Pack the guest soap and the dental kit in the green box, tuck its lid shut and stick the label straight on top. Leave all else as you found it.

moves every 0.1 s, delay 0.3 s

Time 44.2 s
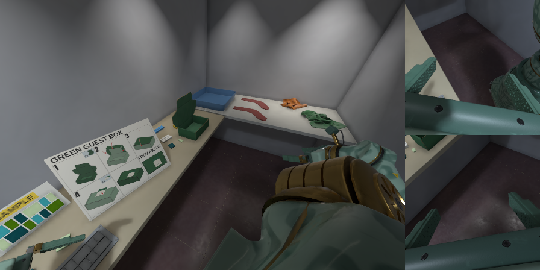C536 R596603357467561571591502541110e599590251 L429610270572551548539528412110e397591172 E453536

hold
E508500
E527501
E556501
E588502
E617503
E639503
E653504
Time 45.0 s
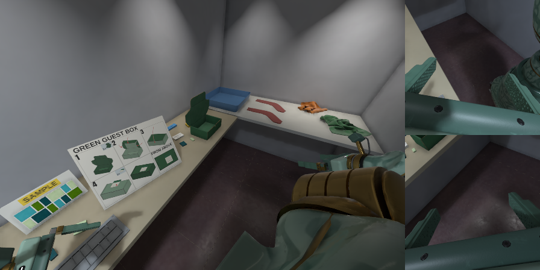C536 R619603336481561577597502523110e602590231 L438609283580551533522528406110e389591193 E464536

E657504
E652504
E638503
E616502
E586502
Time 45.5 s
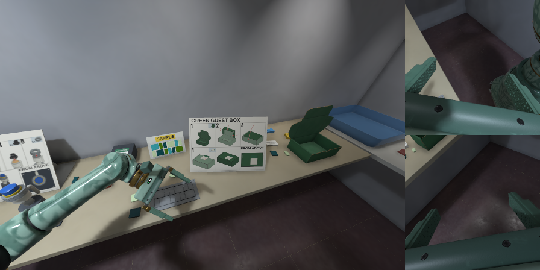C537 R661602219541561567584502446110e574590157 L496609310580551467448528419110e397591282 E509537

E552501
hold
hold
hold
hold
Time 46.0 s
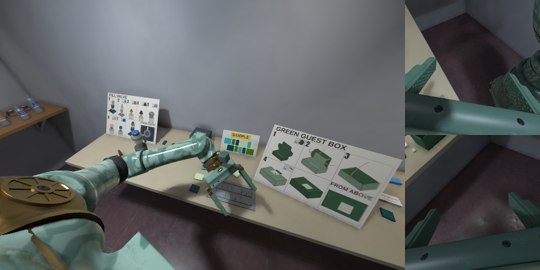C538 R641602149566561543553502415110e536590132 L532609304557551435418528449110e431591322 E535538

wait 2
R500499500 L500499500
R500495500e497487493 L500495500e498488505
R500488499e493470486 L499487499e496472509
R499480499e493460483 L499478500e496462509
R499474499e495457484 L499474500e497461507
R500473500e496458485 L500474500e498463506
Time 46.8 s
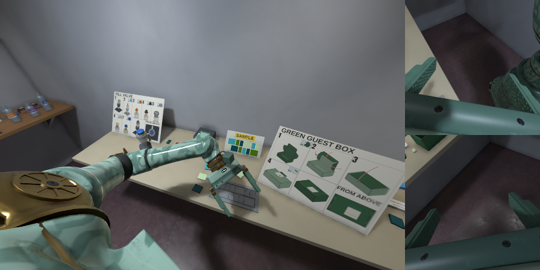C538 R640602148567562542552502415110e534585129 L533608303556551435418528450110e431586324 E535538

R500477500e497463488 L500477501e499468504
R500481500e498467490 L500481501e500473502
R500485500e498470492 L500487500e500477500
Re499479494 L500494500e500485499
Le500494500
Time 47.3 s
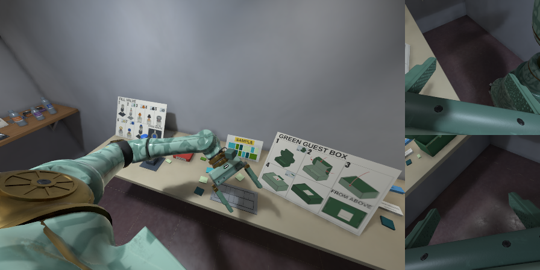C538 R642600151567562542552503414110e534575124 L535607306556551435418528450110e432579330 E535538

hold
hold
hold
R495498515500495500497e500509504 L489496510500497502497
R490498531500490500493e502517508 L478492522500493505493
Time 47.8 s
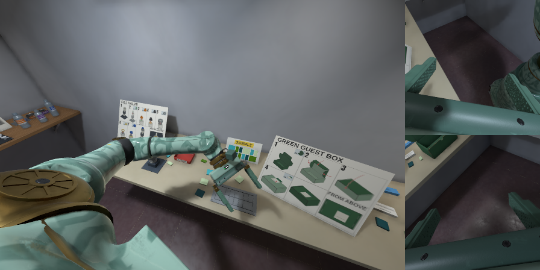C538 R642602152567561542552503415110e534574123 L535609307556551435418528450110e433580330 E535538

R487496544500486500500e504524511 L470489532499490507500
R484496551501483500496e510528514 L465488536499489507495
R484496554501482500500e513528515 L463488538499489508500
R484496553501482500496e515517509 L464488538499488508496
R483495553500482500500e517506502 L463487539499488508500
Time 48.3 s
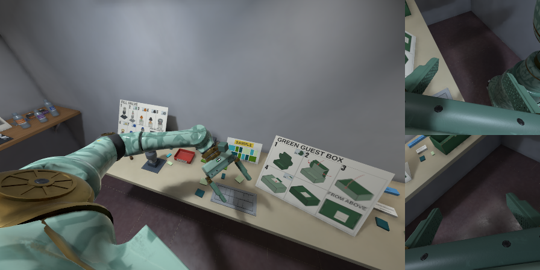C538 R638601166559561552565502424099e536584128 L525605317560555441422521441098e421571330 E535538

R482496554500482501496 L463487539499488508495
R482496554501482501500 L463487538500489508500
R483496554501481500496 L462488538500489508496
R483496553501481500500 L462488538499488509500
R482496552501482500496 L464488537499488508497
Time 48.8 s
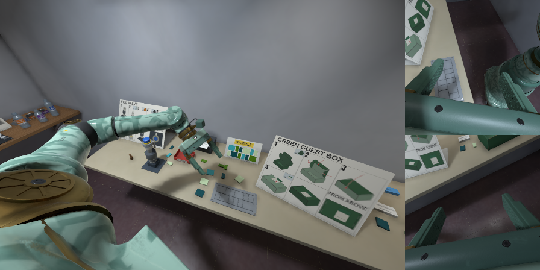C538 R629599195539561569586503449091e546588130 L505599338563563454435510424089e407559327 E535538

R482496552501482500500 L469490532500490507500
R482495552501482500496 L476493524500493505500
R482495552501482501500e547501515 L488496513500497503500
R483496552500482500496
R482496551500482500500 L500500500
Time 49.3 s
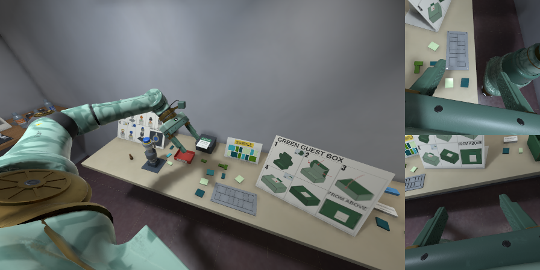C538 R619597223514560579598503481079e566589132 L486592357562571466451501413082e401552324 E535538

R479496550501482500496 L500500500
R475497548501482500500
R472497545501482500496e541493533
R468497542501483500500e536495536
R464498540501483500496e531498539
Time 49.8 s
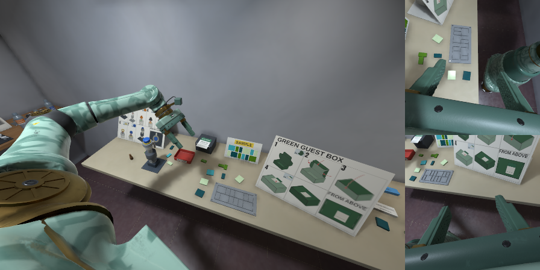C538 R608595251487559579599503514071e594586145 L484592359561572467452500412082e402552324 E535538

R462499538501483500500e525504544
R462498537501482501496e518510550
R461498537501482501500e512514555
R461498538501482501495e507513558
R461499538501482500500e503511559
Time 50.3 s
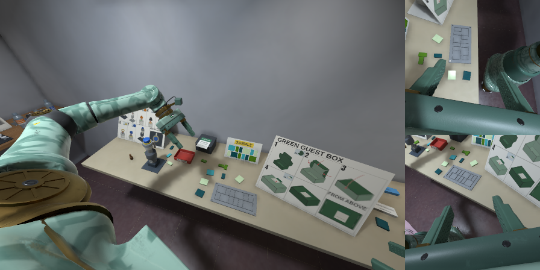C538 R589594273462559571589502546059e609586168 L484592359561572467452500412082e402552324 E535538

R461498537501483500496e499508559
R461498537501483501500
R461498537501482501496
R461499537500482500500
R462499537500483500496
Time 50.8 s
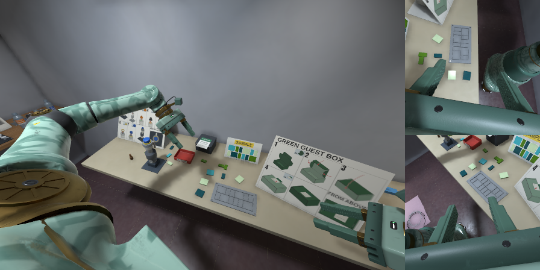C538 R568593293440558555569502573050e610591200 L484592359561572467452500412082e402552324 E535538

R462498536501483500500
R462498536501482500496
R462498536501483500500e473484555
R464498536501484501500
R470499530501486501500
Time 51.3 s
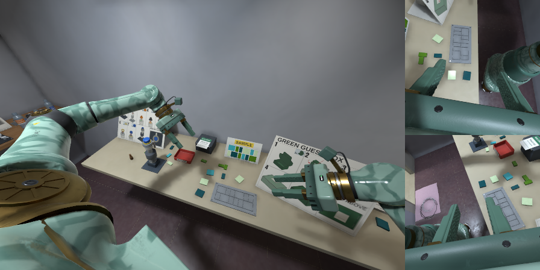C538 R548593312425558532541501591038e603586231 L484592359561572467452500412082e402552324 E535538

R477499522501489500500
R487499512
R496499504500499500497
R501500500500500500497
hold
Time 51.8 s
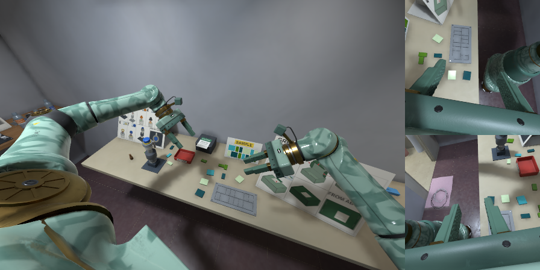C538 R532592327419557512515501599038e590576251 L484592359561572467452500412082e402552324 E535538

hold
hold
hold
B501498500
B503496499
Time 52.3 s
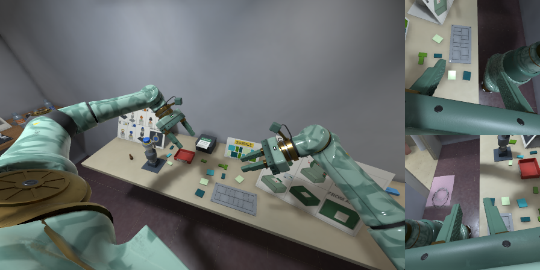C538 R532592328419557512515501599035e590576251 L484592359561572467452500412082e402552324 E535538

B504494499
B506491499
B507489499
B508487499
B510485498
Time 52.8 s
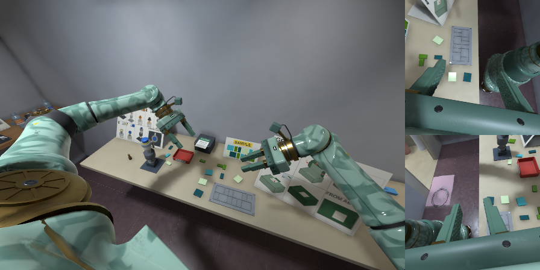C538 R532592328419557512515501599035e590576251 L484592359561572467452500412082e402552324 E535538

B512483498
B513481498
B514479498
B515477497
B516475497
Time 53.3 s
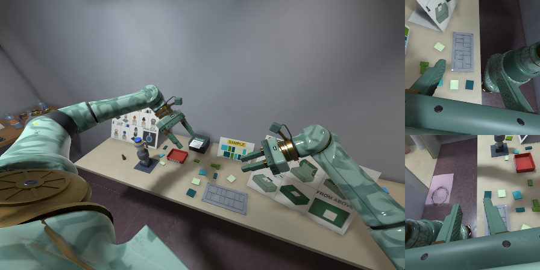C538 R532592328419557512515501599035e590576251 L484592359561572467452500412082e402552324 E535538

B517473497
B519471497
B520469496
B521468496
B522467496
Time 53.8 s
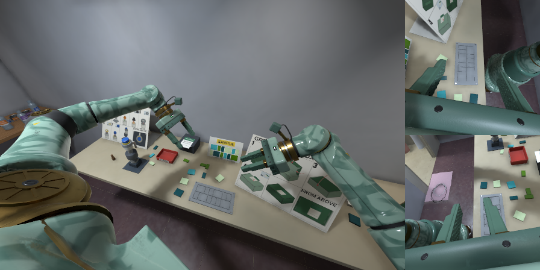C538 R532592328419557512515501599035e590576251 L484592359561572467452500412082e402552324 E535538

B523465496
B524463496
B525462496
B525461496
B526460495
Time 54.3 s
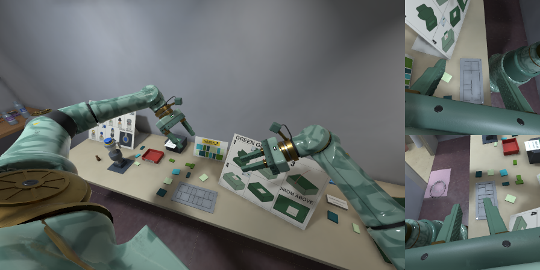C538 R532592328419557512515501599035e590576251 L484592359561572467452500412082e402552324 E535538

B527458495
B528457495
B528457495
B529456495
B529455495
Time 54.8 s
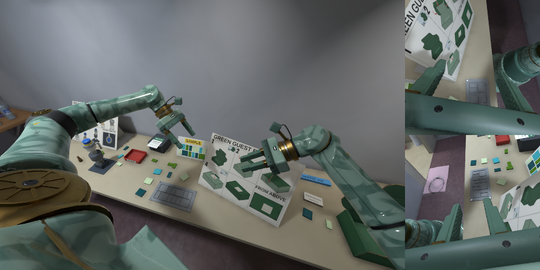C538 R532592328419557512515501599035e590576251 L484592359561572467452500412082e402552324 E535538

B530455495
B530455495
B530454495
B530453494
B530453494
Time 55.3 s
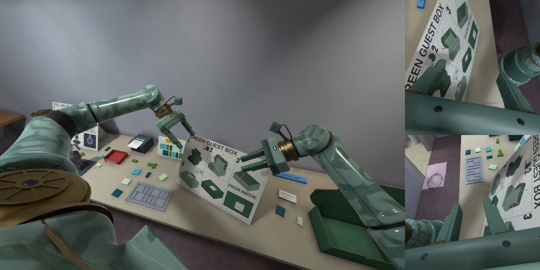C538 R532592328419557512515501599035e590576251 L484592359561572467452500412082e402552324 E535538

B531454495
B531454495
B530454495
B530454495
B530453494
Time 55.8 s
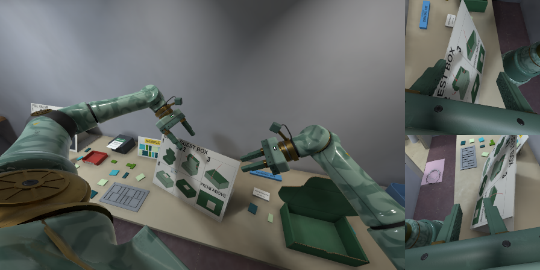C538 R532592328419557512515501599035e590576251 L484592359561572467452500412082e402552324 E535538

B529454494
B529455495
B529456495
B528457495
B528458495
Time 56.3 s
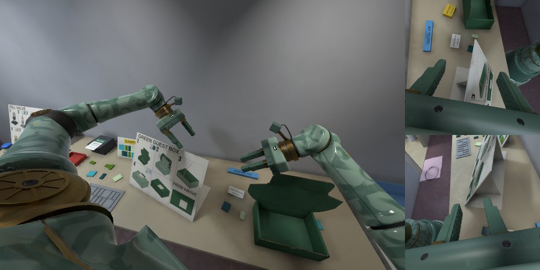C538 R531592328419557512515501599035e590576252 L484592359561572467452500412082e401552324 E535538

B527458495
B526459496
B526461496
B525463496
B524464496
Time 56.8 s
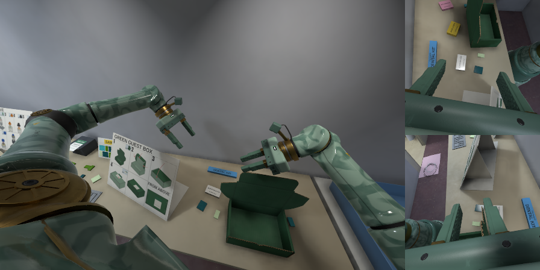C538 R531592328419557512515501599035e590576251 L484592359561572467452500412082e401552324 E535538

B523465496
B522466496
L500499499 B521468496
B520469496
B519471497
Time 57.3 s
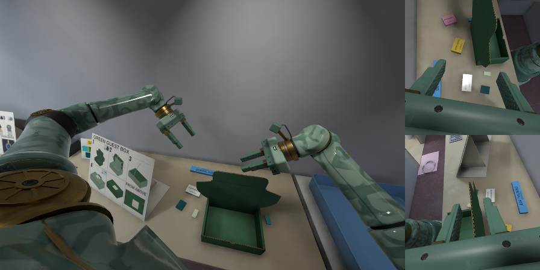C538 R531592328419557512515501599035e590576251 L484592359561572467452500412082e401552324 E535538

B517474497
B516476497
B515477497
B514478498
B513481498
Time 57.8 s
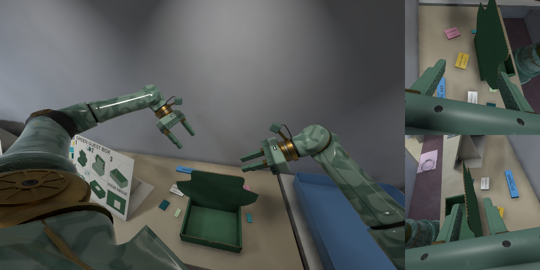C538 R531592328419557512515501599035e590576251 L484592359561572467452500412082e401552324 E535538

B511483498
B510485498
B508487498
B507489499
B506492499
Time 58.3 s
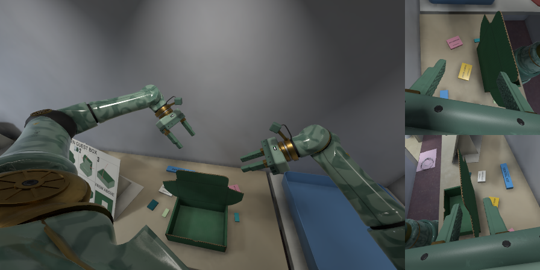C538 R532592328419557512515501599035e590576251 L484592359561572467452500412082e402552324 E535538

B504494499
B502496500
hold
hold
hold
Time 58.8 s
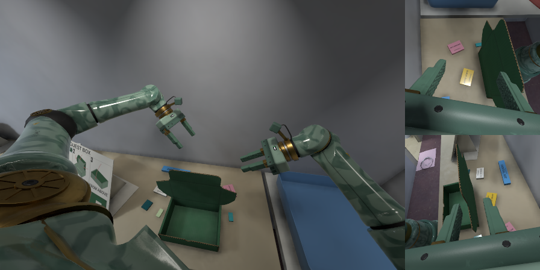C538 R531592328419557512515501599035e590576251 L484592359561572467452500412082e401552324 E535538

hold
hold
hold
hold
R494511497
R488523495
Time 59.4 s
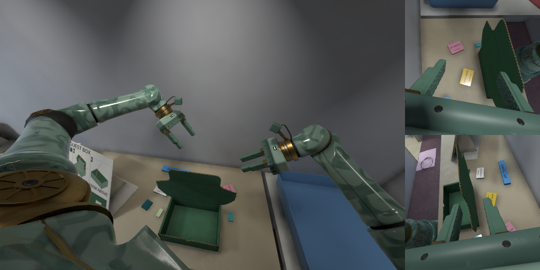C538 R532592328419557512515501599035e590576251 L484592359561572467452500412082e402552324 E535538

R484530494
R482531493500499500500
R481531494
R479531496
R476527499501500499500
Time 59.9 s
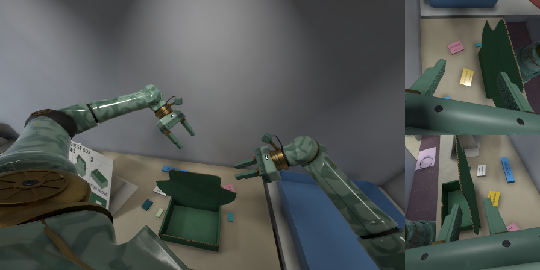C538 R525604326419557511514501599035e587583249 L484592359561572467452500412082e402552324 E535538

R472524501
R470522502
R470521503
R473519503
R478516503
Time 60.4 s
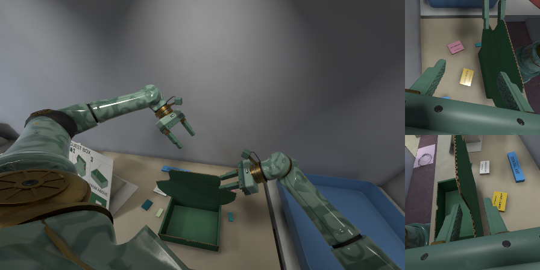C538 R512618326419557511514500599035e578589250 L484592359561572467452500412082e402552324 E535538

R487509501
R496502500
hold
R501500500500500500465
hold
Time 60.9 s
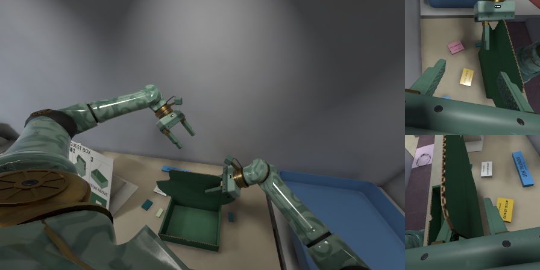C538 R502625327419557512514500599035e570591251 L484592359561572467452500412082e402552324 E535538

hold
hold
R500499499
hold
R500499498e498503498
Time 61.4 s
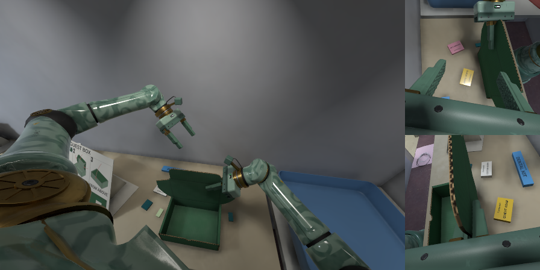C538 R502625327419557512514500599003e570591252 L484592359561572467452500412082e402552324 E535538

R501499492
R503500485
R505500480
R505499479
R504499481
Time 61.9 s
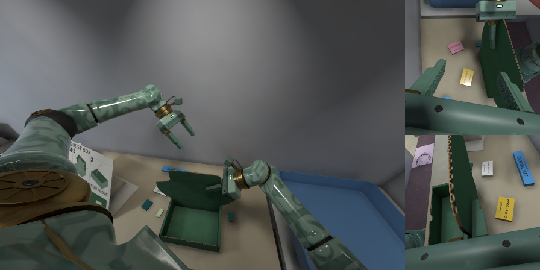C538 R503625324419558512514500599003e572594248 L484592359561572467452500412082e402552324 E535538

R503500483
R502500489
hold
hold
hold
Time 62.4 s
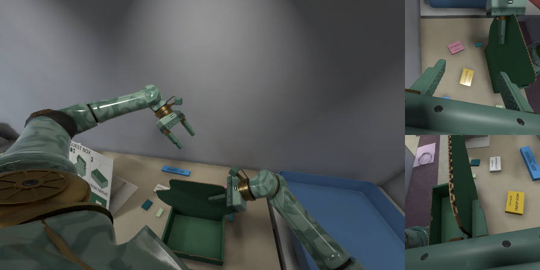C538 R505625315419557512514500599003e578598241 L484592359561572467452500412082e402552324 E535538

R510499498 L500515498500500499500
R521499497 L501531497499501498500
R527499496 L502543496498502498500
R528499496 L503550496498502497500
R529500496 L502554496498501497500
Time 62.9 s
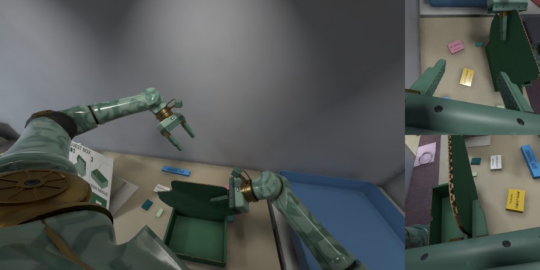C538 R509625314419558512514500599003e581597240 L485599358562571466452500412082e402554324 E535538

R528499495 L501554496499501497500
R526499495 L502554496499502497500
R522499496e509499494 L502554496499502497500
R513500498 L502554496499501498500
R504500499 L502552496499501498500
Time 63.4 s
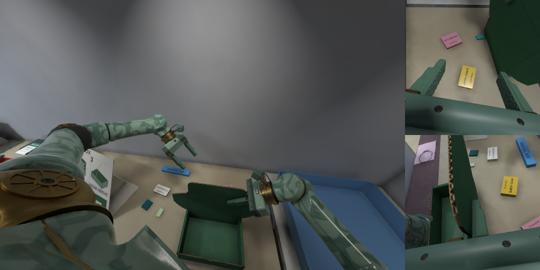C538 R524625312419558512514500599003e589595236 L486627357565566461448500414082e408566325 E535538

L501544496499501498500
L501533497499501498500e520527494
L501518499e512518495
L500507499
R500499500 L500500500
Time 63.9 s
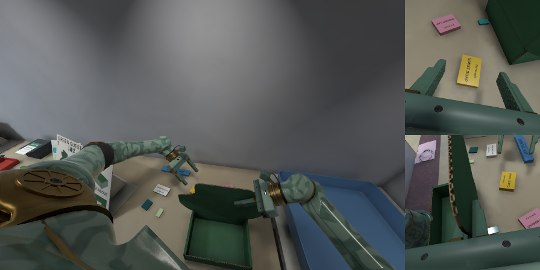C538 R528625312419558512514500599003e590595234 L487652355567561457446500416082e420582323 E535538

hold
hold
hold
L500499500
hold
L500499500
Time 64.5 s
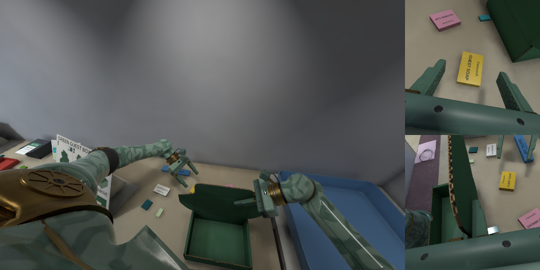C538 R528625312419558512514500599003e590595235 L487654355567561458446500416082e420584323 E535538

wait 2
L506508495
L512518490
L515524487
L516526488
L512523491
L508518494
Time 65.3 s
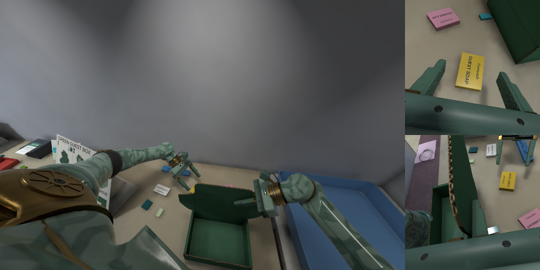C538 R528625312419558512514500599003e590595235 L491660352567561457446500416082e424588322 E535538

L505514497
L504512498e512508495
L502507499e507506495
hold
L499500499
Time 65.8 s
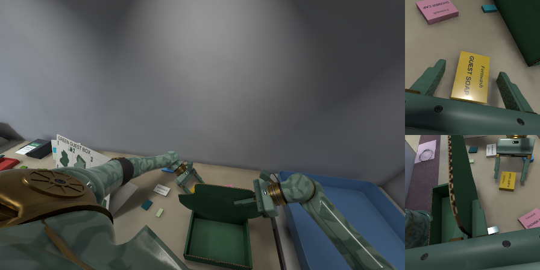C538 R528625312419558512514500599003e590595235 L495670349567561457446500416082e432594320 E535538

L499499500500500500465
hold
hold
hold
hold
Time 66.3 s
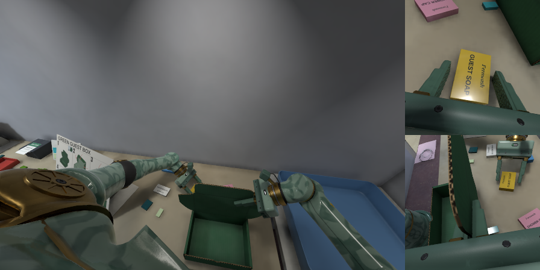C538 R528625312419558512514500599003e590595235 L495671349567561457446500416051e433595319 E535538

hold
L500497499
L499485499500499500500
L495474497501498501500
L481475488501496502500
L466484477501492503500
L459491470501490503500
L459494466501489503500
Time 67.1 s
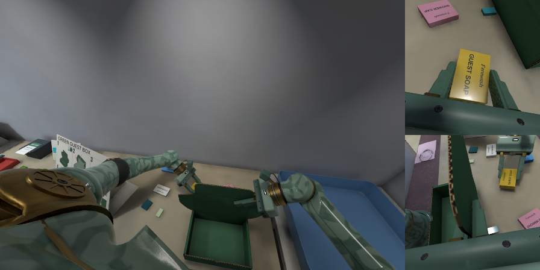C538 R528625312419558512514500599003e590595235 L494664348566563460448500415051e420589318 E535538

L464494462501487503500
L470493459501486502500
L476492456500485501500
L482492457500485500500
L491490465500488500500
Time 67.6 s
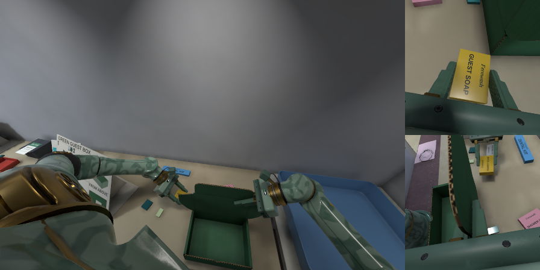C538 R528625312419558512514500599003e590595235 L474660330569568476467500405051e393571309 E535538

L498487473499492500500
L502486478499494500500
L505485479500494499500
L515480477501495498500
L527477476502496497500
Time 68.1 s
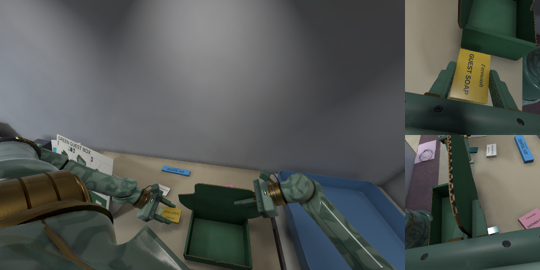C538 R528625312419558512514500599003e590595235 L468654312572569492488500401051e386558305 E535538

L531483484502498497500
L526493493502499498500e509511510
L522498497503500499500e510512511
L521499497503501499500
L522499496502501499500
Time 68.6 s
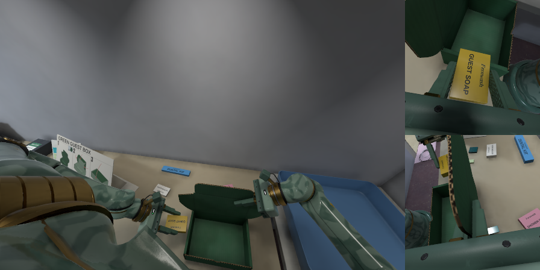C538 R528625312419558512514500599003e590595235 L479645302575566499495503400051e386560305 E535538

L531500496504501499500
L541501495505501499500
L548501495506502498500e530536514
L551500495507502498500e537535516
L546500495506501499500e538530516
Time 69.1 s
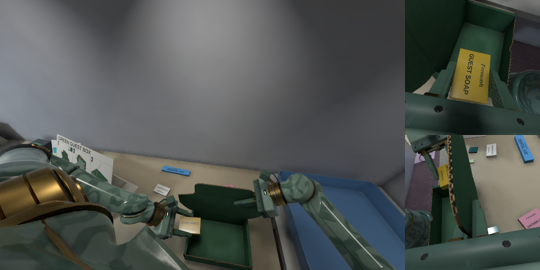C538 R528625312419558512514500599003e590595235 L494645300576565502495510401051e394572308 E535538

L537500495505501499500e535521514
L524500497503501499500e524512510
L510499499e510504505
Le502500501
hold
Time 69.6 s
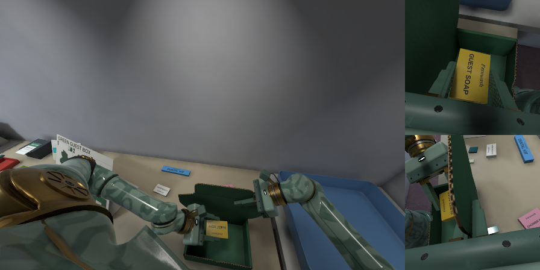C538 R528625312419558512514500599003e590595235 L517646297578562507493520402051e411586316 E535538

hold
hold
L511507503501500502500
L521516506501500504500e528511510
L525526507501500506500e536512512
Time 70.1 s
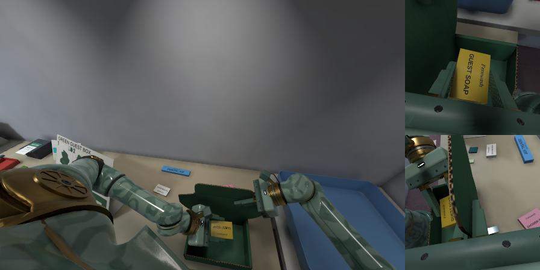C538 R528625312419558512514500599003e590595235 L518646297578562507493520402051e412586316 E535538

L523533506500500506500e537512509
L513536503500500504500e527511503
L504535501e515512495
L498527500e506510493
L497517499500500500510e503506495
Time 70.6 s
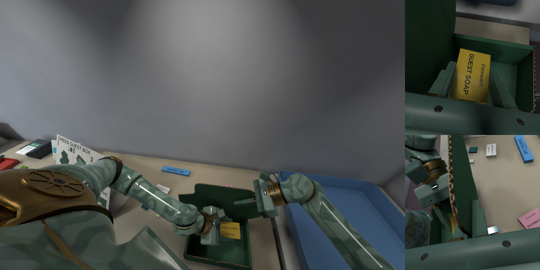C538 R528625312419558512514500599003e590595235 L529659300573568508491520403051e428593319 E535538

L498508499500500500508
hold
hold
L500498500
L499487500
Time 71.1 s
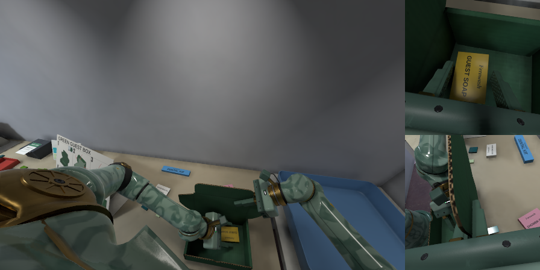C538 R528625312419558512514500599003e590595235 L529669301573568508491521403059e430596317 E535538

L497473500
L495461500
L493454499
L485454500499500500500e484471515
L476460501498500500500e480464515
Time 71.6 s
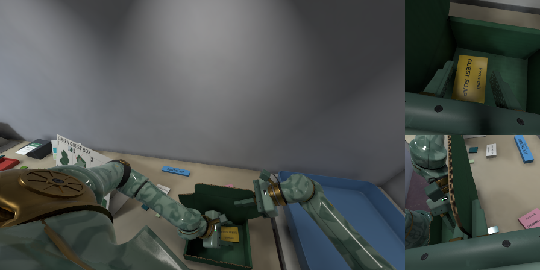C538 R528625312419558512514500599003e590595235 L528661301573568508491521403059e427591321 E535538

L463477502496500501500e470464507
L453494503494500501503e462465498
L448502503493500500500e461465493
L447503503493500500500e462465489
L448504503494500500500e462469482
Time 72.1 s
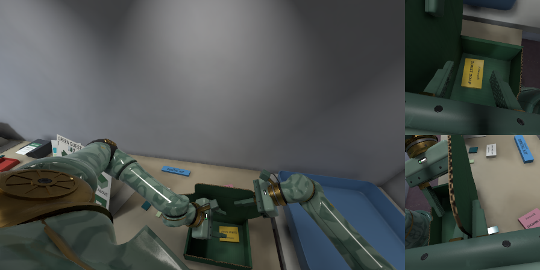C538 R528625312419558512514500599003e590595235 L515643301572569505491517402059e413573326 E535538

L449504504494501501500
L453505507494502502500
L460505510495502501500
L469506512497502502500
L480507513498503503500
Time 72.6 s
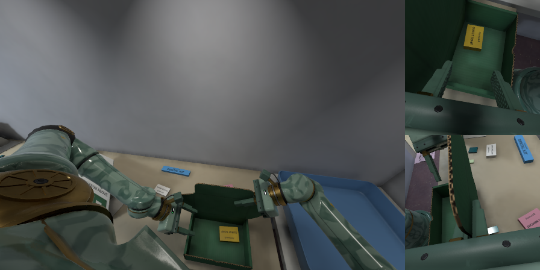C538 R528625312419558512514500599003e590595235 L487645303572570497490505401062e395557317 E535538

L490506515500504503500
L494505516500504503500
L494505516500504504500
L493506516500504504500
L494506524501504505500
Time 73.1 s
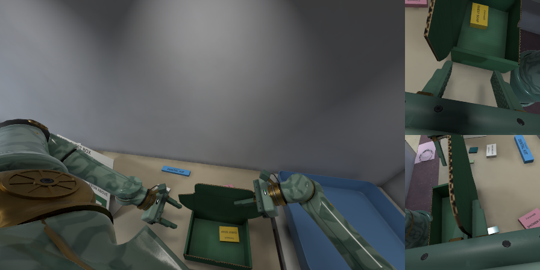C538 R528625312419558512514500599003e590595235 L475648310569572490485501401062e392552314 E535538

L495507539502505507500
L498507550502504509500
L501505553502502510500
L502502553503502510500
L502501552503502510500
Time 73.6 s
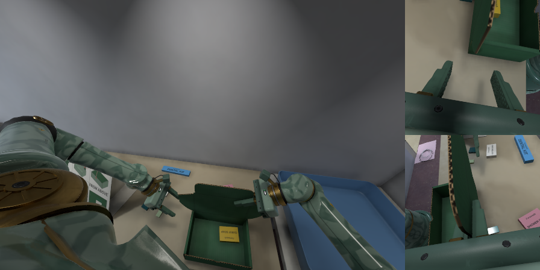C538 R528625312419558512514500599003e590595235 L472651326560579486477500403062e396553319 E535538

L500502552503501510500e525501519
L496502552503500509500e525501518
L489501552503499507500
L481501549502499506500
L473502544501499504500
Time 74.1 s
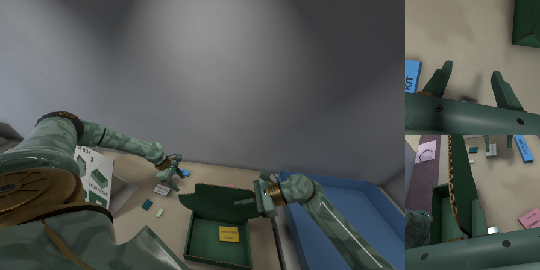C538 R528625312419558512514500599003e590596235 L473652354545589488474500403062e408554329 E535538

L467502540501498503500
L469501534502498502500
L475501527
L484501517501499501500e506511500
L493501506
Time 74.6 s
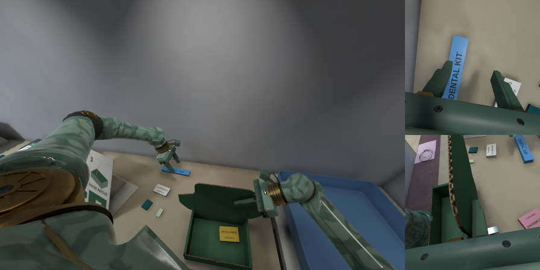C538 R528625312419558512514500599003e590595235 L460653378538592490477499403062e415558332 E535538

hold
hold
L500501500
L501510500500500502500
L503521500501501504500
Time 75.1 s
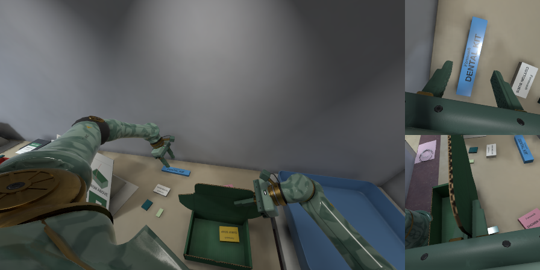C538 R528625312419558512514500599003e590595235 L454654384537593492478500403062e417561332 E535538

L505528499501501504500
L505529499501501504500e517524499
L504524499501500503500e514522497
L504519499501500502500e512517497
L504514499
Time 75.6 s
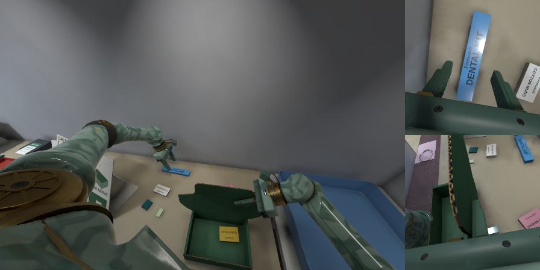C538 R528625312419558512514500599003e590595235 L455663384532594492477500403062e424569332 E535538

L503512498
L502506499
hold
hold
L499499500500500500467
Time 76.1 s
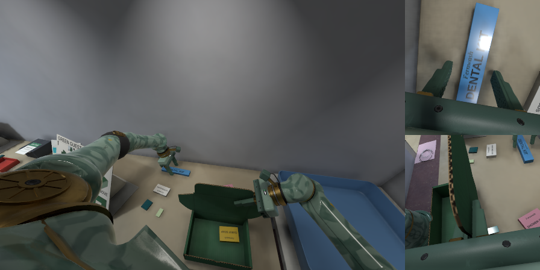C538 R528625312419558512514500599003e590595235 L457672384530595492477500403062e429576331 E535538

hold
hold
hold
hold
L500500499500500500496
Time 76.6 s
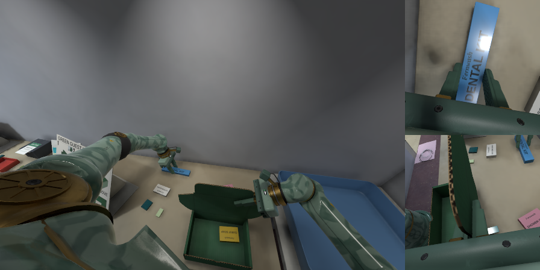C538 R528625312419558512514500599003e590595235 L457672384530595493476500403033e429576331 E535538

hold
L501500500e500505497
Le498509494
Le497510492
hold
Le498509494
Le498512492
Le499512492
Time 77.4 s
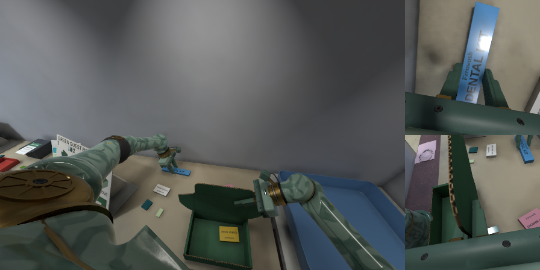C538 R528625312419558512514500599003e590595235 L457672384530595493476500403033e429579329 E535538

Le501511493
Le502511493
L501500500e504510493
Le505510493
Le505510493
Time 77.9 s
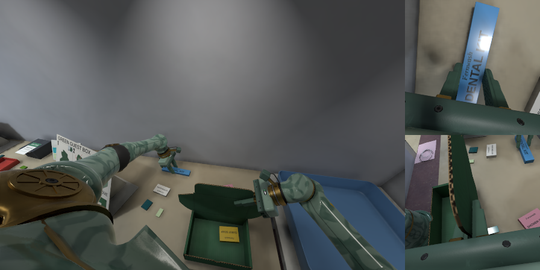C538 R528625312419558512514500599003e590595235 L457672384530595492476500403033e428585325 E535538

Le506510493
L501499500e507511493
L501499500501500500500e508511493
Le509511494
Le511510495
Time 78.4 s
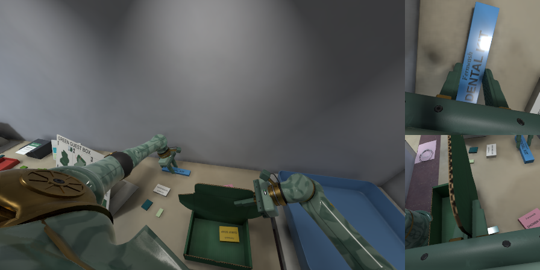C538 R528625312419558512514500599003e590595235 L457672384530595492477500403033e431591322 E535538

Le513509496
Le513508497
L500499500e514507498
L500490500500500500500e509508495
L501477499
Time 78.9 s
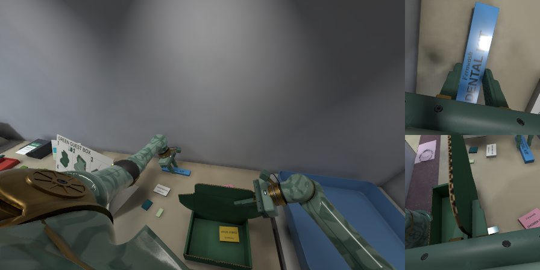C538 R528625312419558512514500599003e590595235 L457672384530595493477500403033e437596319 E535538

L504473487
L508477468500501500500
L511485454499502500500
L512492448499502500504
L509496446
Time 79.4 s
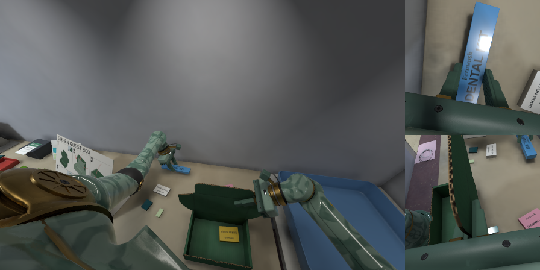C538 R528625312419558512514500599003e590595235 L458664380529595494477501403034e436605309 E535538

L504497446498502499500
L498497446498502497500
L492497447498501497500e481506453
L487497447498501496500e482503452
L485497448498501496500e481499452
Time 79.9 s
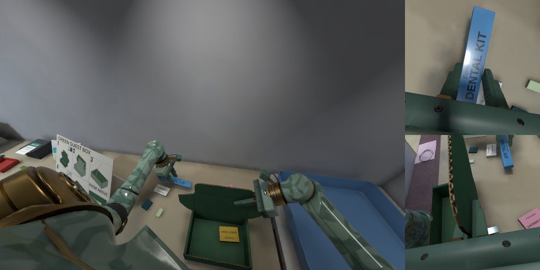C538 R528625312419558512514500599003e590595235 L461660353529596493474501403033e427615284 E535538

L487494448498501496500e482495452
L491490448498500495500e484492453
L497484449497500495500e486489455
L504478452497500495500
L514474455497500494500
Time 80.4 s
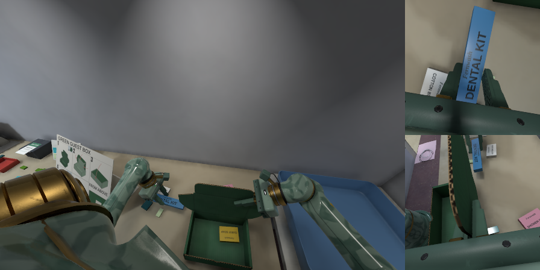C538 R528625312419558512514500599003e590595235 L454657326534594492474501403033e418614257 E535538

L523472459497500493500e493488470
L534476465497500493500e501494480
L544483472496500494500e509501490
L551490480496500494500e517508499
L554495486496501494500e524513505
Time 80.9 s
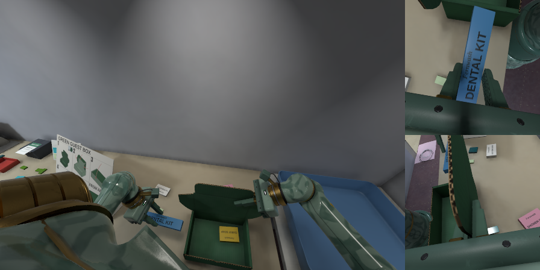C538 R528625312419558512514500599003e590595235 L459645303542590490476501403033e415608239 E535538

L555497489496501495500e530515507
L555498490497500495500e533514506
L555498490497500495500e536512503
L554498490497500495500e537510502
L547498492497500496500
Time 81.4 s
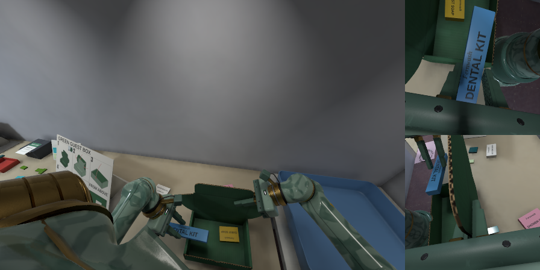C538 R528625312419558512514500599003e590595235 L486642294550585484475496403033e428614241 E535538

L538499493498500496500e520505504
L524499495
hold
hold
hold
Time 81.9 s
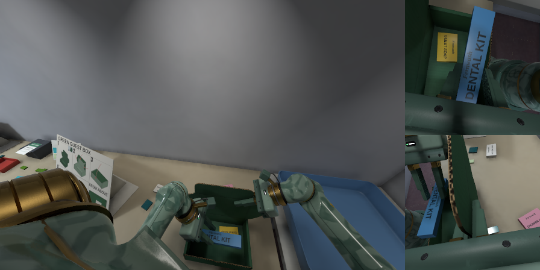C538 R528625312419558512514500599003e590595235 L510642290555581480475493403033e442618243 E535538

L500500500
L500502500
L499512498500499500500e494498498
L499522497500499501500
L500530497501500505500e497499497
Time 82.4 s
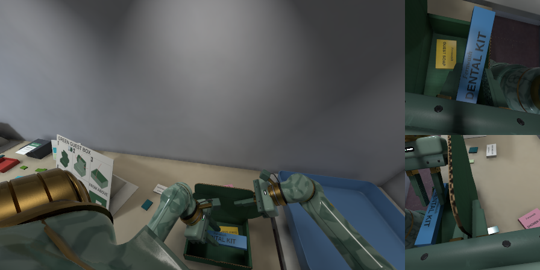C538 R528625312419558512514500599003e590595235 L512642290556581480475494403033e442618243 E535538

L502533498502500509500e501500501
L503532499503500511500e506501502
L503529499503500511500e504502507
L502524499503501509500e501503508
L501519499502501506500
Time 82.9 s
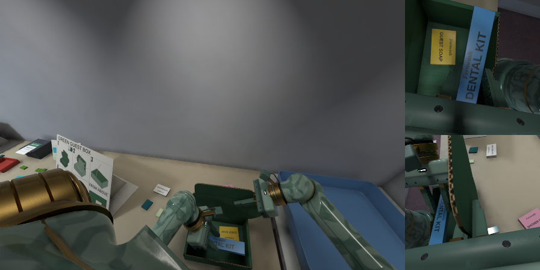C538 R528625312419558512514500599003e590595235 L512656289548586482476493403033e442617242 E535538

L501516499501500504500
L501513499501500503510
L501507500501500502508
hold
hold
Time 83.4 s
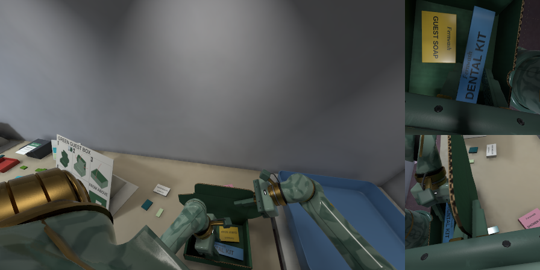C538 R528625312419558512514500599003e590595235 L513668288536592484476493403034e443618245 E535538

hold
hold
L500496499
L499485500
L498472501500499498500e497500501
L498460501500497495500e494499500
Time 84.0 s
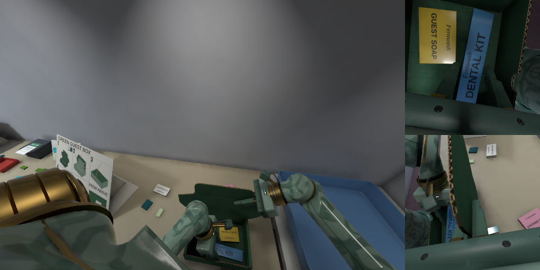C538 R528625312419558512514500599003e590595235 L513668288535592485476493403041e444618245 E535538

L496452502500496491503
L487453506500495489500e493496492
L476458511500495489500e489496492
L466467515499496490503e478495498
L460473517499496491506e467494503
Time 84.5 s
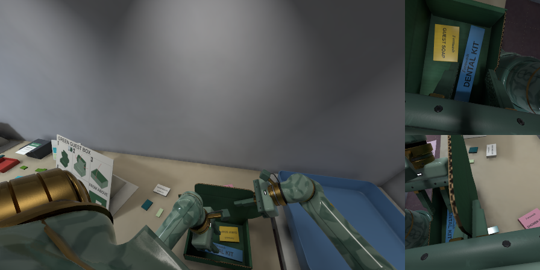C538 R528625312419558512514500599003e590595235 L510647290547588488482496402044e441617242 E535538

L457476518500495491500e461491505
L457477518500496491503e460489505
L456476518500496491500e462487504
L457476519500496491504e465485503
L458476520500495491500e468484504
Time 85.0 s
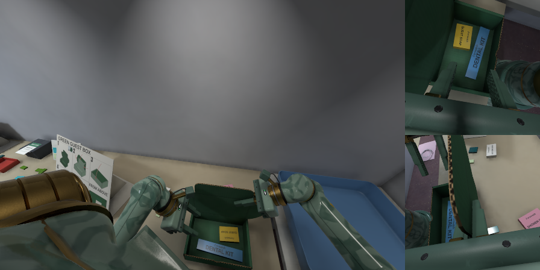C538 R528625312419558512514500599003e590595235 L490632299562578492489499401053e424613243 E535538

L461478524500495492504e473486508
L471486535500496493500e482494521
L483496545500497494504e492502535
L499506550500498495500e504510542
L512513548e514513543
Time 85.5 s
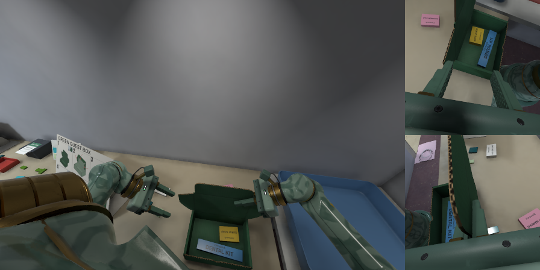C538 R528625312419558512514500599003e590595235 L470621312573568497497500400061e409607248 E535538

L522520540e524515535
L527524529501499500500e530516523
L527522515e530514510
L523518504e525511500
L513510500
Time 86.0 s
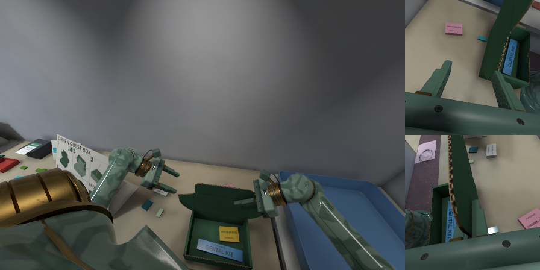C538 R528625312419558512514500599003e590595235 L476628334577564498498500400065e417613267 E535538

hold
L500500500
hold
hold
hold
R501499500 L501500501
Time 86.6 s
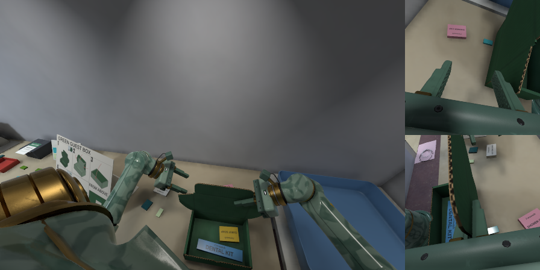C538 R528625312419558512514500599003e590595235 L482633335577564499499500400065e424616267 E535538

R502499502 L503500503 B498499502
R504500504500501500500 L505500506500501500500 B495498505
R506499505500502500500 L507499507500502500500 B492497507
R508499506500502500500 L509499509500502500500 B490496509
R509499508500502500500 L511499511500502500500 B489495510
R510499509500503500500 L512499513500502500500e511501517 B488494511
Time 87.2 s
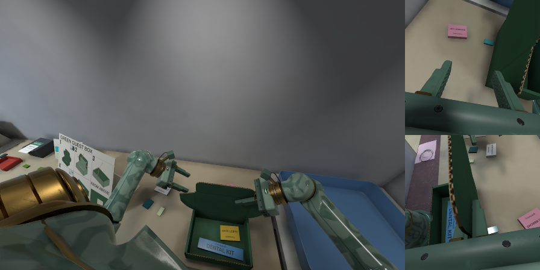C538 R529625313419558513515500599003e590595235 L484633338577564498497500400065e424616271 E535538

R512499510500503500500 L514500514500502500500 B486494512
R512499510500503500500 L514500514501503500500 B486494513
R511499509500503500500 L513499513501503500500 B486494513
R511499509 L513499513500502500500 B487495512
R511500508500502500500 L512499512500502500500 B488495511
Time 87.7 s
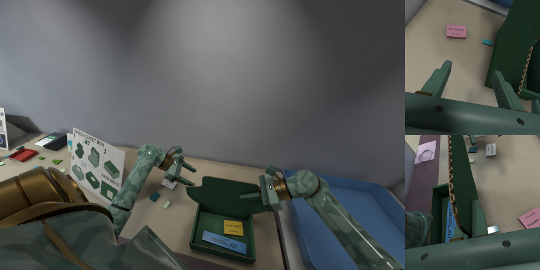C538 R535625319420558516520500598003e590593238 L491634345576564494493500400065e429616281 E535538

R509500507500502500500 L510499510e511499512 B490495509
R507499505500502500500 L509499507500501500500e511500508 B492496507
R505499504 L507500505 B494498505
R503500502 L503500504 B496499503
hold
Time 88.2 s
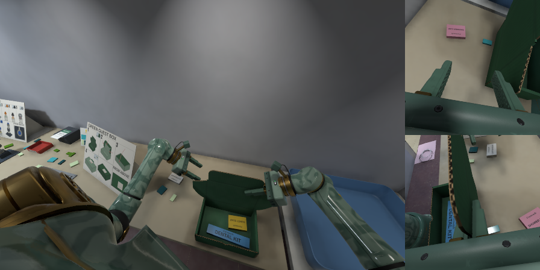C538 R540625323421558519524500597003e591591240 L498633351576564491489500401065e434615288 E535538

hold
hold
hold
hold
L496500492499502497500
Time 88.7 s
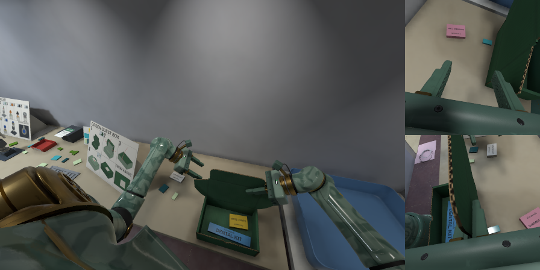C538 R541625324421558520524500597003e590590240 L498633352576564491489500401065e435615289 E535538

L493500485499503493500
L492500480499504491500
L494499477498505491500e494504482
L498499475498505491500
L503500475498505491500
L508500477498505491503
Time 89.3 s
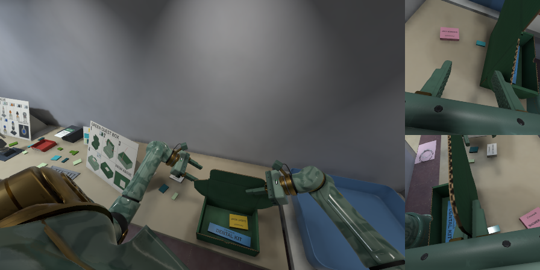C538 R541625323421558519524500597003e591590240 L496633345582556487484500401065e432616283 E535538

L513500479498505491503
L519499483498505492500e513504493
L525499487499504494500e519504495
L528499491499503496500e520504497
L529500493e520503498
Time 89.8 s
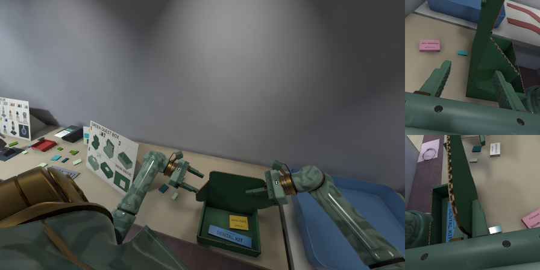C538 R541625323420558517521501598003e591589241 L500633334588542478476500403067e434618275 E535538

L528500494500500500500e520503498
L524499496e518502497
L514499497
L505499499
hold
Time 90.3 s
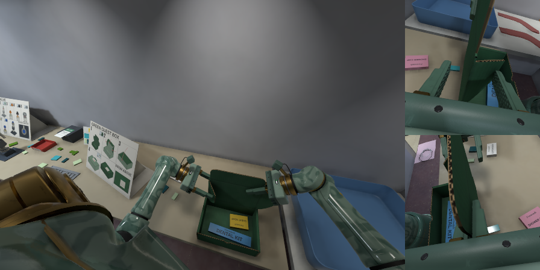C538 R541625324421558519524500597003e591590240 L514634330589537475473500404067e444620274 E535538

L500500500500500500460
L500500500500500500460
L500500500500500500460
L499499500500499500466
hold
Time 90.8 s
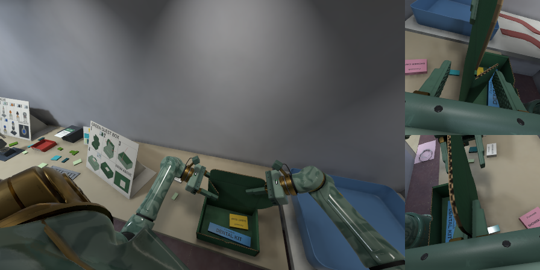C538 R541625324421558520525500597003e591590240 L516634329589537474473500404050e445620274 E535538

L500500500500500500500
L500500500
hold
hold
hold
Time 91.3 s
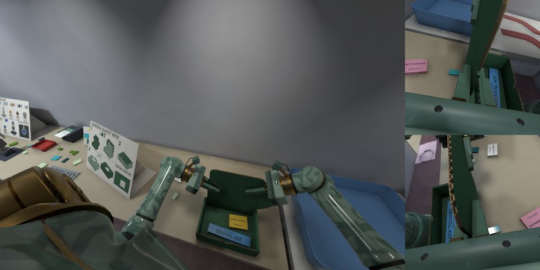C538 R541625324421558519524500597003e590590240 L516634329589537475473500404009e445620274 E535538

hold
L499500499
hold
hold
L499500499
hold
R501499500500501500533
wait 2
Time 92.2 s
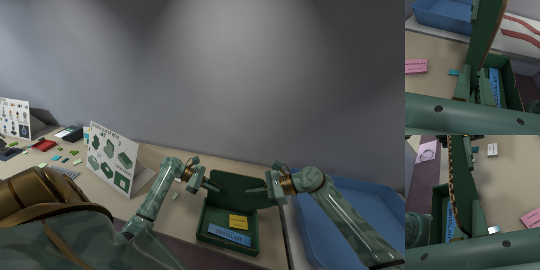C538 R541625323421558519524500597003e590590240 L516634329589537475473500404009e445620274 E535538

hold
R501500499
R512501497500501500500
R525503495501502500500
R537505492501503500500
R543508489500504501500
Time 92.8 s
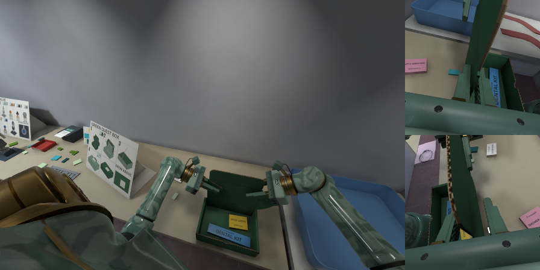C538 R543625323421558520525500597036e592590239 L516634329589537475473500404009e445620274 E535538

R541512485500506501500
R531514481500508500500
R512513476500508499500
R494509473500507500500
R480504476500504500500e499518468
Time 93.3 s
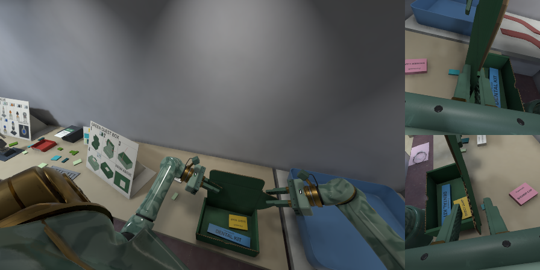C538 R563631317423557528534500594036e599591229 L516634329589537475473500404009e445620274 E535538

R473502481
R470501487
R472500492
R482500496 Le489499501
Le475496506
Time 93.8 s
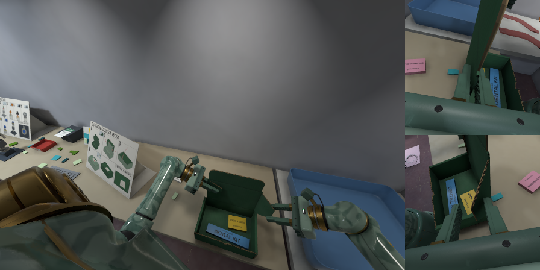C538 R555633306426557534541499591036e600599214 L516634329589538473471500404009e444620275 E535538

Le469493511
Le468491513
R498500500500500500500 L499500498501500500500e471490513
R496502497 L498500495504500499500e482495502
R493504494 L498500492509500498500
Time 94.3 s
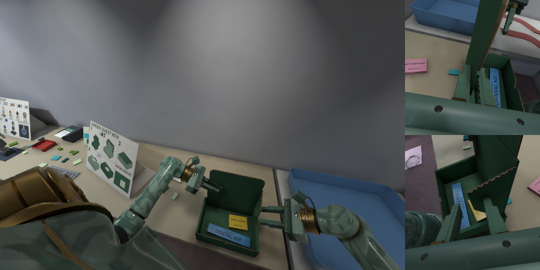C538 R550633305425557534541500591036e599600214 L516634329589537475473500404009e433617279 E535538

R494506490 L498501489514500496500
R496508488 L497502486517500496500
R496510488 L497503486518500495500
R496511488 L497504486518500495500
R497512489 L498506486518500495500e509503467
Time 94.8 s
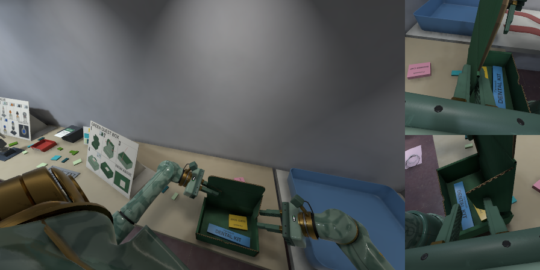C538 R548636301425557534541500591036e598602210 L515634325591537483474520406009e428617272 E535538

R497512490 L498507487518500495500e512502467
R497512491 L498508487518501495500e512500469
R499510492500500500489 L498508488518500495500
R508499493 L498509489517500495500
R518484496501499499485 L498509490516500496500
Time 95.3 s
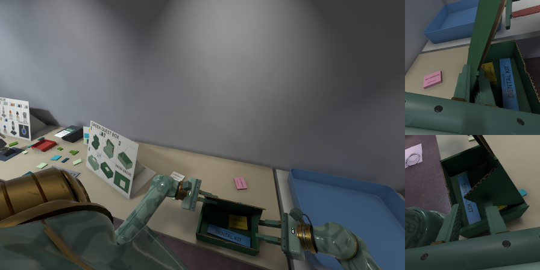C538 R547642296425557534541500591036e597604205 L513637318594534495477552418009e432618255 E535538

R520469505503496498500 L499508492513500496500
R515459515506494496496 L499506494510500497500
R506458522509492494500 L499504496507500498500
R498463525510491493500 L499503498505500498500
R488472524511490492500e499491529 L499502499
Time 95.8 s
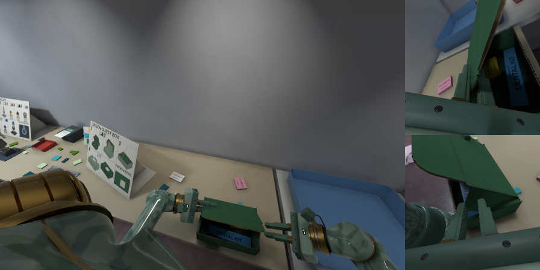C538 R554632297426558533537494593015e603598206 L512642313596528503481574435009e436617244 E535538

R480482521512489492495
R472490513512489492500
R465495504512490491500
R458498495512490491500
R453501489511489492491
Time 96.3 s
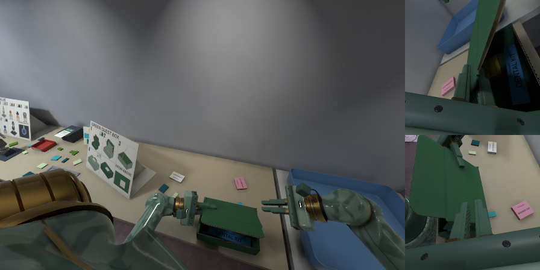C538 R546619307428562532516470594009e603594219 L512642313596526504482577438009e437617242 E535538

R452503485511489492500
R453504485511490492500e486511505
R461503487509492494500
R470501490507494496500
R484500495504496497500
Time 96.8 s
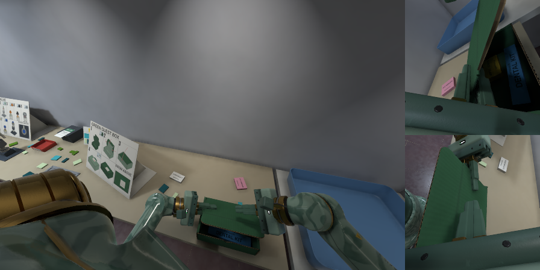C538 R522620302432566532492450586000e597597223 L512642313596526504482577438009e437617242 E535538

R495500498
hold
R500500500
R499501499
R498507494
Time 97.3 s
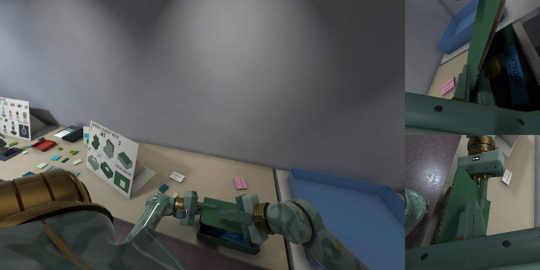C538 R514620299433567533484445582000e594599225 L512642313596526504482577438009e437617242 E535538

R497512489501500501500
R495513487505501502500
R493513486509501503500 L500501499501501500500
R493517487511501504500 L500500500501500500500
R494521489511501504500 L500499501
R497525493510503504500 L501498501500498498500e507499496
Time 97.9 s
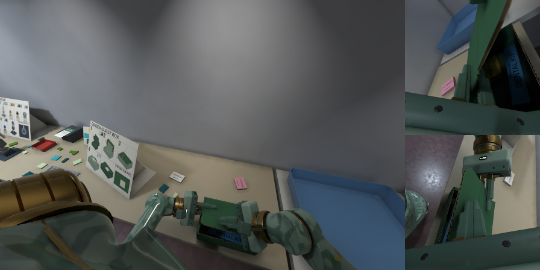C538 R512624295433564537487440579000e593603216 L512643312597526504481577439009e437617242 E535538

R499527497509504504500 L502498501500498498500
R500529500506505503500 L502498501500498498500
R501530501502506503500 L502497501500498498500
R502528503500506502500 L502498500500499497500
R504524507500505500500 L501499498501500497500
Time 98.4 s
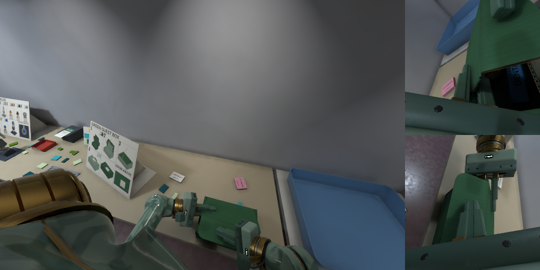C538 R511635293431549553496424565000e588610201 L511644312596527504480580443009e438617241 E535538

R504518511 L500501497503500498500
R505514513 L499501497504500498500e496499498
R505509512 L499503496505501497500
R504507509 L499504496506501497500e495499499
R502505503 L499505495508501497500e497499498
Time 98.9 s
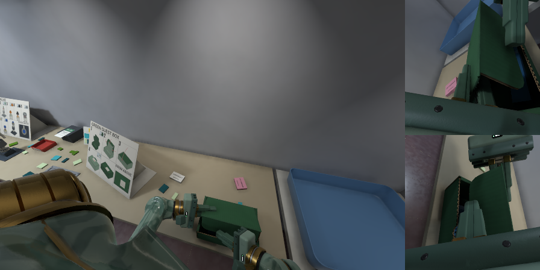C538 R512646296434546559504423564000e585612201 L512645312597524507483583446009e439616239 E535538

R501504498 L499506494509501497500e496499498
R500503495 L499508494509501497500e496499499
R499502494 L499509495509501498500e497499499
R498502493 L499508496509501498500e498499500
R497501492 L499507497508501498500e498500501
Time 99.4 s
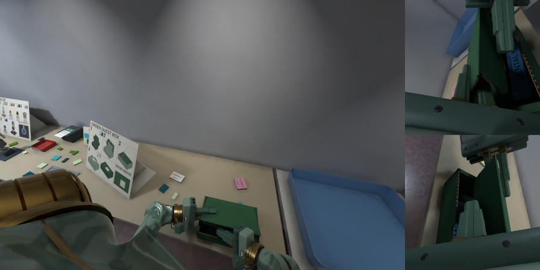C538 R513650297434547559503424564000e584612202 L511647310598518510487590459009e438616238 E535538

L499505498505500499500e498500501
L499503498e499500500
hold
hold
R499490496499501500500
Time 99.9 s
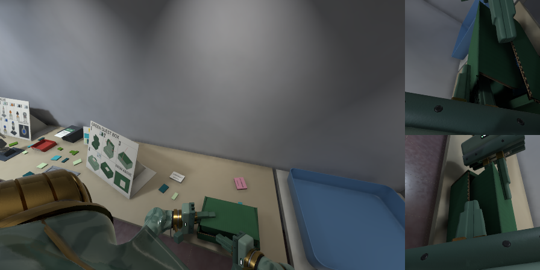C538 R512651294434547559503424564000e584613199 L511650310598514512490595470009e437615238 E535538

R500480492496501500500
R504470500491501500500
R509467512487500501500
R513480523487500503500e508492531
R515498526488500505500
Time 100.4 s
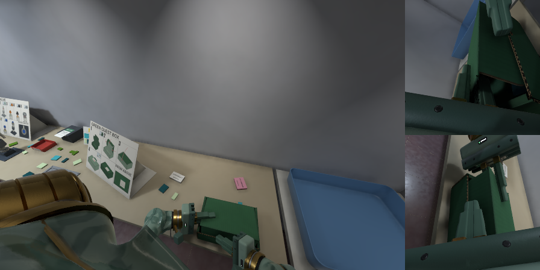C538 R512646292435550557503427568000e585612198 L511650309598514512490595470009e437615238 E535538

R510509516493500504500
R504512504497500502500 L500500500500501499514
R501509499 L500499500
R500505499 L500497501
R500503500 L500496502500500500500
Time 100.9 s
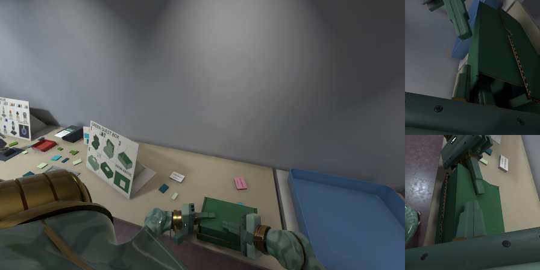C538 R518642301432556547507441581000e587609209 L511650309598514512490595471009e437615238 E535538

L498495501
L487494499
R501503499 L473493498
R501504498 L460492496
L453490496
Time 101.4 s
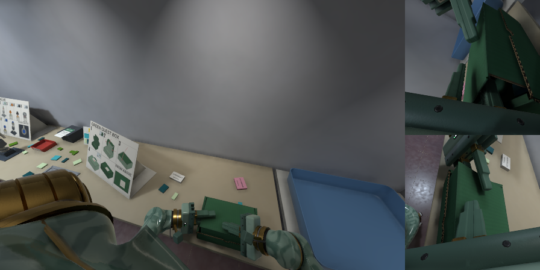C538 R517643301431555547507441581000e587610209 L510649309598514511489595471024e435615238 E535538

R501504499 L458487497499499500500e474487492
R500503499 L465485499499499501505e479488492
R500502499 L463488505498496504500
R500502499 L455491512496493507509
R500503499 L451492515495491508500
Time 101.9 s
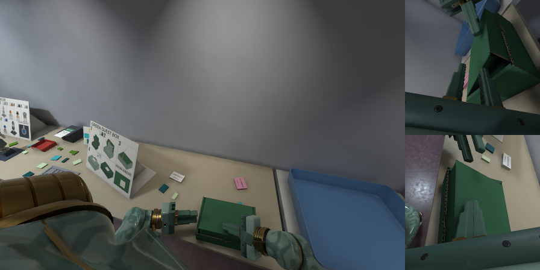C538 R518644300431556547507441581000e587610209 L490644308598515512489595470023e421609234 E535538

R499503498 L450493516495490509505e478483495
R499504498 L450493516495490509500e480484496
R500505498 L450493516495490509506
R500506499 L450493516495490509500
R500507499 L450493517496490510505
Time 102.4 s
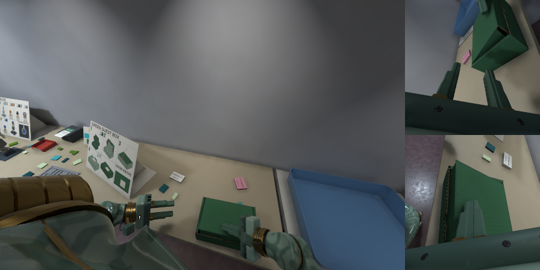C538 R518645300431556547507441581000e587610208 L465639315592530524481590461039e408600232 E535538

R499510498 L450493516496490510500
R499512498 L450493516495489510506e483483502
R500511498 L450493516495489509500e487486502
R500509499 L451493515496490509500e492493505
R500508499 L459495512496492508500e495496505
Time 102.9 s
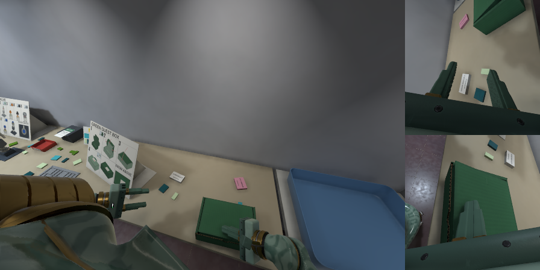C538 R517649299431556547507441581000e585611207 L438634323580548537474582449056e396589233 E535538

R500507500 L469496509497494506500e497499505
L483498505e499501503
L495500502500499501503
L500500501
hold
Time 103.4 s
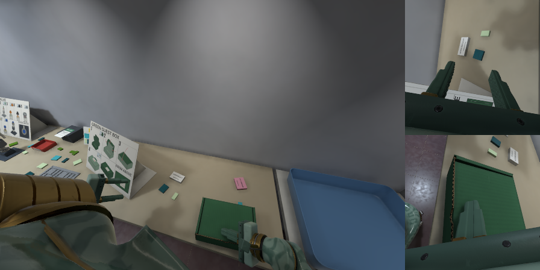C538 R517653299431555547507441580000e584612207 L417631330566561544472575440056e393587235 E535538

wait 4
L501500501
hold
hold
hold
R504490498499501500500 L500500500
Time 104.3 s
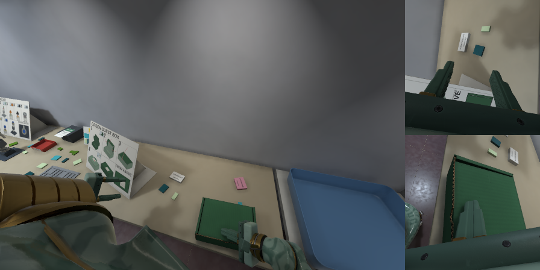C538 R517653299431555547507441580000e584611207 L416631330566561544472575440059e393587236 E535538

R510477496498503502500
R525476490497507505500
R540485482495511508500
R549490478493513510500
R550491478493513510500e516489460
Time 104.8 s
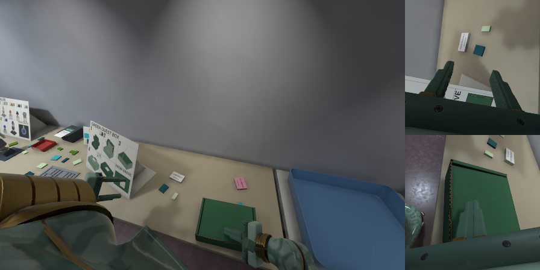C538 R523646296432555549513444582000e589610203 L416631330566561544472575440059e393587235 E535538

R550491478494513510500
R550491478494514510500
R550490479493514510500
R550491479493514510500
R550491479494514510500
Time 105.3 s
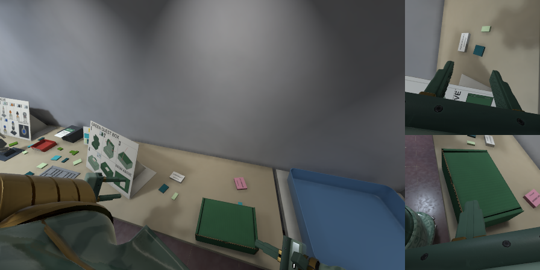C538 R549642285436549558542459581000e598603182 L416631330566561544472575440059e393587235 E535538

R551491478494514510500
R551491478493513510500
R549492479493513510500
R542493482495512508500
R532494486496509506500
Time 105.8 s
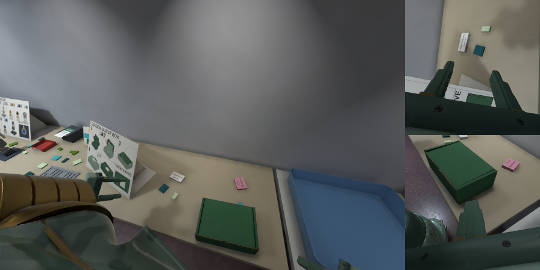C538 R576637273443547567567480571000e604592166 L416631330566561544472575440059e393587235 E535538

R518497493
hold
hold
hold
hold
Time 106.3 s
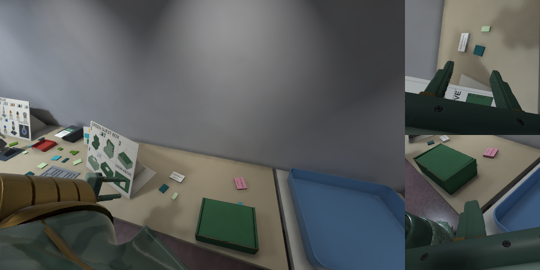C538 R591635267447546571577491563000e605586161 L416631330566561544472575440059e393587235 E535538

B500501500
B499504500
B498506501
B497509501
B497511501
L500500500 B496514501
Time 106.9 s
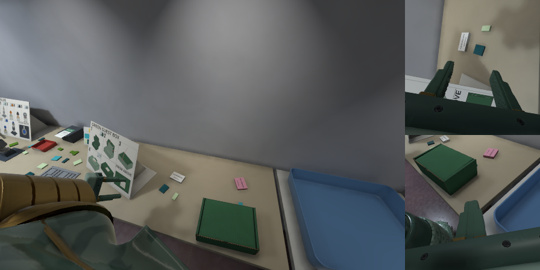C538 R590635267447546571577491563000e605586161 L416631330566561544472575440059e393587235 E535538

B496517502
B495519502
B494521502
B494524502
B493526502
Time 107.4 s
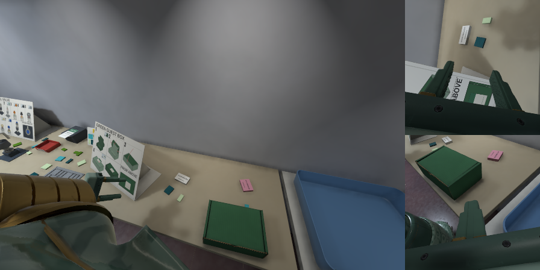C538 R590635267447546571577491563000e605586161 L416631330566561544472575440059e393587235 E535538

B492528503
B492530503
B492532503
B491534503
B490536503
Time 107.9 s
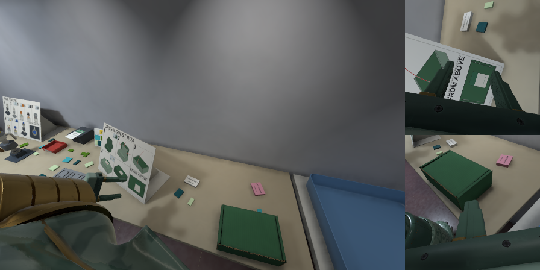C538 R590635267447546571577491563000e605586161 L416631330566561544472575440059e393587235 E535538

B489538504
B489539504
B489541504
B489542504
B488543504
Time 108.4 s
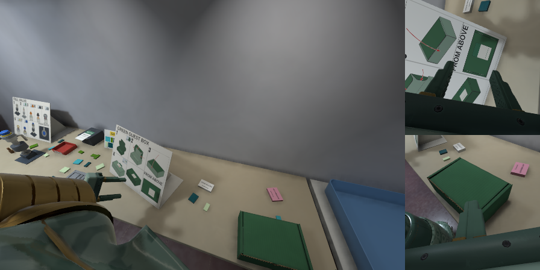C538 R590635267447546571577491563000e605586161 L416631330566561544472575440059e393587235 E535538

B488545504
B488546504
B488546504
B487547504
B487548505
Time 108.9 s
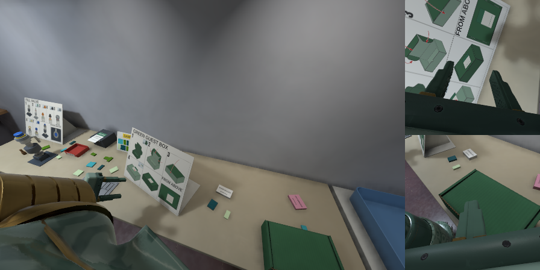C538 R590635267447546571577491563000e605586161 L416631330566561544472575440059e393587235 E535538

R499499499 B487548505
B487548504
L500500500 B487548504
B487548505
B487548505
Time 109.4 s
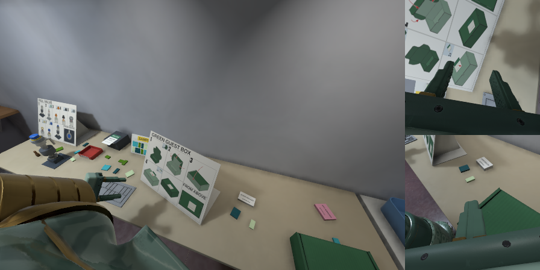C538 R590635267447546571577491563000e606586160 L416631330566561544472575440059e393587235 E535538

B487548504
B487547504
B487547505
B487546505
B488545504
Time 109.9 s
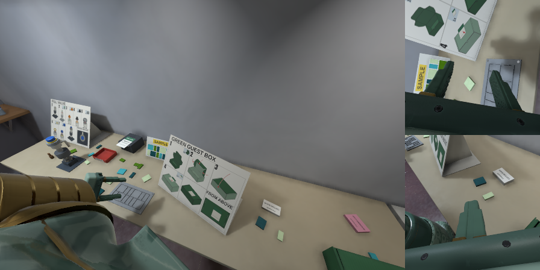C538 R590635267447546571577491563000e605586160 L416632330566561544472575440059e393587235 E535538

B488544504
B488543504
B489542504
B489540504
B489539503
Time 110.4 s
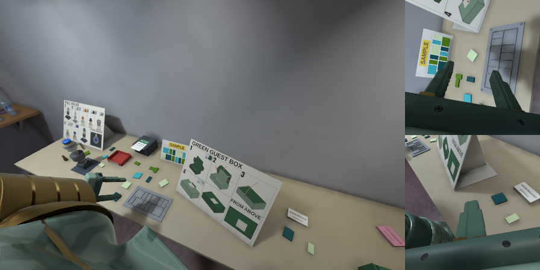C538 R590635267447546571577491563000e605586160 L416631330566561544472575440059e393587235 E535538

B490537503
B491536503
B491534503
B491531503
B492529503
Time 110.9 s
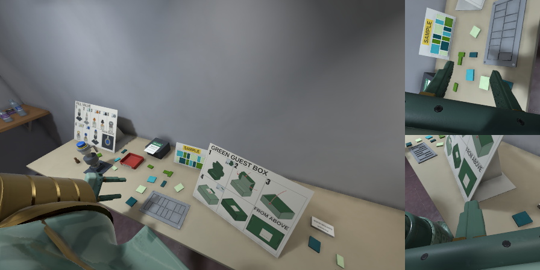C538 R590635267447546571577491563000e606586161 L416631330566561544472575440059e393587235 E535538

B493528503
B493526503
B494523502
B495520502
B495518502
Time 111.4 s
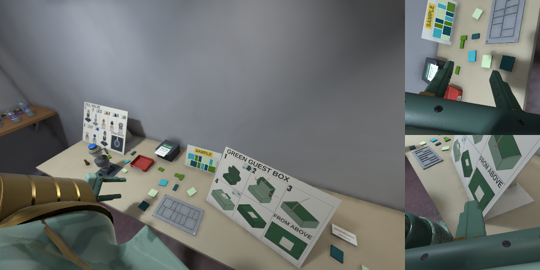C538 R590635267447546571577491563000e605586160 L416632330566561544472575440059e393587235 E535538

B495516501
B496514501
B497511501
B498508501
B499506501
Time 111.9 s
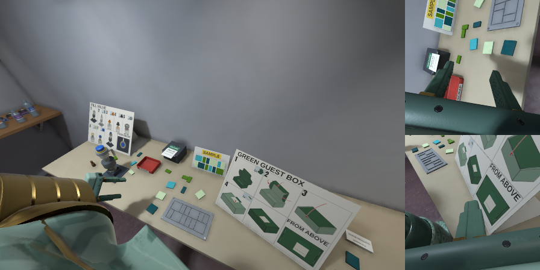C538 R590635267447546571577491563000e606586160 L416632330566561544472575440059e393587235 E535538

hold
hold
hold
hold
L505502513
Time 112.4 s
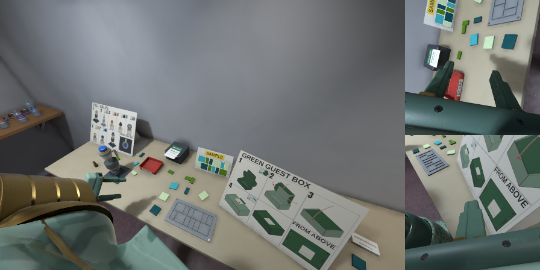C538 R590635267447546571577491563000e606586160 L416632330566561544472575440059e393587235 E535538

L511505527
L516508539500501500500
L519509545
L520509548500501501500e501514547
L519509548
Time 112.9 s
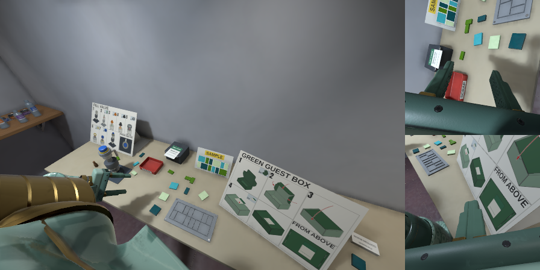C538 R590635267447546571577491563000e605586161 L421634340567561543471575440059e392590245 E535538

L519508548
L520509548500500501500
L520509548
L519509547500501500500
L519508548
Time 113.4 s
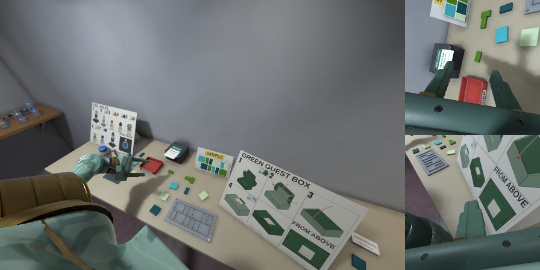C538 R590635267447546571577491563000e606586160 L432639366567561542470574440059e394596271 E535538

L519508547501500501500
L517507540501500501500
L512505529
L506502516
L502501505500500501500
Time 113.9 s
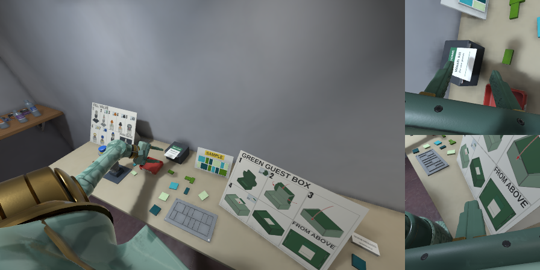C538 R590635267447546571577491563000e605586160 L442643391568561541469574441059e405597297 E535538

hold
hold
L506507504
L511513508
L512515509500499500500
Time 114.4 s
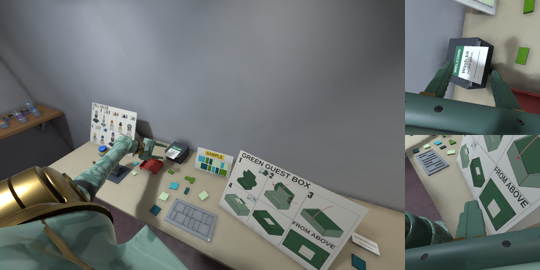C538 R590635267447546571577491563000e605586160 L443644395567561541469574441059e408596301 E535538

L511512508
L510510507
L509508506
hold
hold
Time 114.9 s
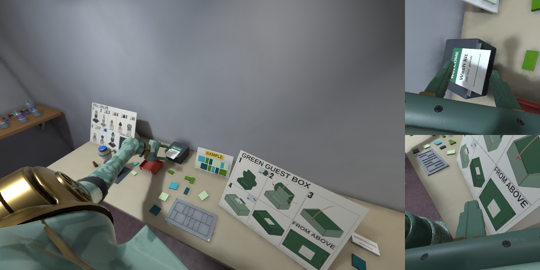C538 R590635267447546571577491563000e605586160 L449651399567561542469574440059e416598307 E535538

hold
L500500500500500500460
L500500500500500500460
L500500500500500500460
L502498503501500500480
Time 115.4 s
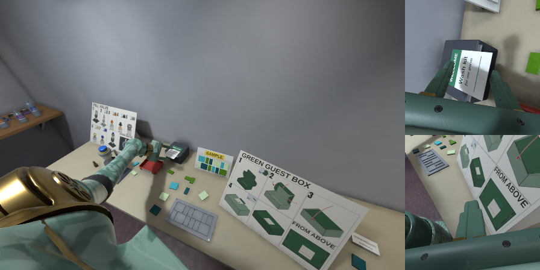C538 R590635267447546571577491563000e606586160 L450652400567561542469574440047e417598308 E535538

hold
hold
hold
hold
L500502500
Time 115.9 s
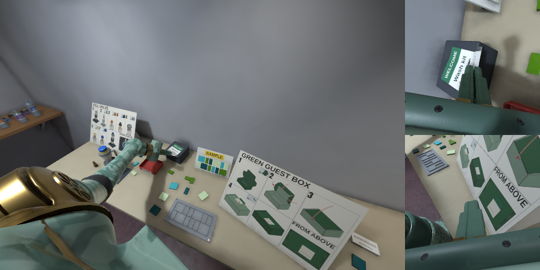C538 R590635267447546571577491563000e605586161 L450651400567561542470575441001e417598307 E535538

L501497502
L502490504
L504482507
L505477509
L505471510
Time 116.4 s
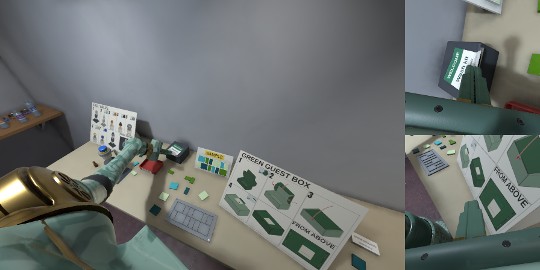C538 R590635267447546571577491563000e605586160 L451649401567561542470574441000e417598308 E535538

L504468508
L503469493500501500500
L504471476500503499500e476499479
L504476461500504499500e472501469
L505482452500504499500e472501464
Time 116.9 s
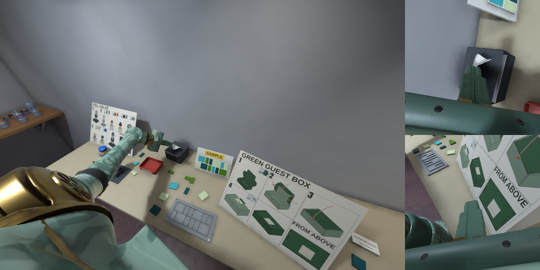C538 R590635267447546571577491563000e605586160 L453634403567562542469574440000e411593308 E535538

L510487449500505499500e476501463
L516491450500505499500e482502466
L524495452500505500500e489504470
L529498455499505500500e495506475
L533500458499505499500
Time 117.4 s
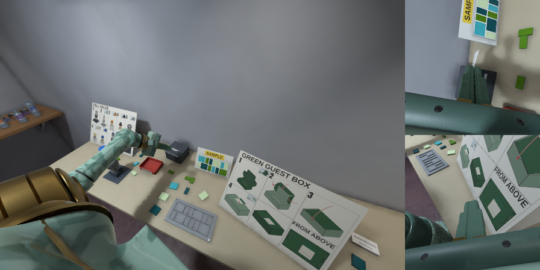C538 R590635267447546571577491563000e605586161 L458625380570561537465574443000e398594290 E535538

L535502459500505499500
L536502459500504499500
L535502460500504499500e506510484
L535502460500505500500e509512485
L534502461500504500500e511512486
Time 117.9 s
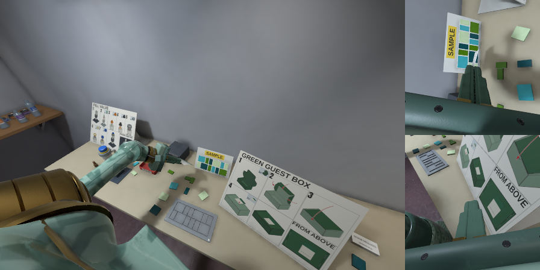C538 R590635267447546571577491563000e605586160 L476626357573561531460574446000e397598279 E535538

L529501467500503499500e510510489
L522500476500503499500e508508492
L512500487e505505496
Le502501499
hold
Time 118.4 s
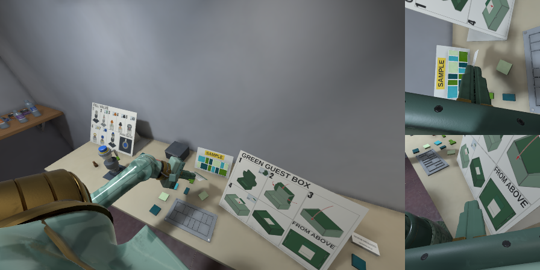C538 R590635267447546571577491563000e605586161 L492627339575561527457575449000e402604272 E535538

hold
hold
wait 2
B500498501
B499495502
B498492503
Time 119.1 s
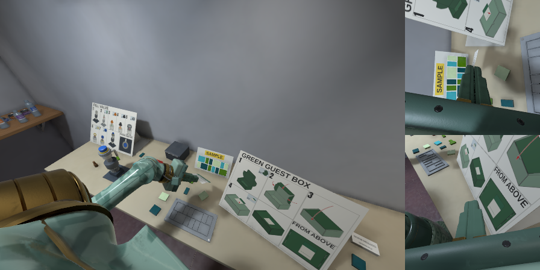C538 R590635267447546571577491563000e605586160 L493627338575561526457575449000e403604271 E535538

B498489503
B498486504
B497484505
B497481506
B497479507
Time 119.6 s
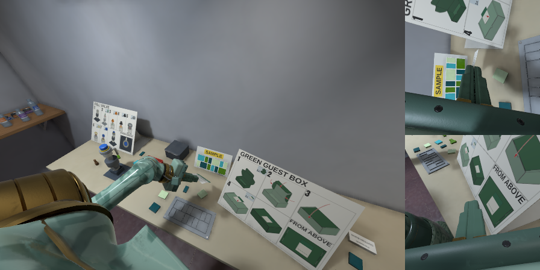C538 R590635267447546571577491563000e606586160 L493627338575561526457575449000e403604271 E535538

B496476508
B495473509
B495471509
B495469510
B494467511
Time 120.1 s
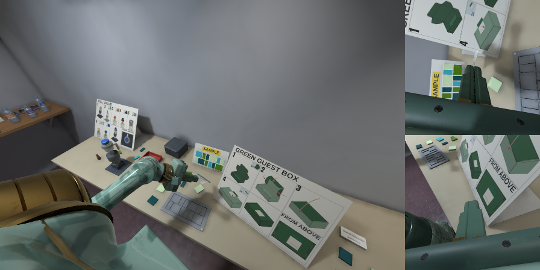C538 R590635267447546571577491563000e606586160 L493627338575561526457575449000e403604271 E535538

B494465511
B494462512
B494460513
B493459513
B493458514
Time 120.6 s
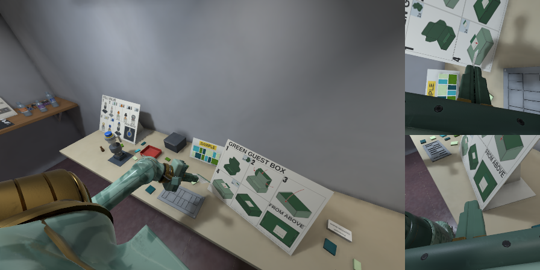C538 R590635267447546571577491563000e606586160 L493627338575561526457575449000e403604271 E535538

B493456515
B492454515
B492452515
B492452515
B492451516
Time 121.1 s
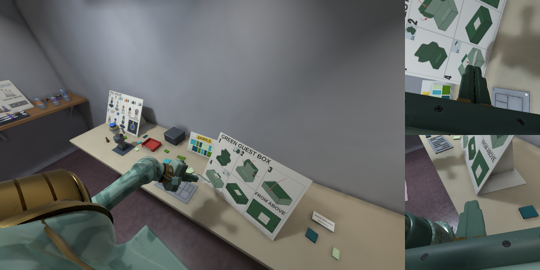C538 R590635267447546571577491563000e606586160 L493627338575561526457575449000e403604271 E535538

B492450516
B492449516
B492448517
B492448517
B491448517
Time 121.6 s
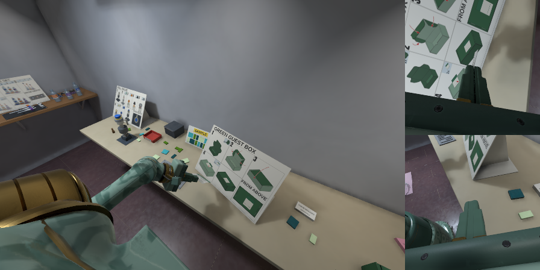C538 R590635267447546571577491563000e606586160 L493627338575561526457575449000e403604271 E535538

B491448517
B492448516
B492448516
B492448517
B492448517
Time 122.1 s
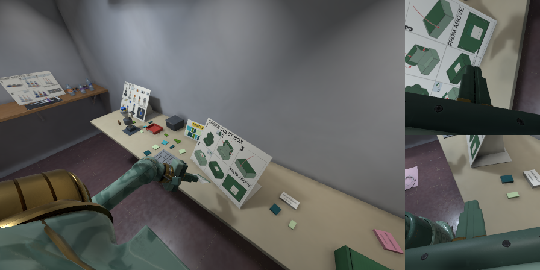C538 R590635267447546571577491563000e606586161 L493627338575561526457575449000e403604271 E535538

B492449516
B491450516
B492451516
B492452516
B492453515
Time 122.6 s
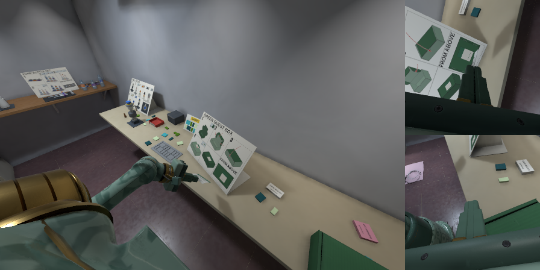C538 R590635267447546571577491563000e605586161 L493627338575561526457575449000e402604271 E535538

B493454515
B493456514
L500500500 B493458514
B493459513
B493461512
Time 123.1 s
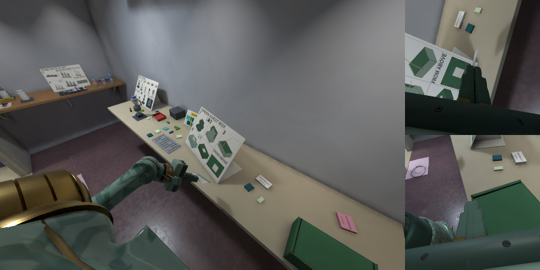C538 R590635267447546571577491563000e605586161 L493627338575561526457575449000e402604271 E535538

B494463512
B495465512
B495467511
B495469510
B495471509
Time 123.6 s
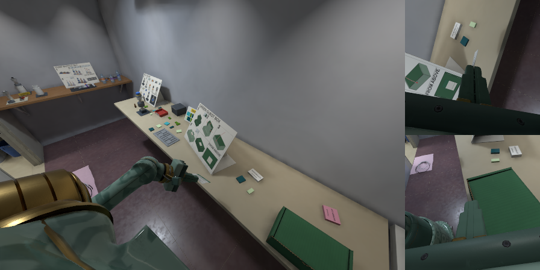C538 R590635267447546571577491563000e605586161 L493627338575561526457575449000e402604271 E535538

B495474508
B496477507
B497479507
B497481506
B497484505
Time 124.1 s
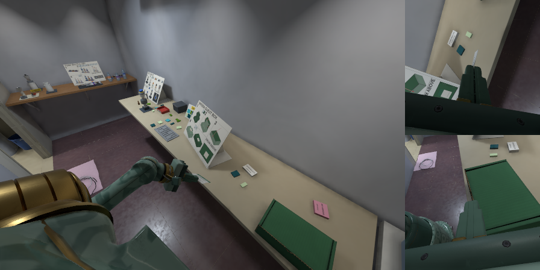C538 R590635267447546571577491563000e605586161 L493627338575561526457575449000e402604271 E535538

B497487504
B498490504
B499492503
B499495501
hold
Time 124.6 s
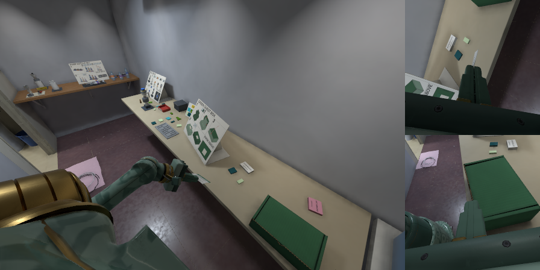C538 R590635267447546571577491563000e605586161 L493627338575561526457575449000e402604272 E535538

hold
hold
hold
hold
hold
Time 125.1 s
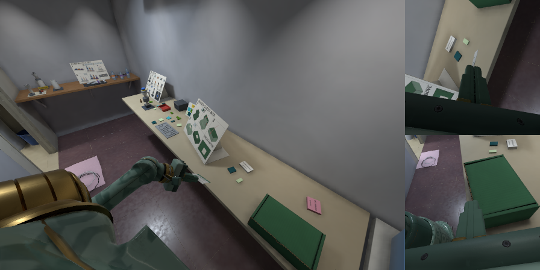C538 R590635267447546571577491563000e606586160 L493627338575561526457575449000e403604271 E535538

hold
R506501511 L512499495
R513504523 L527498490500501500500
R519505533 L538497486
R521506537500501500500 L544497483500502500500e534520503
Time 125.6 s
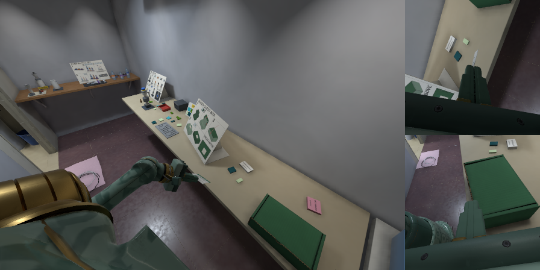C538 R591635269447546571577491563000e606587162 L495627337575561526457575449000e404605272 E535538

R518505533 L547496481500502500500e540521501
R513503524 L547496481500502500500e541519501
R507501512499501500500 L546496481
R502500504 L546497481500502500500
R501500500 L547497480
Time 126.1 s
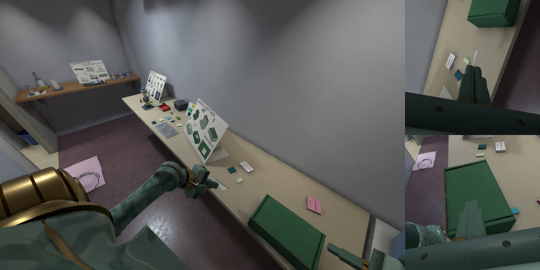C538 R600638286447546571577491563000e607594180 L518626328576561524456574450000e422615273 E535538

L547497480500502500500
L547498480
L546501480500502500500
L545504479
L544507478500502499500
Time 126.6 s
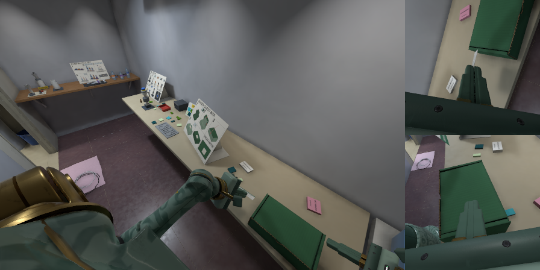C538 R601638287448546571578492562000e607594181 L544625318576561522454574451000e446621271 E535538

L543509477e529498493
L543512477500501500500e526497501
L542513477500502500500e522496513
L540513478e521494516
L533512482e518494514
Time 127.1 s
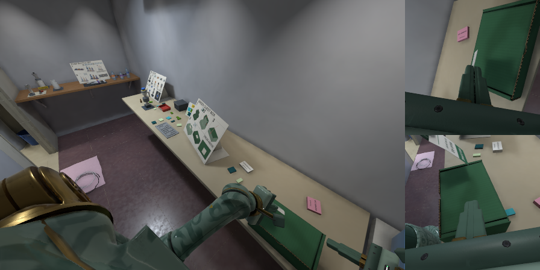C538 R601638287448546572578492562000e607594181 L569629306577561520453574453000e464620268 E535538

L524509486500501500500e514495512
L512505492e507497508
L503502498
hold
hold
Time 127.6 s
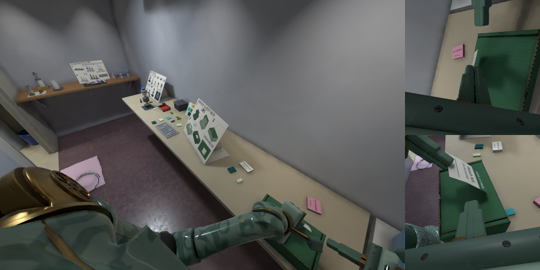C538 R601638287448546572578492562000e607594181 L584634297577561518452574454000e473617274 E535538

hold
hold
L498507499499501499500
L496514499498502498500
L495518498
R499500501 L494518497499501499500
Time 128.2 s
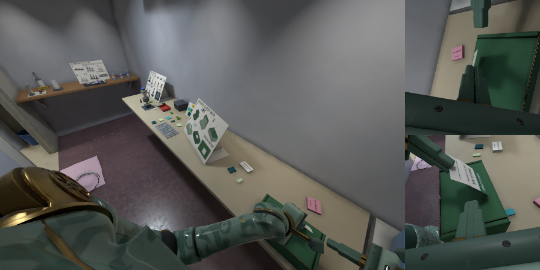C538 R601638287448546572578492562000e607594181 L585635297577561518452575454000e472617275 E535538

R495506506497500497500 L494517495
R490512512494500495500 L494516495
R487516516493501494500 L494516495
R486517518492501493500 L495515496
R484515519494500495500 L496512496
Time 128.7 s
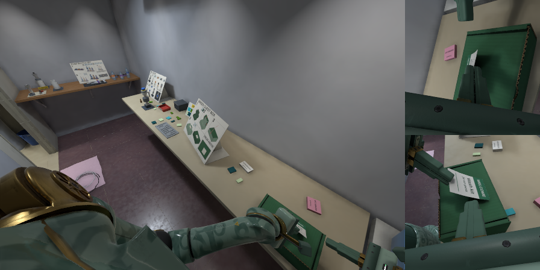C538 R599640289449550570577491563000e607594184 L582644296579560515452574453000e467619274 E535538

R483514518496500497500 L497511497
R483513516
R486512513
R492511508
R497510503
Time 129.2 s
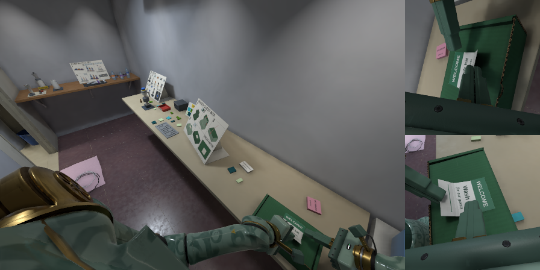C538 R591648298453561565577492563000e605597194 L580652294579560515452574453000e465619273 E535538

R499508500
R500507499
R500508499
L500499499
hold
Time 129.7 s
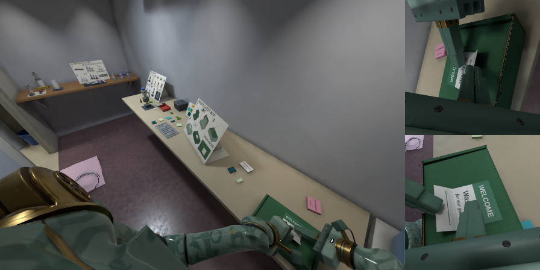C538 R588653302453560565577491563000e603599197 L580652294578560515452574453000e466619273 E535538

hold
L500498499500500500510
L499496499500500500509
L493491498e492502502
L486488498e486502501
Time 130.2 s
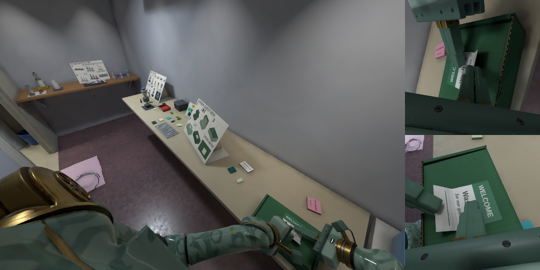C538 R588653302453560565577491563000e603600197 L580652294578560515452574454002e466619273 E535538

L492492506
L503497515501499501492
L512504520
L515508520501499501500
L512513515
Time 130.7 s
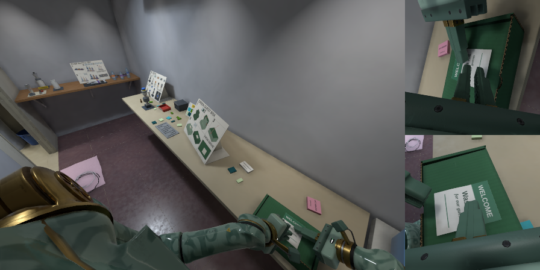C538 R589653302454560566577491563000e603600197 L577648296578560516452575454000e464619275 E535538

L507515508
L500513501
L495508495
L490504491
L487505488e487504494
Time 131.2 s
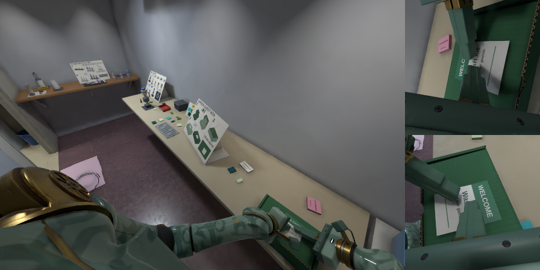C538 R588653302453559566577491563000e603600197 L582654302578561517452575454000e469618278 E535538

L489505490
R500506499 L492507492
R503504501 L494507494
R506502504
R510502509
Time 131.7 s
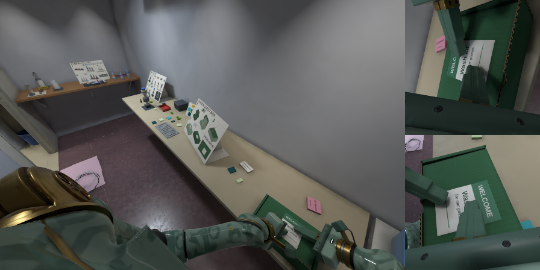C538 R588653302453560565577491563000e603600197 L578655299578559518453576455000e464619275 E535538

R512501512 L498505498
R513501512
R512501511
R507501506
hold
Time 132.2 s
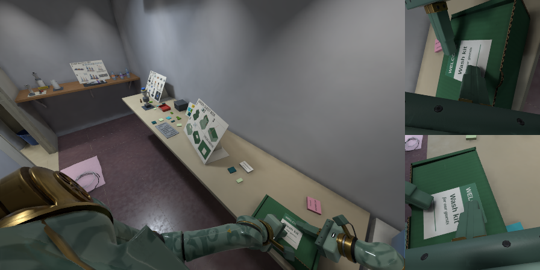C538 R593653307453560565577492563000e603599203 L577655298578560518453576455000e463619274 E535538

hold
R499504499
R499505498
R499506497
R500504498 L498503498
R500494497 L497493499
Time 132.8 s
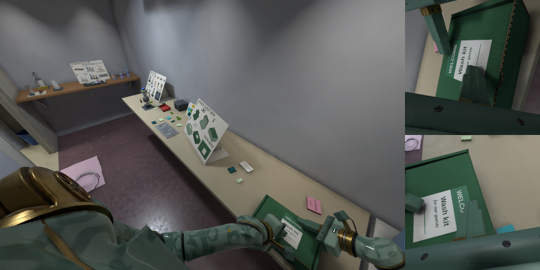C538 R595653309454560565577491563000e603598205 L577655298578560518453576455000e463619275 E535538

R503482496 L495480502
R513471492 L491469512
R522468485500500500522 L486467522500500501521e491498518
R529471480 L483470529e488497525
R532476478500500500540 L480474533500500500540
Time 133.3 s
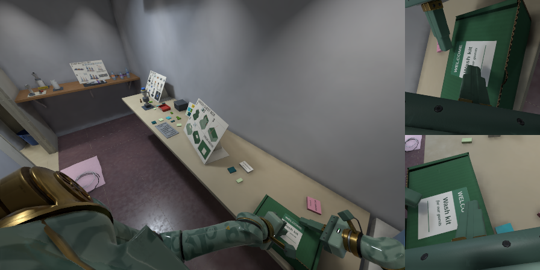C538 R597646306454561565577491563000e607595202 L575648300578561517452575454000e461619275 E535538

R533479477500500500540 L478478536500500500540
R532483477500500501540 L478481535500500500540
R528487481500500501540 L481485530500500500540
R521491486500500500519 L486491522499500500530
R511495493 L493495512
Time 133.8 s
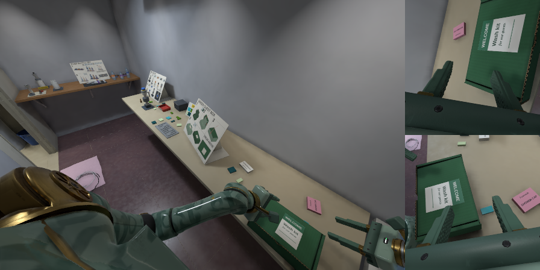C538 R614634294454561565577491563091e614586192 L564634317577561517451574454080e454617289 E535538

R503498497 L498498504
hold
hold
hold
hold
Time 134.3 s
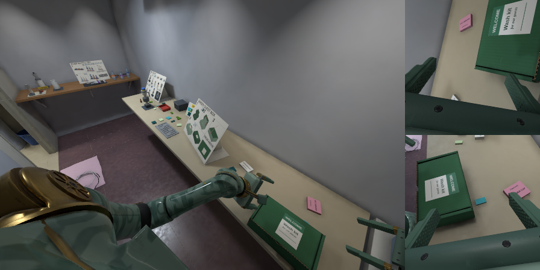C538 R620631291454561565577491563110e616584190 L560632323577561517451574454110e451615293 E535538

hold
hold
hold
hold
hold
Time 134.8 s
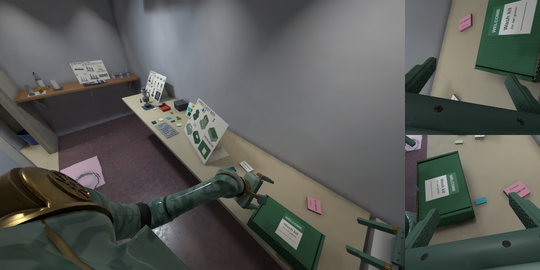C538 R620632291454561565577491563110e616584190 L560632323577561517451574454110e451615293 E535538

R500500500
hold
hold
hold
hold
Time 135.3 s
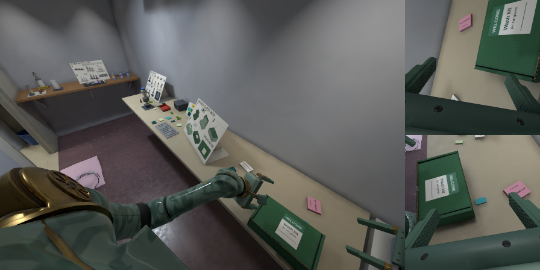C538 R620632291454561565577491563110e616584190 L560632323577561517451574454110e451615293 E535538

done
